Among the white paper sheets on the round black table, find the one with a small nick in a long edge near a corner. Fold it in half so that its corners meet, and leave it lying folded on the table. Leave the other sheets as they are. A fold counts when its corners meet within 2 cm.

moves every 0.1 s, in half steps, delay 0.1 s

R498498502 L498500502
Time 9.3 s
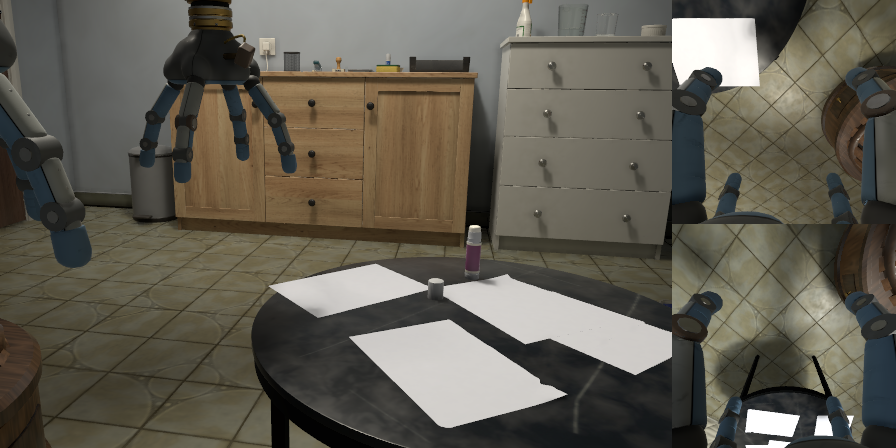C514 R427525341500600500519500598195t500390679i609500679m500609679r391500679e336460292 L454526454500600500481500402196t500610679i610500679m500390679r390500679e359462412

Li503500499r497500499
Li513500495r487500495
Li523500489r477500489
Li529500483r471500483
Li523500484r477500484
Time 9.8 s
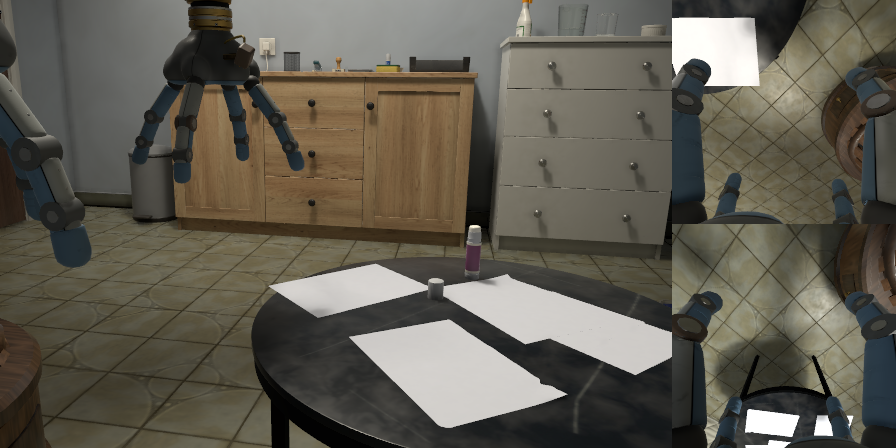C514 R427525341500600500519500598195t500390679i609500679m500609679r391500679e336461292 L454526454500600500481500402196t500610679i626500672m500390679r374500672e359462412

Li514500489r486500489
Li507500494r493500494
hold
L500498500t500499500m500501500
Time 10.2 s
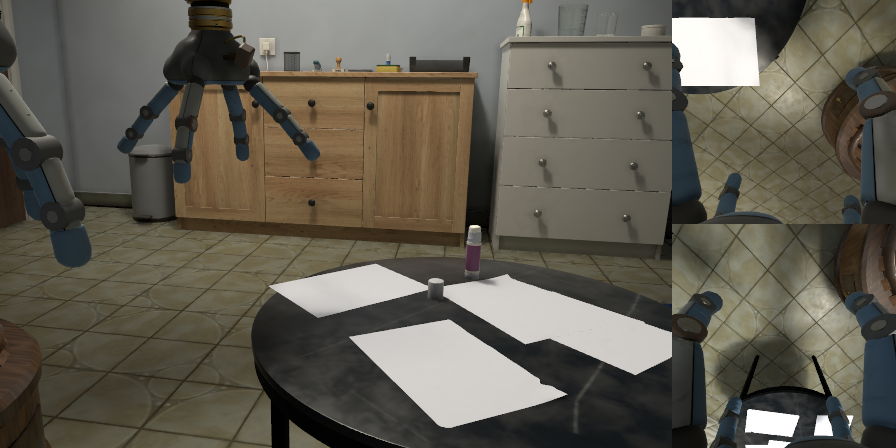C514 R427525341500600500519500598195t500390679i609500679m500609679r391500679e336461292 L454526454500600500481500402196t500610679i645500658m500390679r355500658e359462412

L510494491498498500500t500494500m500506500
L525490478496494498500t500489500m500512500
L544486463496490498500t500489500m500512500
L559484448494486498500t500491500m500511500
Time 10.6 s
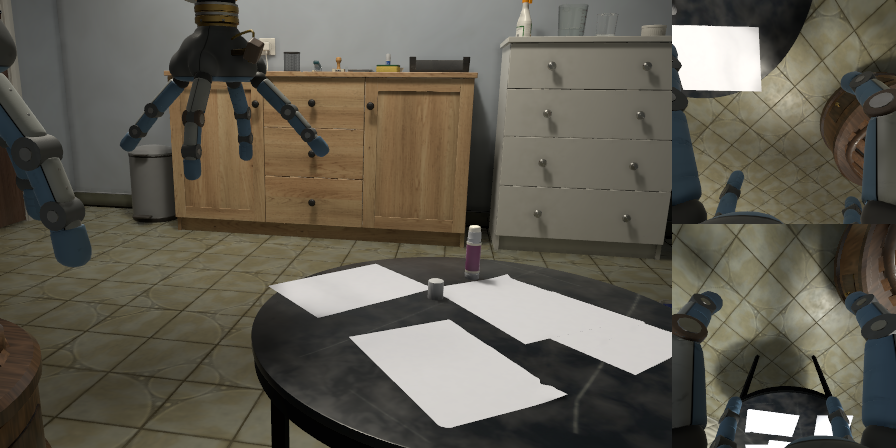C514 R427525341500600500519500598195t500390679i609500679m500609679r391500679e336461292 L458525450500600498484498401182t500601679i646500658m500399679r354500658e361460411

L569480442494484496500t500494500m500511500
L572476438492484494500t500495500m500511500
L574474435492484496500t500495500m500511500
L576474433492484496500t500493500m500511500
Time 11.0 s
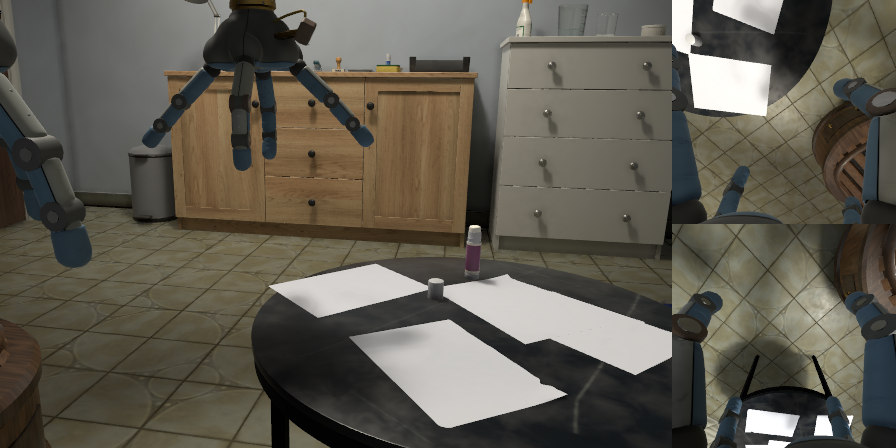C514 R427525341500600500519500598195t500390679i609500679m500609679r391500679e336461292 L473520437502600494496494400160t500592679i646500658m500413679r354500658e373452406

L576476433490482497500t500492500m500511500
L576476435490482495500t500492500m500511500
L574476435490484497500t500492500m500512500
L574476433490484497500t500492500m500512500e558448497
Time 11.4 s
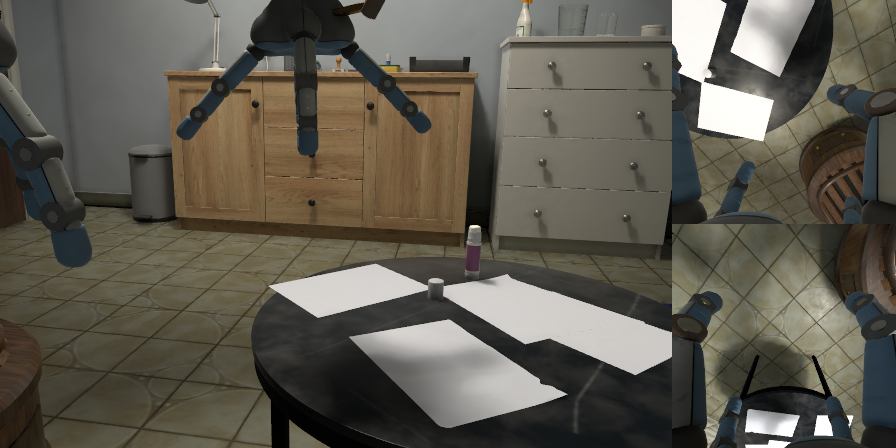C514 R427525341500600500519500598195t500390679i609500679m500609679r391500679e336461292 L491515422504599488509487401138t500583679i646500658m500426679r354500658e386441403

L574476433490482497500t500492500m500512500
L574476433490482497500t500492500m500512500
L574476435490484497500t500492500m500512500
L574474433490484497500t500490500m500512500
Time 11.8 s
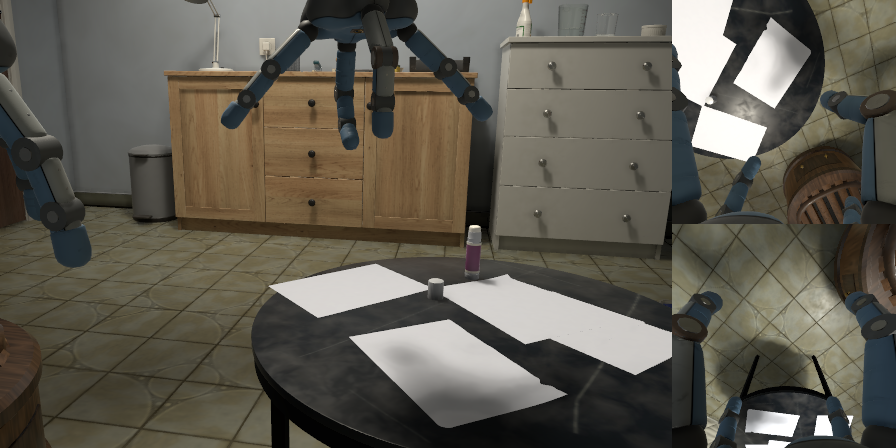C514 R427525341500600500519500598195t500390679i609500679m500609679r391500679e336460292 L508510406507598482522481404114t500573679i646500658m500440679r354500658e399430403

L570476436490484499500t500489500m500513500
L567478440490484499500t500488500m500506500
L557482451490486499500t500488500m500506500
L544484459492490498500t500487500
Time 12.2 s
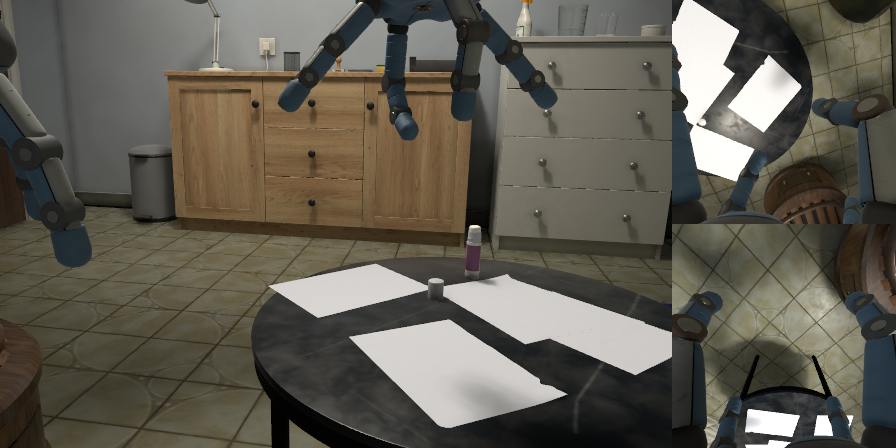C514 R427525341500600500519500598195t500390679i609500679m500609679r391500679e336460292 L523506392509597477534475409088t500559679i646500658m500452679r354500658e412421409

L525490475494494496500t500487500m500503500
L507494490t500497499i499500501m500507499r501500501
L498498500498500498500t500498500i501500500m500501500r500500499
Lt500498500r500500499
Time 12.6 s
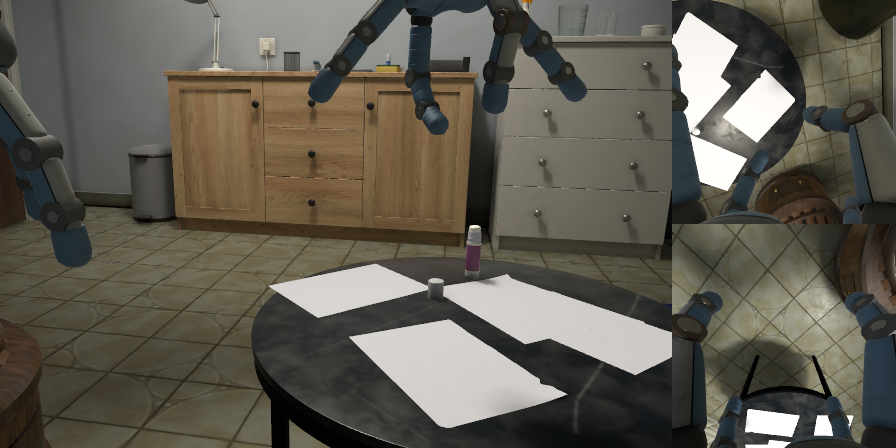C514 R427525341500600500519500598195t500390679i609500679m500609679r391500679e336460292 L529504388511596475537472411072t500548679i646500658m500457679r354500658e418417413

Lt500496500r499500499
L498500500
L498500500
R500504500e504506500 L498504502e508500506
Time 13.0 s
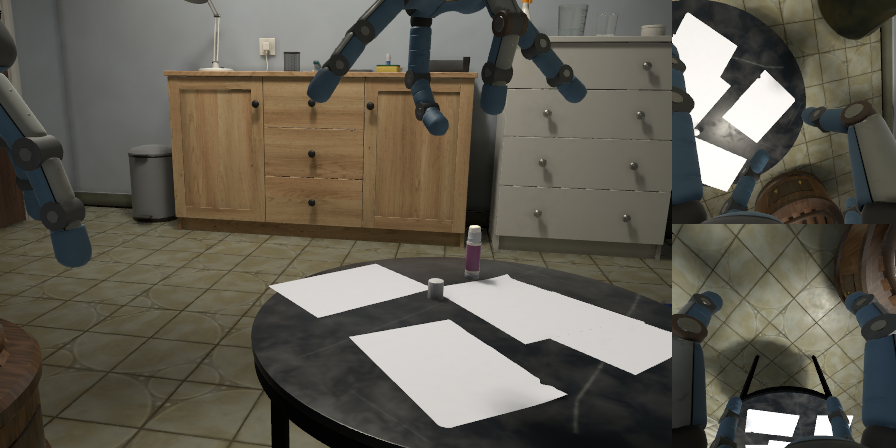C514 R427525341500600500519500598195t500390679i609500679m500609679r391500679e336460292 L529504388511596474537472411070t500545679i645500658m500456679r353500657e418417413

R500514500e504516500 L496514502e508510506
R498526502e504528502 L498524502e506524506
R498534502e504538502 L498534502e506536508
R498542502e502542502 L498542502e509542510
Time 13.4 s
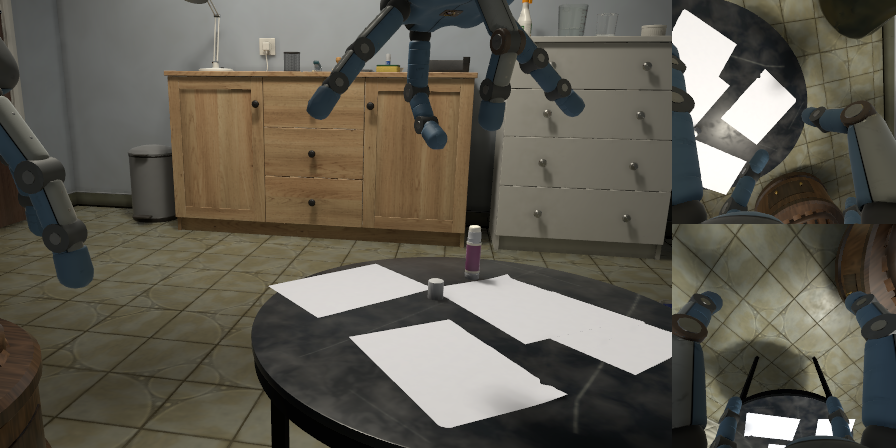C514 R427529341500600500519500598195t500390679i609500679m500609679r391500679e336464292 L528509388511596474537472411070t500545679i645500658m500456679r354500657e418420412

R500550502e502542502 L498550502e509546514
R500546502e502542502 L498544502e509544512
R498538502e502540502 L498538502e506540508
R498536500e502538500 L498536502e506538508
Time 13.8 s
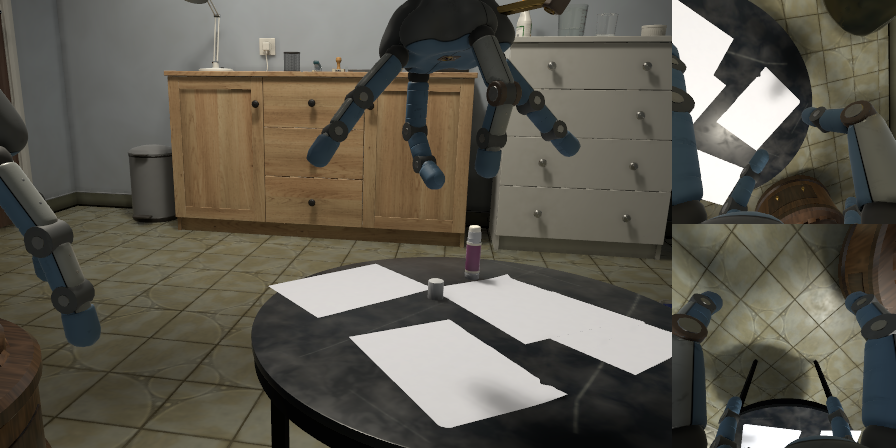C514 R428540341500600500519500598195t500390679i609500679m500609679r391500679e336473292 L528519388511596474537472411070t500545679i645500658m500456679r354500657e418430413

R498536500e504538500 L498534502e506538508
R498538502e504540500 L498536502e506538508
R498536502e504540502 L498536502e506538508
R500534502e504538502 L498534502e506538508
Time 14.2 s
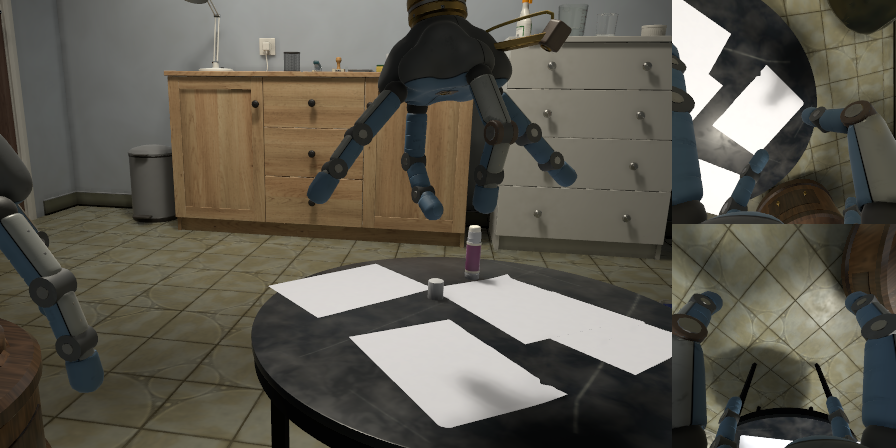C514 R427549341500600500519500598195t500390679i609500679m500609679r391500679e336482292 L528528388511596474537472411070t500545679i645500658m500456679r354500657e418438413

R500532500e504538500 L498532502e506536508
R498536500e502540500 L498536502e506538508
R498540502e502540500 L498540502e506540508
R500540502e504540502 L498540502e506542508
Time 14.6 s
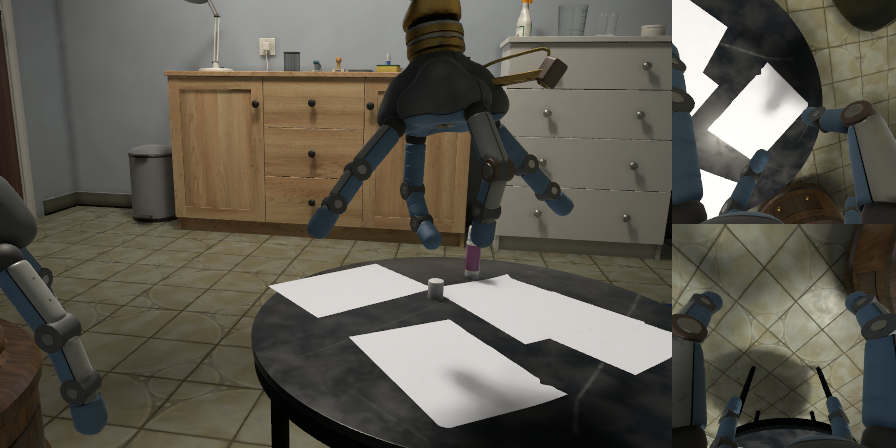C514 R427557341500600500519500598195t500390679i609500679m500609679r391500679e336490292 L528536388511596474537472411070t500545679i645500658m500456679r354500657e418447413

R500538500e504540502 L498538502e506540508
R498536502e502540500 L498536502e506538508
R498536502e502540500 L498534502e506540508
R498536500e502540500 L498534502e506540508
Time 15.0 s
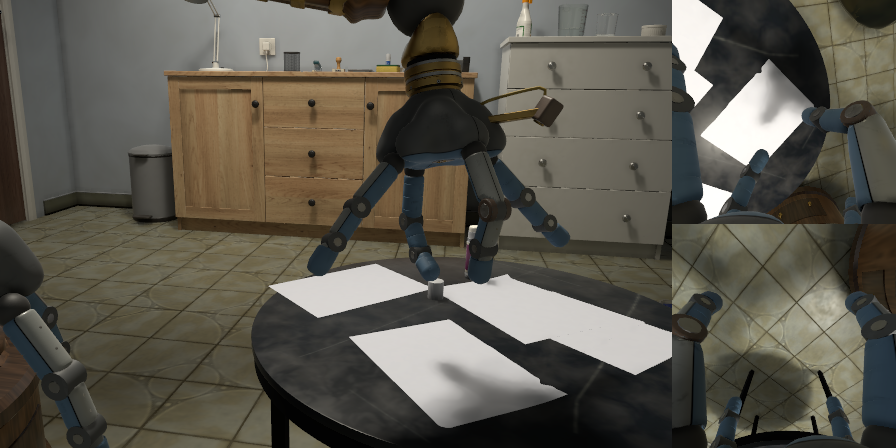C514 R427566341500600500519500598195t500390679i609500679m500609679r391500679e336499292 L528545388511596474537472411070t500545679i645500658m500456679r354500657e419456413

R500538500e502540500 L498538500e506540508
R500536502e504540502 L498538500e506540508
R500532502e504538500 L498532502e506536506
R498522502e504536498 L498522502e504532502
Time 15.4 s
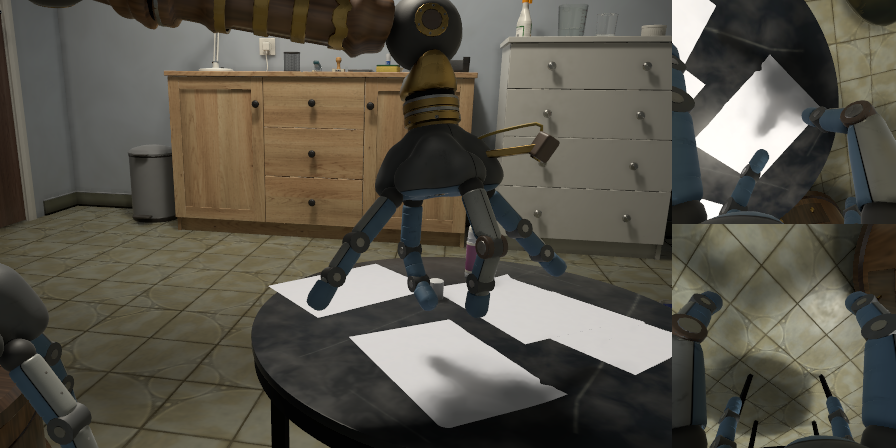C514 R427574341500600500519500598195t500390679i609500679m500609679r391500679e336508292 L528554388511596474537472411070t500545679i645500658m500456679r354500657e419465413

R498510500e504522498 L498510502e504520502
R500502500
hold
L498500500
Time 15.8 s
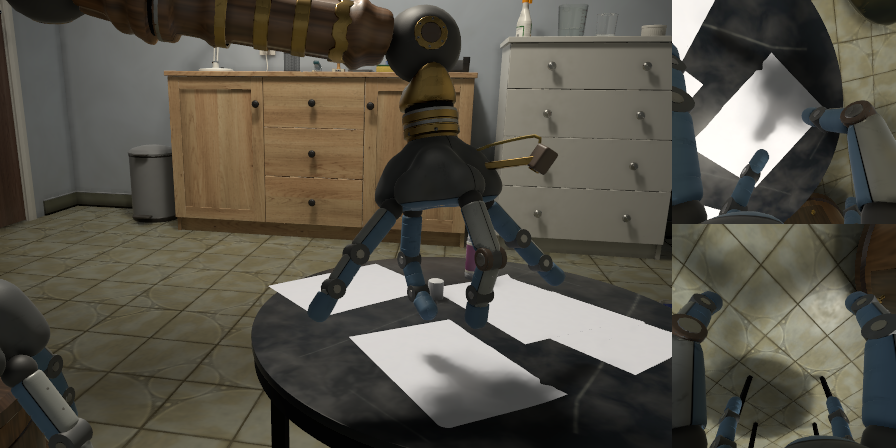C514 R427577341500600500519500598195t500390679i609500679m500609679r391500679e336513292 L528556388511596474537472411070t500545679i645500658m500456679r354500657e418469412

hold
hold
L500508498
L502520494
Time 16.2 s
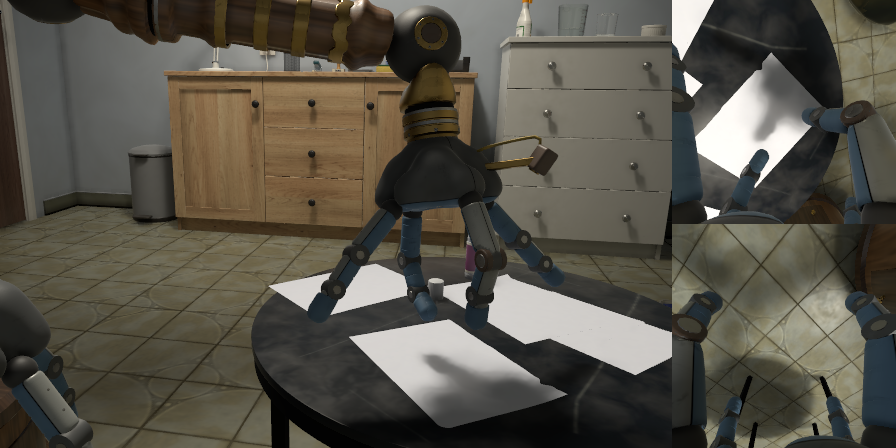C514 R427577341500600500519500598195t500390679i609500679m500609679r391500679e336513292 L528556388511596474537472411070t500545679i645500658m500456679r354500657e418469412

L504532492500498500500
L504536492
L502534494
L500528500
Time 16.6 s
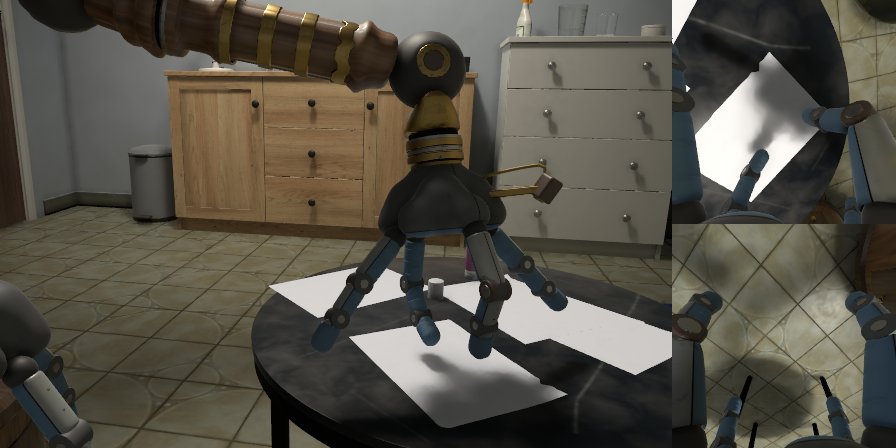C514 R427577341500600500519500598195t500390679i609500679m500609679r391500679e336513292 L529564385510596475538473411070t500545679i645500658m500456679r354500657e421471417

L498520500
L498512500
L498506502
hold
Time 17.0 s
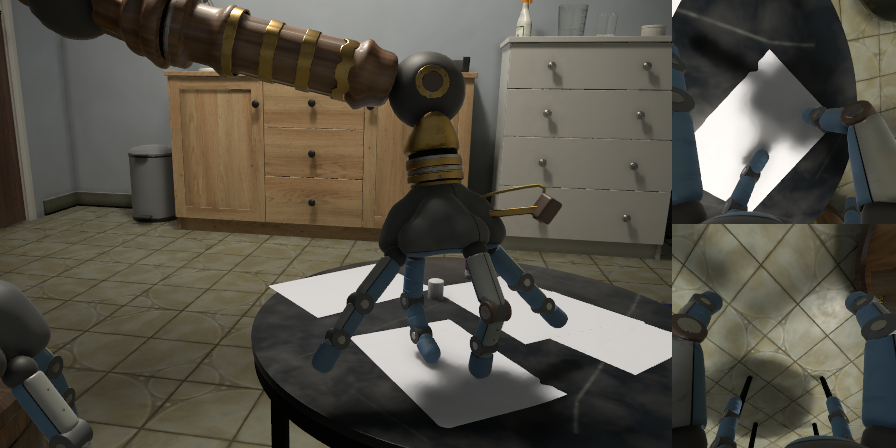C514 R427577341500600500519500598195t500390679i609500679m500609679r391500679e336513292 L530568385511596475538472412070t500545679i645500658m500456679r354500657e422472420

hold
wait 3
L496496504
hold
hold
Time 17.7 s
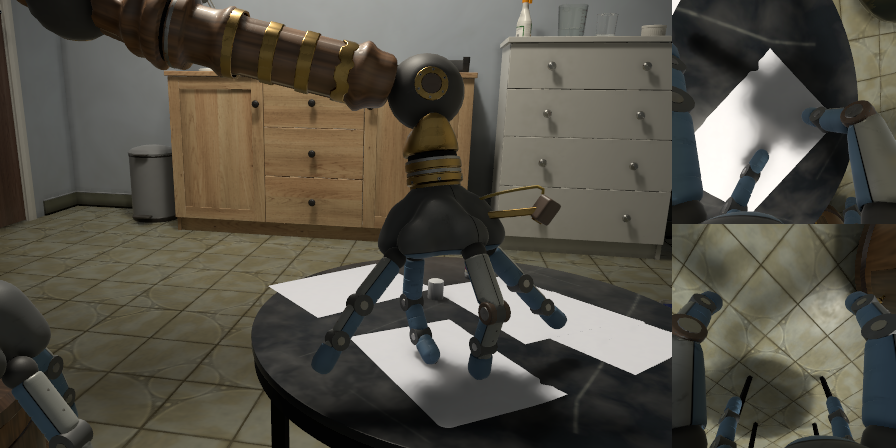C514 R427577341500600500519500598195t500390679i609500679m500609679r391500679e336513292 L529568385511596474538472412070t500545679i645500658m500456679r354500657e422473419

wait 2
L498500502
L498504502
L498506502
L498506502
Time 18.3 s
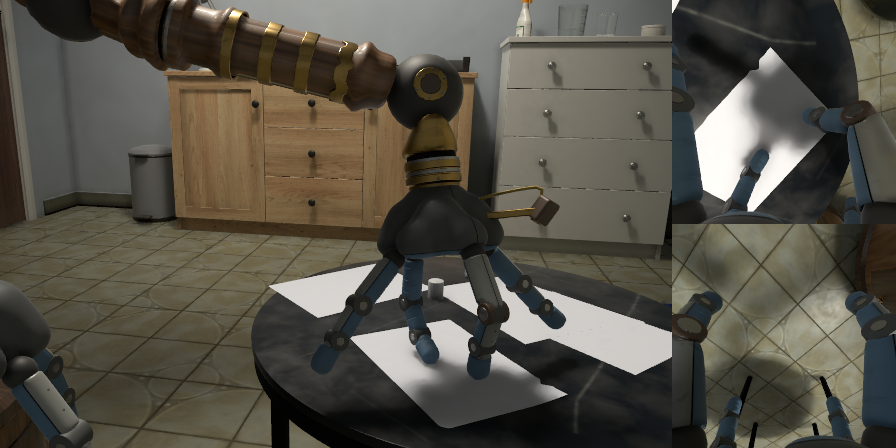C514 R427577341500600500519500598195t500390679i609500679m500609679r391500679e336513292 L529569386511596475538472412069t500545679i645500658m500456679r354500657e422473419

hold
Lm501496501
hold
Lm501495502
Lm501494502
hold
L490502501m501493503
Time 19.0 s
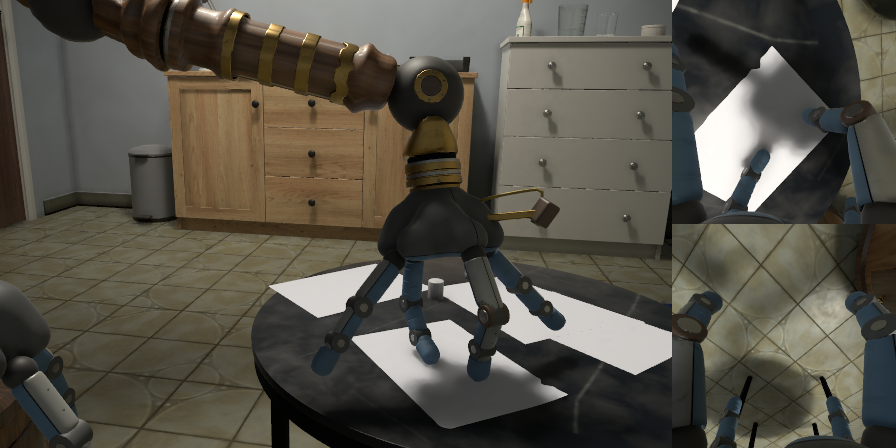C514 R427577341500600500519500598195t500390679i609500679m500609679r391500679e336513292 L529569386511596475538473411067t500545679i645500658m500458678r354500657e422473420

L476502503
L462502506m500492503
L450504509m499492503
L452504509m498492503
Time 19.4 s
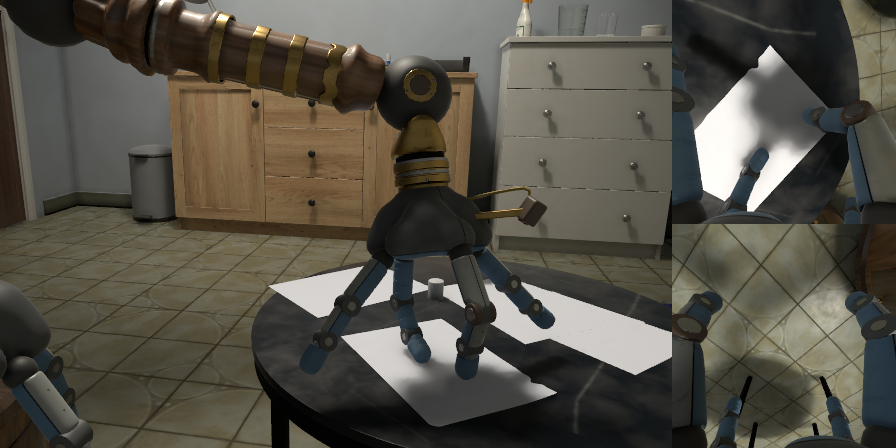C514 R427577341500600500519500598195t500390679i609500679m500609679r391500679e336513292 L525569386511596475538472412068t500545679i645500658m502458678r354500657e417475415

L460504508m498491503
L474504506m497491503
L486504503
Lm496490503
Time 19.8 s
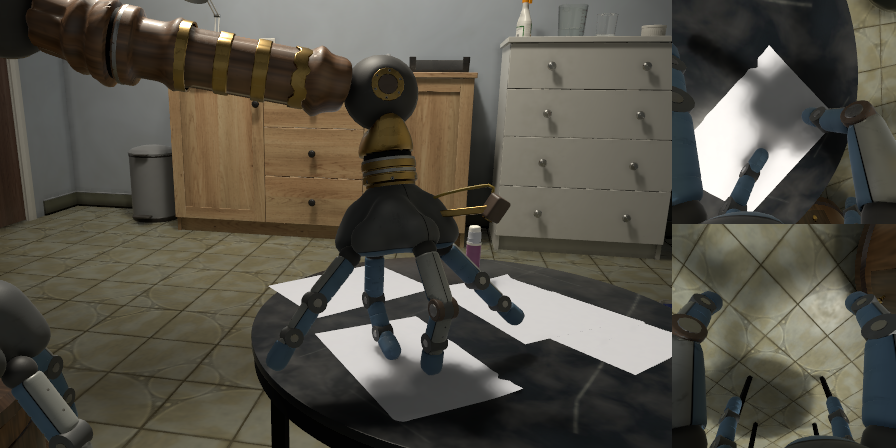C514 R427577341500600500519500598195t500390679i609500679m500609679r391500679e336513292 L518569388512596475538472412068t500545679i645500658m502457678r354500657e408479408

hold
hold
L496488500m496490503
L496472502500500502500m496489503
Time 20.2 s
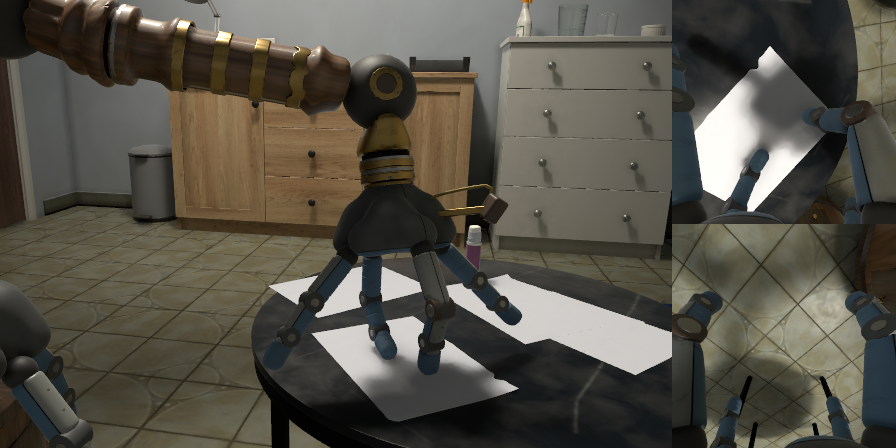C514 R427577341500600500519500598195t500390679i609500679m500609679r391500679e336513292 L517569388511596475538473411070t500545679i645500658m500456679r354500657e407479408

L501466510508500506500m499496501
L501468520519500509500m502505498
L504480526525500511500m503508498
L504490528525500511500
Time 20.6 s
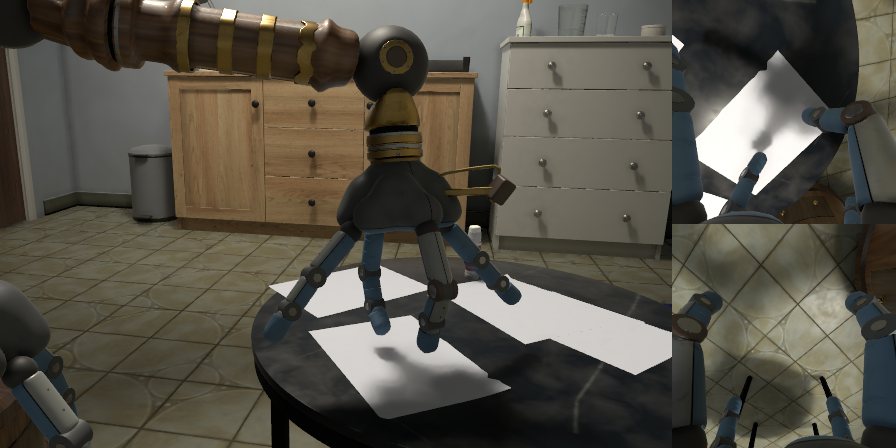C514 R427577341500600500519500598195t500390679i609500679m500609679r391500679e336513292 L517562391506599484539483409075t500545679i645500658m498450680r354500657e409476407

L501494524521500511500
L501494518517500509500
L499496510510500503500
hold
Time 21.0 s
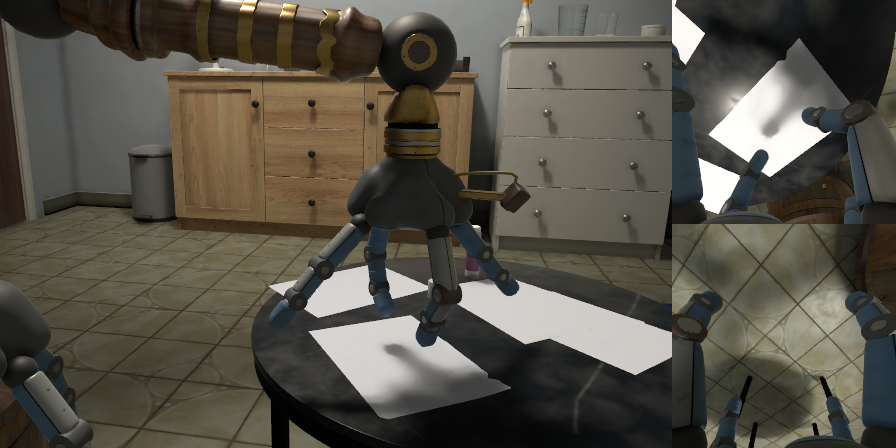C514 R427577341500600500519500598195t500390679i609500679m500609679r391500679e336513292 L518562396499600499539500408071t500545679i645500658m500455679r354500657e416473412

L498498500
hold
hold
hold
L496510504500502500500
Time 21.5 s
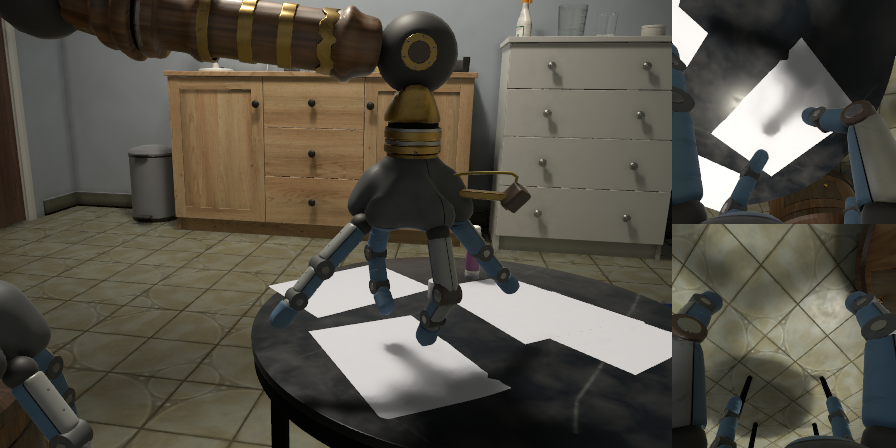C514 R427577341500600500519500598195t500390679i609500679m500609679r391500679e336513292 L518562396500600500539500408071t500545679i645500658m500455679r354500657e416473413

L494524506
L494534506500502500500
L494534504e507508514
L494528504e507504512
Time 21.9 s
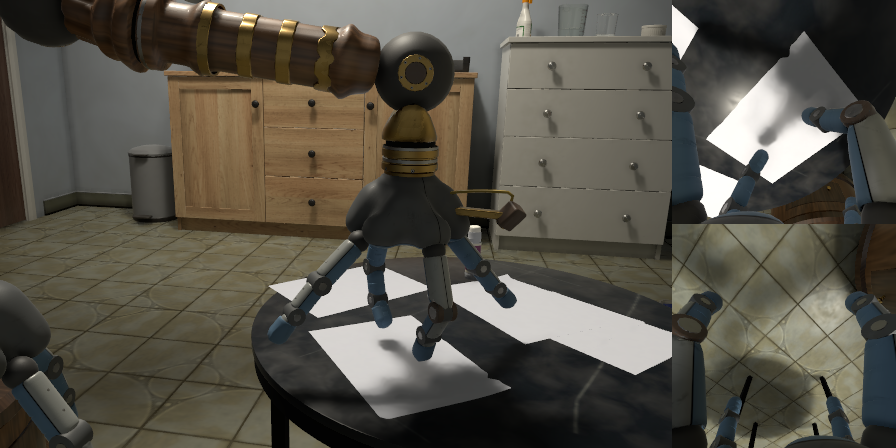C514 R427577341500600500519500598195t500390679i609500679m500609679r391500679e336513292 L517567397499600500538500407071t500545679i645500658m500455679r354500657e416475414

L498516502
L498508502
L498502502
hold
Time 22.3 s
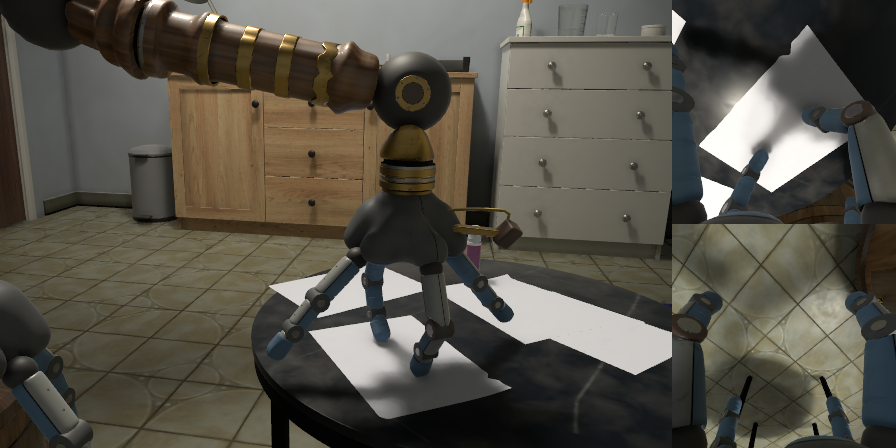C514 R427577341500600500519500598195t500390679i609500679m500609679r391500679e336513292 L517571397499600500538500407070t500545679i645500658m500455679r354500657e417476415

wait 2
L498500502500502500500
hold
L498502502
hold
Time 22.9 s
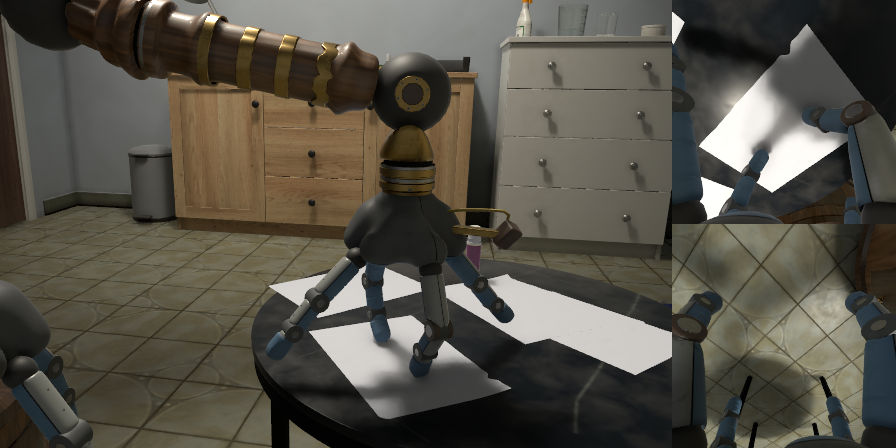C514 R427577341500600500519500598195t500390679i609500679m500609679r391500679e336513292 L517571397499600500537501407070t500545679i645500658m500455679r354500657e417476416

Lm500500499
hold
hold
hold
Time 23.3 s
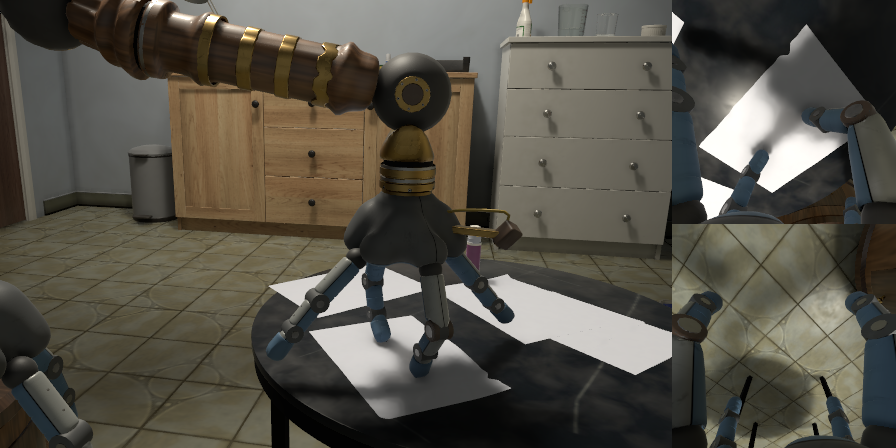C514 R427577341500600500519500598195t500390679i609500679m500609679r391500679e336513292 L517571397500600500537500407070t500544679i645500658m500455678r354500657e417476416

Lt500498500i501500499m500502500
L496502502t500496500m500504500
L496502500
Lt500496500
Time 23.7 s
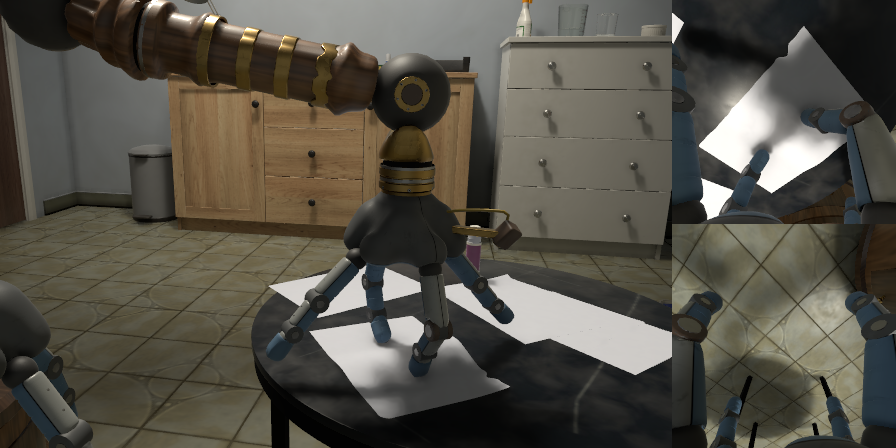C514 R427577341500600500519500598195t500390679i609500679m500609679r391500679e336513292 L517571397500600500537500407065t500542679i645500659m500457678r354500657e417476415

L498502502t500496501m500503501
Lm500503501
L496502504t500496500m500504500
Lt500494500m500505500
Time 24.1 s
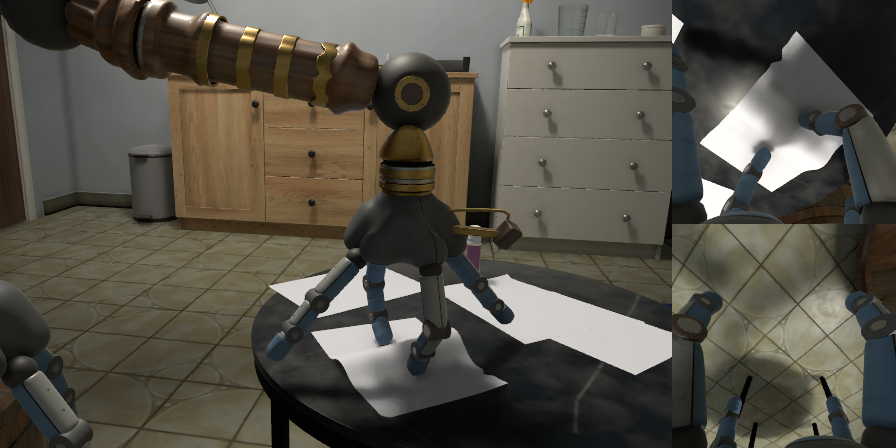C514 R427577341500600500519500598195t500390679i609500679m500609679r391500679e336513292 L517571397500600500537500407058t500538679i645500659m500461679r354500657e417476416

L498502502m500505500
Lt500495500m500504500
Lt500495500m500505500
L498502504t500495500m500505500
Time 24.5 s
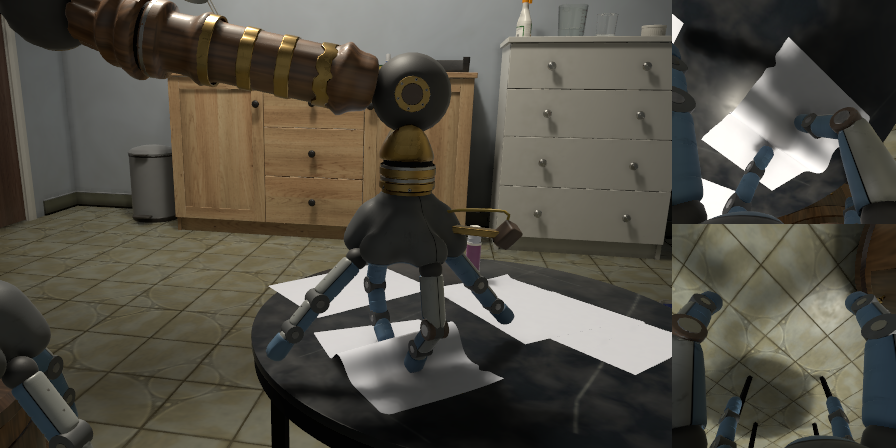C514 R427577341500600500519500598195t500390679i609500679m500609679r391500679e336513292 L517571397500600500537500407046t500531679i645500659m500466679r354500657e417476416

Lt500495500
L498498502t500495500m500505500
Lt500496500m500505500
Lt500495500m500505500
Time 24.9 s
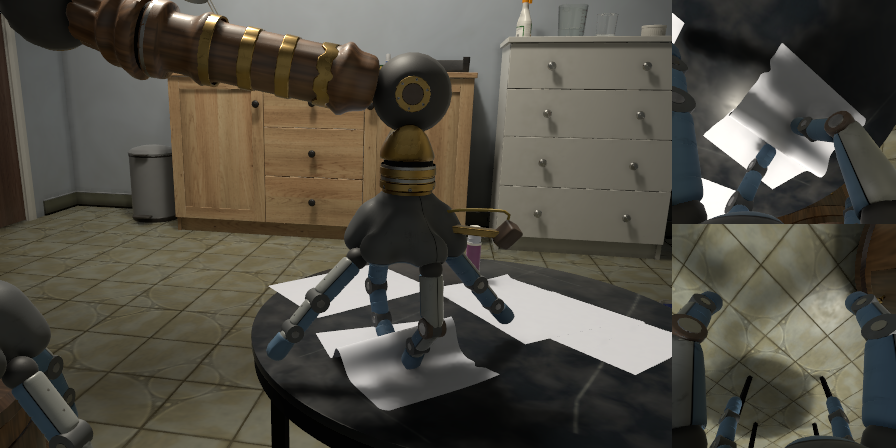C514 R427577341500600500519500598195t500390679i609500679m500609679r391500679e336513292 L517571397499600500537500407035t500525679i645500659m500471679r354500657e417476416

L498496502t500496500m500505500
L498492502t500496500m500505500
L498488502t500495500m500505500
L498484502t500495500m500505500
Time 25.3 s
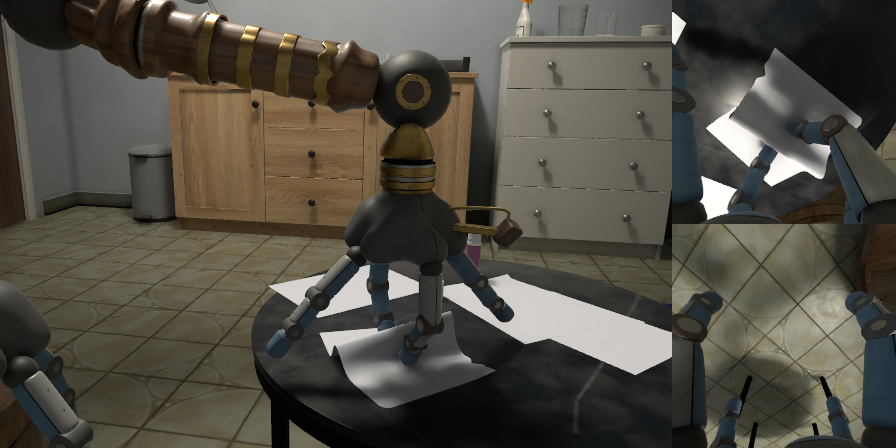C514 R427577341500600500519500598195t500390679i609500679m500609679r391500679e336513292 L517571397499600500537500407024t500520679i645500659m500476679r354500657e417476415

L498480502t500495500m500505500
L498476502t500495500m500505500
L498472500t500495500m500506500
L498466502t500495500m500506500
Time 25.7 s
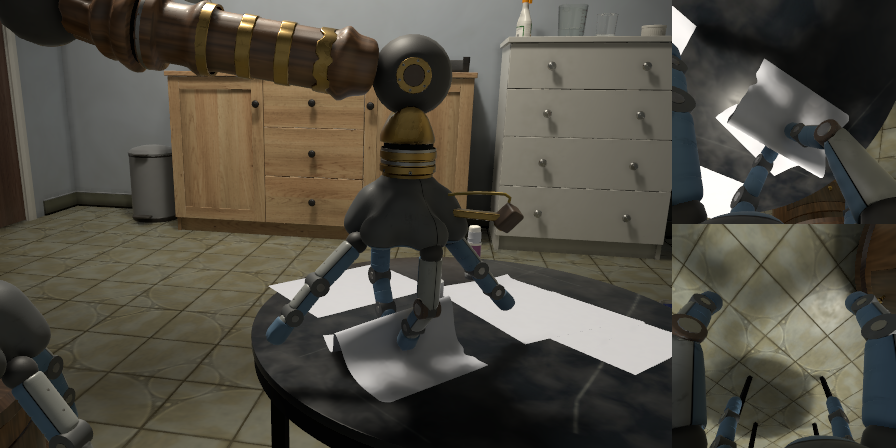C514 R427577341500600500519500598195t500390679i609500679m500609679r391500679e336513292 L517566397500600500537500407013t500514679i645500659m500482679r354500657e416475414

L498452502t500495500m500506500
L498436502t500495500m500506500
L498426502494500496500t500494500m500507499
L496430502488500495500t500494500m500507499e480476469
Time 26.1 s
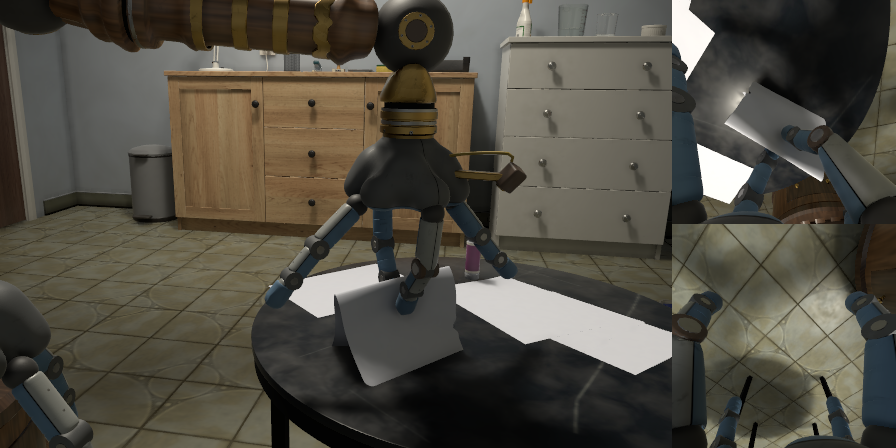C514 R427577341500600500519500598195t500390679i609500679m500609679r391500679e336513292 L517555397500600499537499407000t500508679i644500659m500488680r354500657e414472410

L494456502479500491500t500494500m500508501
L496486502473500490500m500510499
L494506504471500490500t500492497i501500499m500510494r501500501
L494508504469500488500t500486493i498500502m500516489r506500505
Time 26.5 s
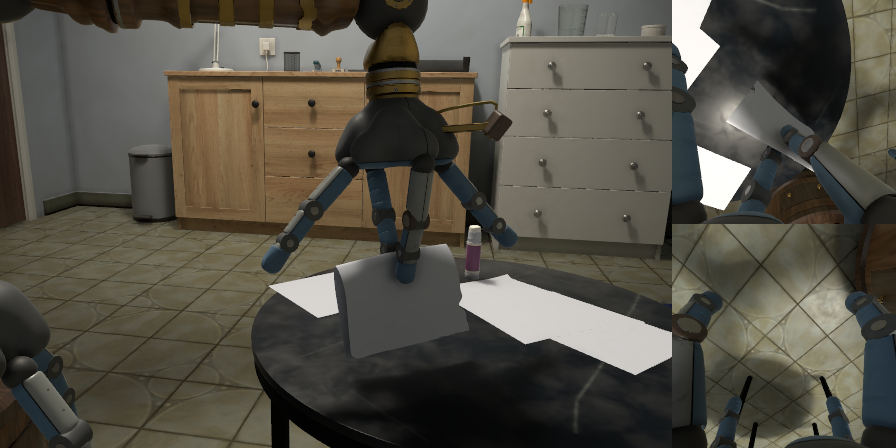C514 R427577341500600500519500598195t500390679i609500679m500609679r391500679e336513292 L516547397507598482536481409000t500508682i644500659m500490684r354500657e408470403

L494506504469498488500t500482491i494500505m500522485r507500506
L494504504469500488500i491500507m500524486r508500506
L496506502469500488500i490500507r508500506
L496508504469500488500i493500505r508500506
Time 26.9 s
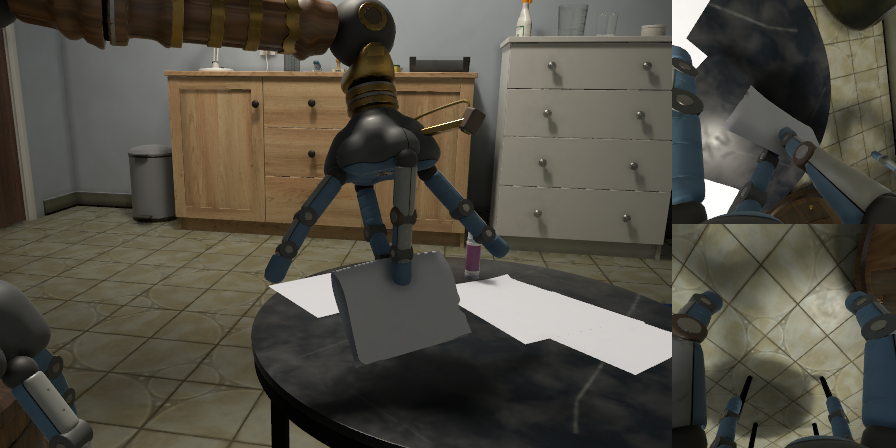C514 R427577341500600500519500598195t500390679i609500679m500609679r391500679e336513292 L515549397516590460533457416000t500504681i635500667m500486683r361500663e403473401

L494508504469500488500r508500505
L494508504469500488500i501500499r508500505
L489520515473500490500r508500505
L484536531477500491500r508500505
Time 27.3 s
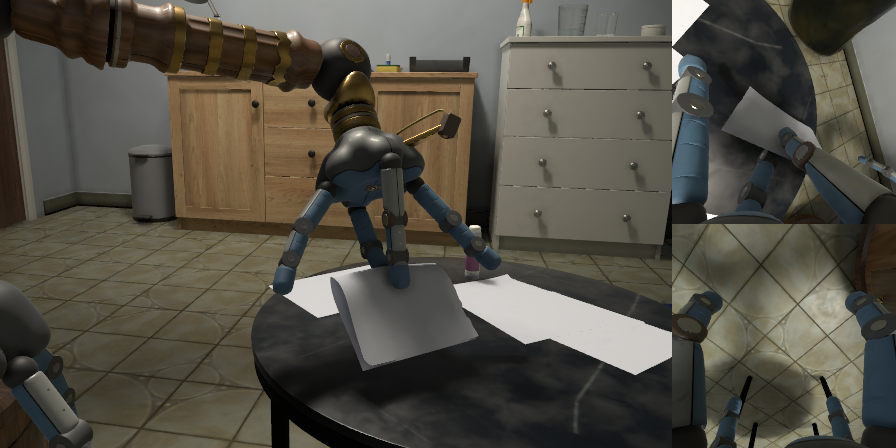C514 R427577341500600500519500598195t500390679i609500679m500609679r391500679e336513292 L515550397523579443529438427000t500504681i627500673m500486683r370500669e402475402

L484544539486500495500r509500505
L484542539r509500504
L486532529i505500497r508500504
L491522521
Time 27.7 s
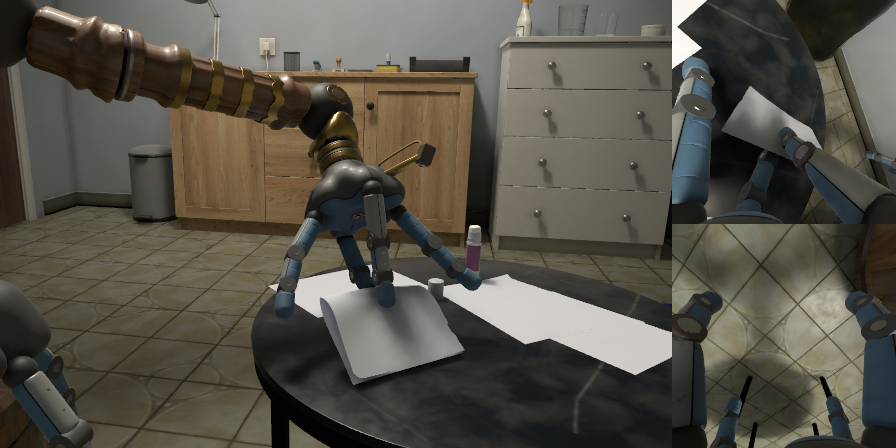C514 R427577341500600500519500598195t500390679i609500679m500609679r391500679e336513292 L512559404526571435527430434000t500504681i624500674m500486683r381500675e403482406

L495512510
hold
hold
hold
L500498502500500498500
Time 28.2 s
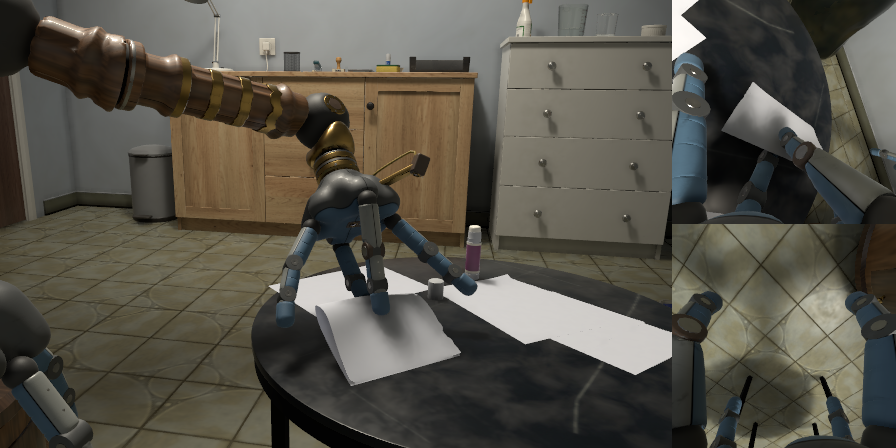C514 R427577341500600500519500598195t500390679i609500679m500609679r391500679e336513292 L511562406526571435527430434000t500504681i629500671m500486683r385500677e403484407

Lt500487493i501500499m500524486r498500499e504494500
L498498504t500501500i505500496m500514491r488500494
L498496504t500508499i514500489m500500495r479500488
L496498506t500516499m500493495r478500487
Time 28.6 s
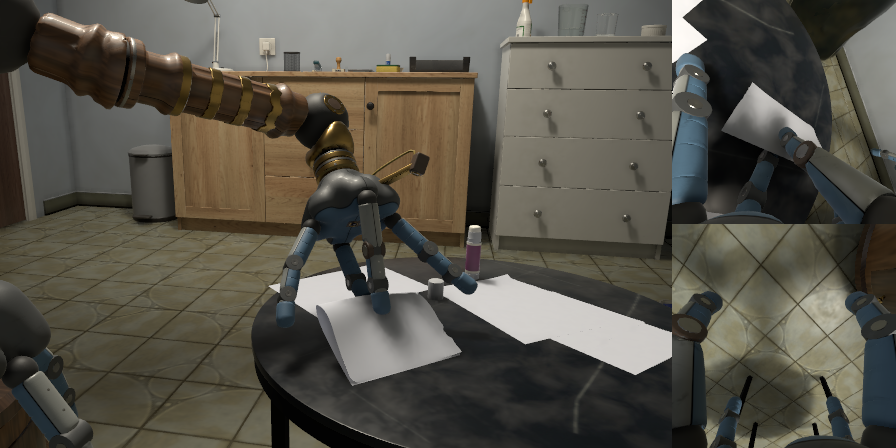C514 R427577341500600500519500598195t500390679i609500679m500609679r391500679e336513292 L511562406527571435526429434000t500504681i628500672m500486683r382500676e403483407

L496496508t500511496m500490497r482500487
L495496512t500514500i507500494r487500490
L493496516t500505499i506500495m500496501r494500495
L491496521i505500496
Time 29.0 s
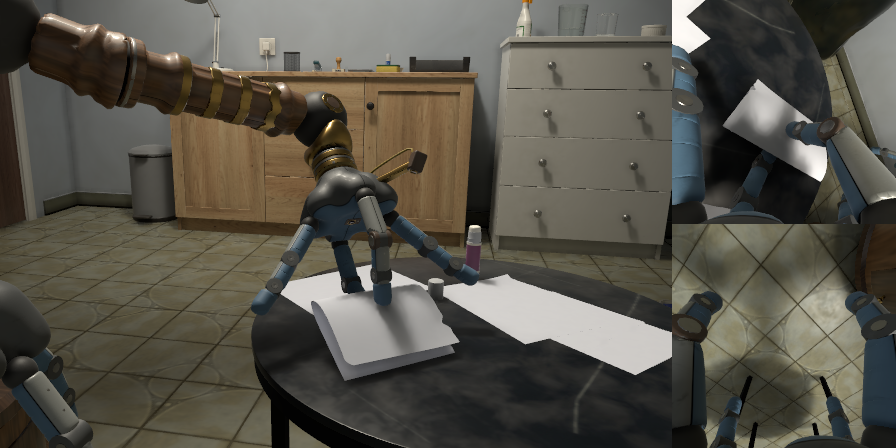C514 R427577341500600500519500598195t500390679i609500679m500609679r391500679e336513292 L510561408527571435526429434019t500518679i638500664m500480678r360500662e403483407

L489494523r497500497
L489492525i505500496
L490492527i504500496r499500499
L491494525498500500500i503500497
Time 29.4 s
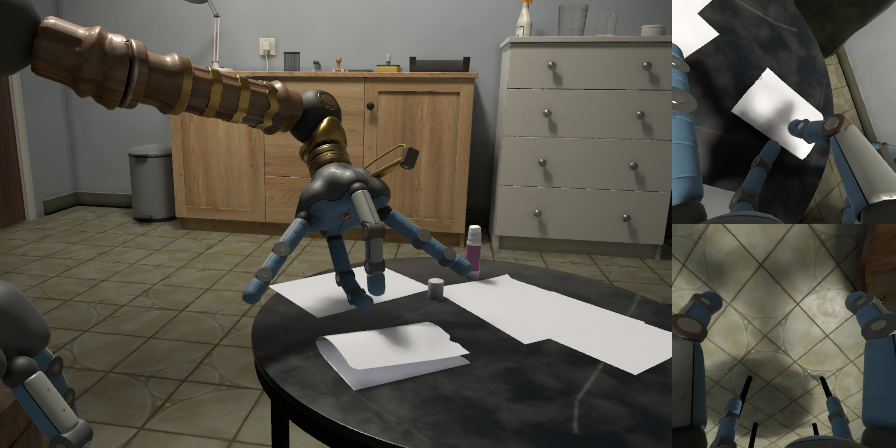C514 R427577341500600500519500598195t500390679i609500679m500609679r391500679e336513292 L508560413527571435526429434023t500521678i643500660m500479679r355500658e403484407

L495496516502500502500i503500497
L500496502510500505500i504500496
L505496486519500509500
L509496475527500510500
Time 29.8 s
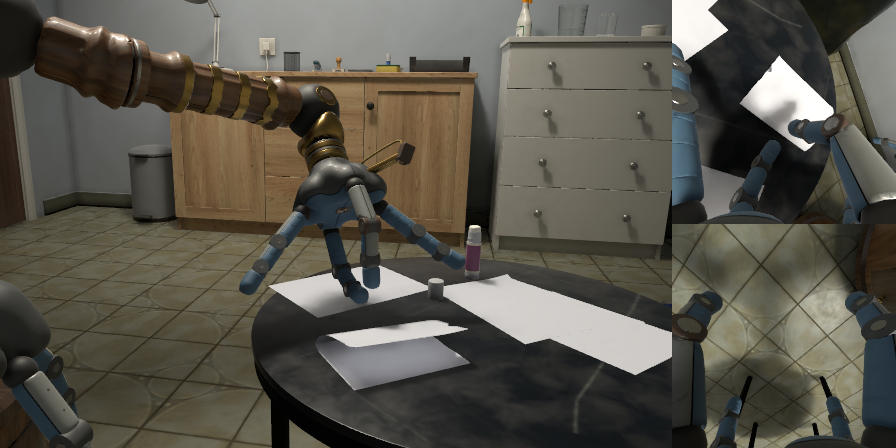C514 R427577341500600500519500598195t500390679i609500679m500609679r391500679e336513292 L507560416526573437527432432023t500521678i643500660m500479679r354500657e403484407

L510496471533500512500i503500497
L510496471533500512500
L510498473531500512500
L509498479527500510500i503500497
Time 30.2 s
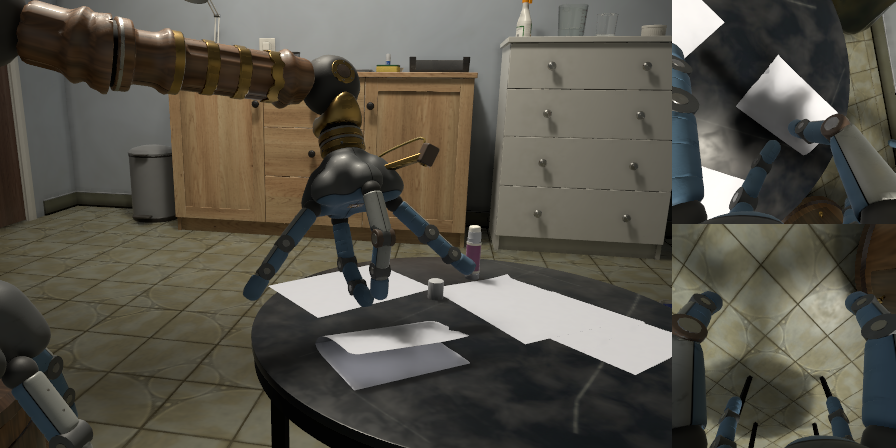C514 R427577341500600500519500598195t500390679i609500679m500609679r391500679e336513292 L509560411518587455533451419022t500521678i642500661m500479679r354500657e401482404

L505496486518500507500
hold
L500498500502500500500i503500497
hold
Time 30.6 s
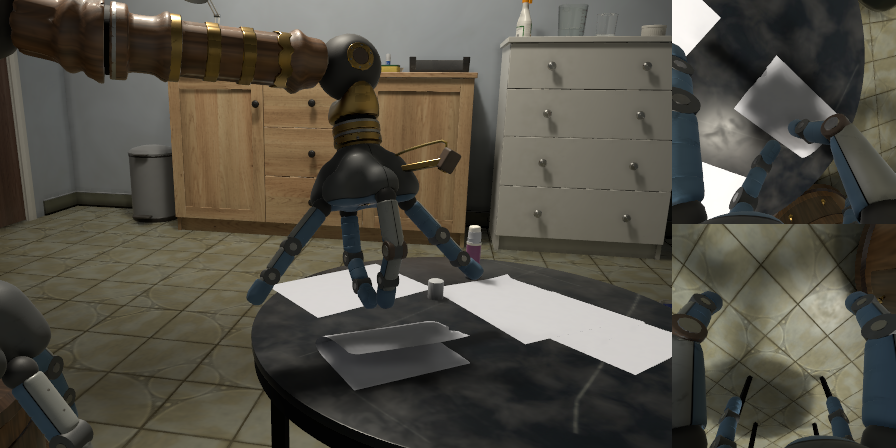C514 R427577341500600500519500598195t500390679i609500679m500609679r391500679e336513292 L510560408513594468535465413022t500521678i641500662m500479679r354500657e401480404

Li503500497
Li503500497
Li506500494
L500500500
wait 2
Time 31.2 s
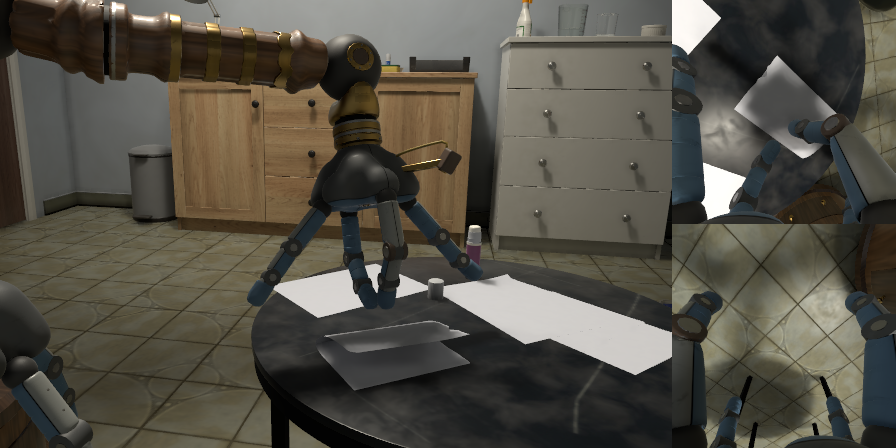C514 R427577341500600500519500598195t500390679i609500679m500609679r391500679e336513292 L511560407513594468535466413022t500521678i640500663m500479679r354500657e401480404

L498498500
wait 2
L502510496500500498500
L505524490502500498500
L503530490502500498500
L502528496
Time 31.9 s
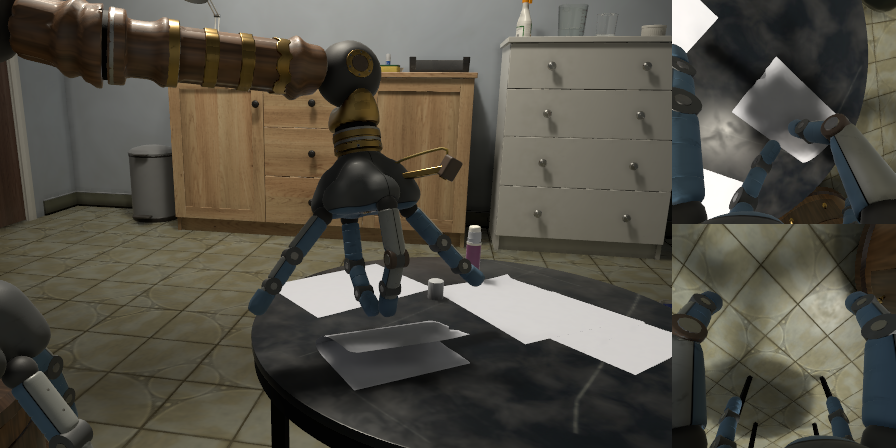C514 R427577341500600500519500598195t500390679i609500679m500609679r391500679e336513292 L511563406514594469535466413022t500521678i640500663m500479679r354500657e401481404

L498524500
L498522502
L500520502
L500514502
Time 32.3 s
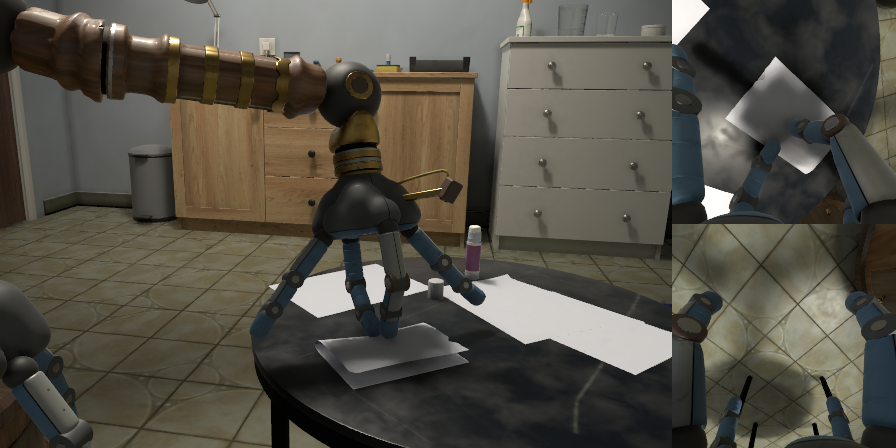C514 R427577341500600500519500598195t500390679i609500679m500609679r391500679e336513292 L511569405514594469534466412022t500521678i640500663m500479679r354500658e401484406

L498486500
L500458500e503478488
L533460514
L570484536
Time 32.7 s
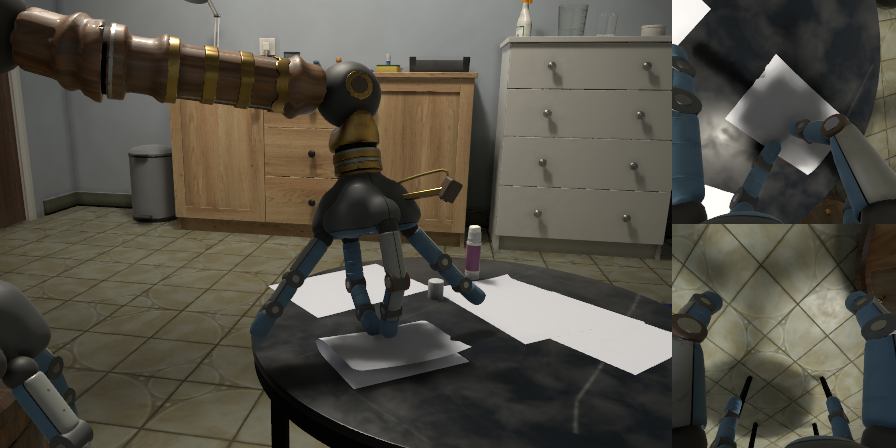C514 R427577341500600500519500598195t500390679i609500679m500609679r391500679e336513292 L512567405515594469534466413022t500521678i640500663m500480678r354500658e401482405

L560514533
L523532515
L500532502
L496518500
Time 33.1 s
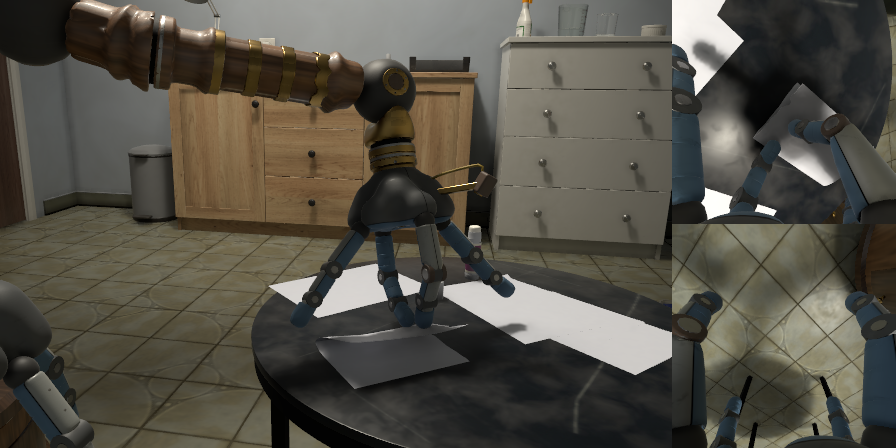C514 R428577341500600500519500598195t500390679i609500679m500609679r391500679e336513292 L522568410514594469535466412022t500521678i640500663m500480679r354500658e412481414

L498486500
L496460498
L467460484
L428482466e435506444
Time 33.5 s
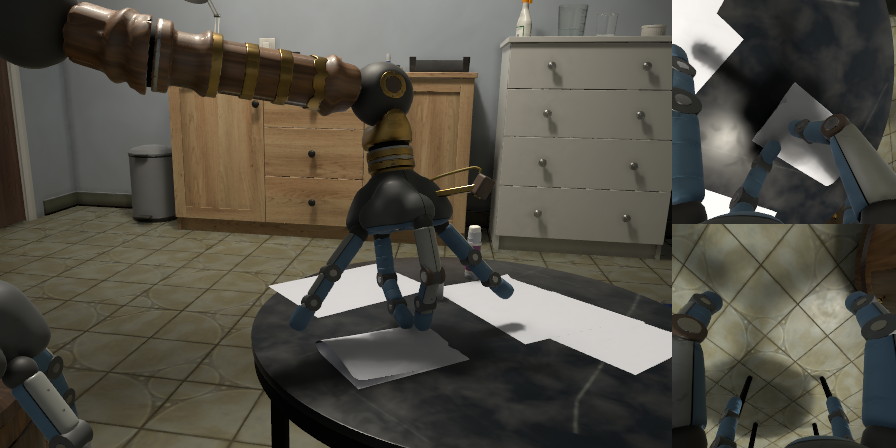C514 R427577341500600500519500598195t500390679i609500679m500609679r391500679e336513292 L522568411514594469534466413022t500521678i640500663m500480678r354500658e411480412

L405498456e414514439
L405502456e411516447
L434518472
L473536490
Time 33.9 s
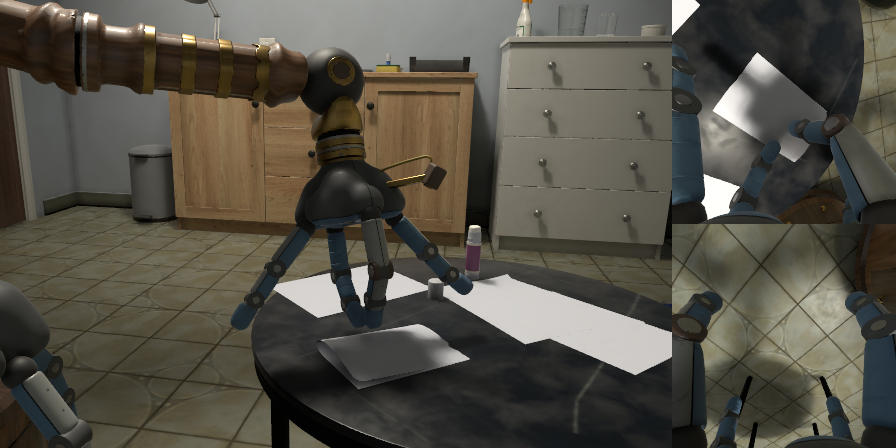C514 R427577341500600500519500598195t500390679i609500679m500609679r391500679e336513292 L504564402516594469534465413022t500521678i640500663m500480679r354500658e393483400

L496536500
L500520502
L498486502
L498460500m501497502
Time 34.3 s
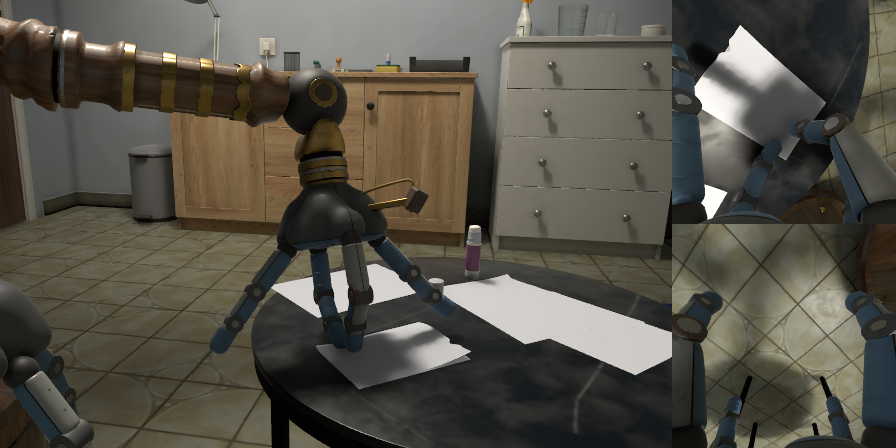C514 R428577341500600500519500598195t500390679i609500679m500609679r391500679e336513292 L501571401515594469535466413020t500521678i640500663m499482677r354500658e391486400

L498460500
hold
hold
hold
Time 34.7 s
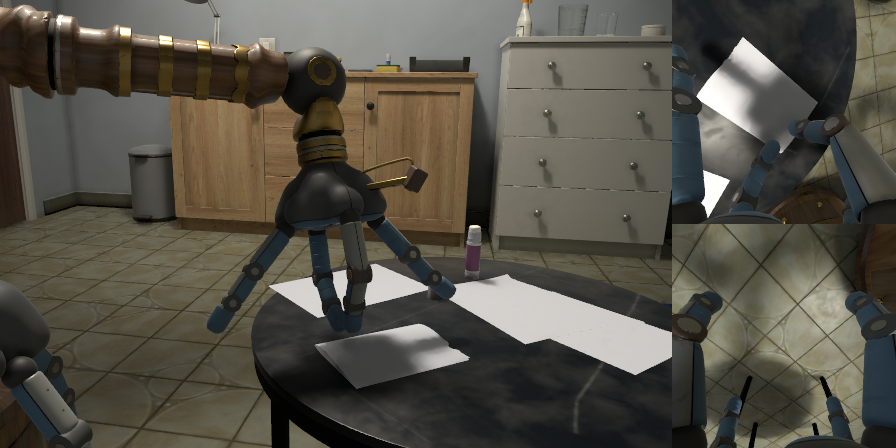C514 R427577341500600500519500598195t500390679i609500679m500609679r391500679e336513292 L501565401515594469534466413022t500521678i640500663m500479679r354500658e390484398

L500476500t500502501m500498500
L500450500t500507501m500493500
L498428502t500513500m500487499
L492416504t500516500m500483500
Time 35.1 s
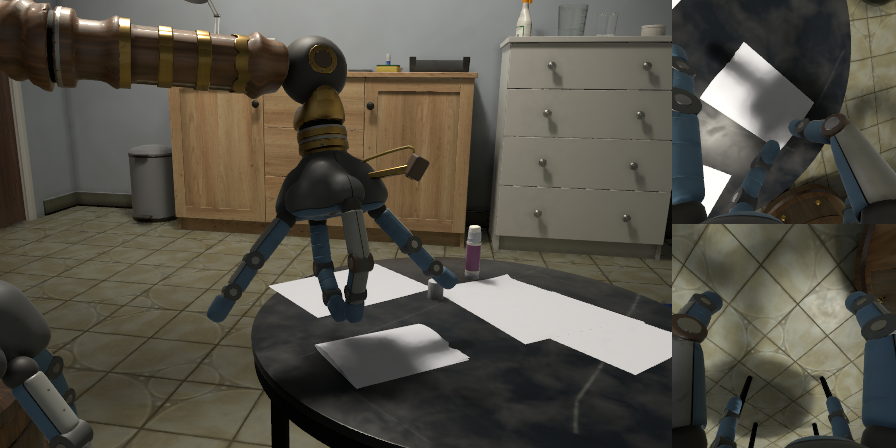C514 R427577341500600500519500598195t500390679i609500679m500609679r391500679e336513292 L501560401515594469534466413027t500523679i640500663m500477679r354500658e390482397

L475412512t500517500m500481500e488466475
L455418523t500518500m500481500e476470471
L436432532t500518500m500481500
L426446536t500516500m500483500
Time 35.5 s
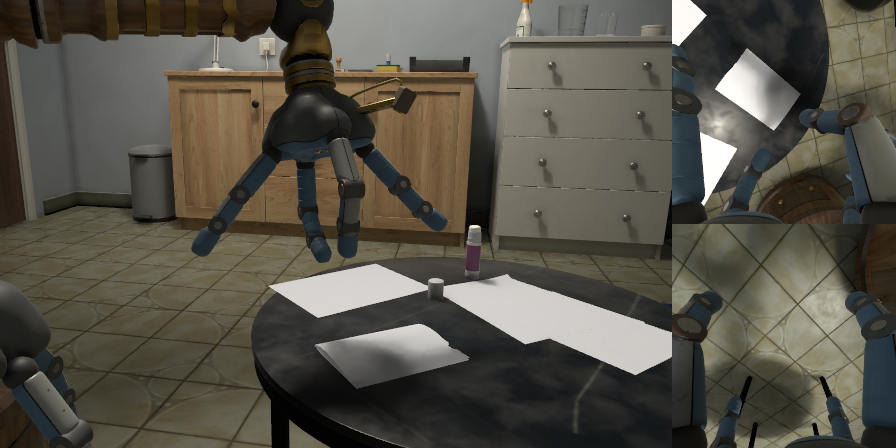C514 R427577341500600500519500598195t500390679i609500679m500609679r391500679e336513292 L496541403515594469534465413067t500544679i640500663m500457679r354500658e386475392

L424454539
L430460536
L444468529
L457476523
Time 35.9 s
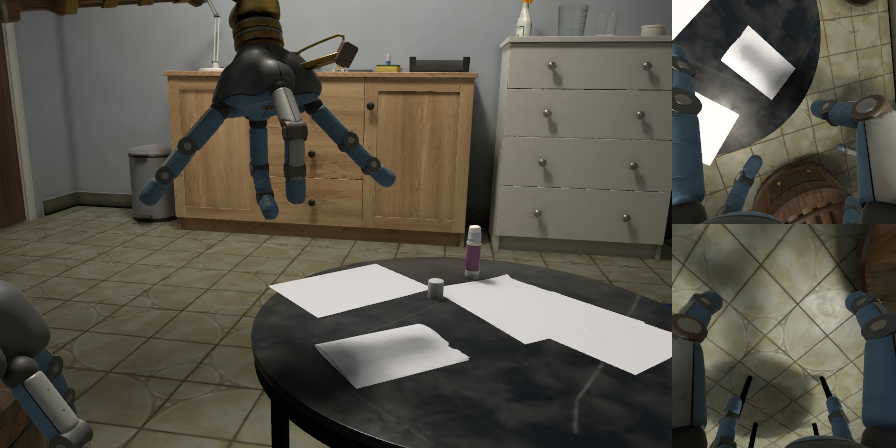C514 R427577341500600500519500598195t500390679i609500679m500609679r391500679e336513292 L480530411516594469534465413099t500560679i640500663m500441679r354500658e376475387

L475486514
hold
hold
hold
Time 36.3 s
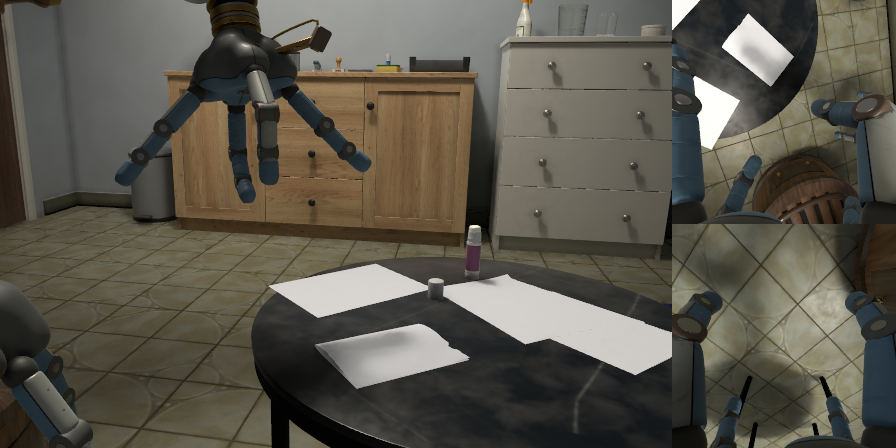C514 R427577341500600500519500598195t500390679i609500679m500609679r391500679e336513292 L474527414515594469534466413100t500560679i640500663m500440679r354500658e373475386

hold
hold
hold
hold
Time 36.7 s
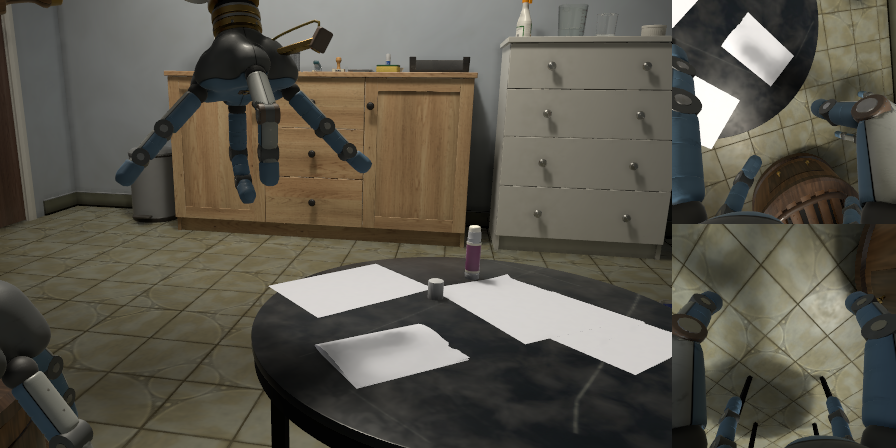C514 R427577341500600500519500598195t500390679i609500679m500609679r391500679e336513292 L474527414515594469534466413100t500560679i640500663m500440679r354500658e374475386

hold
hold
hold
hold
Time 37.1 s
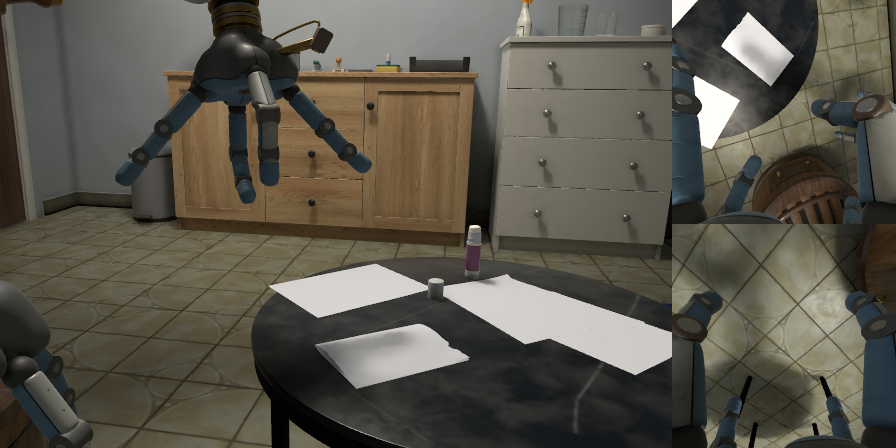C514 R427577341500600500519500598195t500390679i609500679m500609679r391500679e336513292 L474527414514594469534466413100t500560679i640500663m500440679r354500658e374475386

done
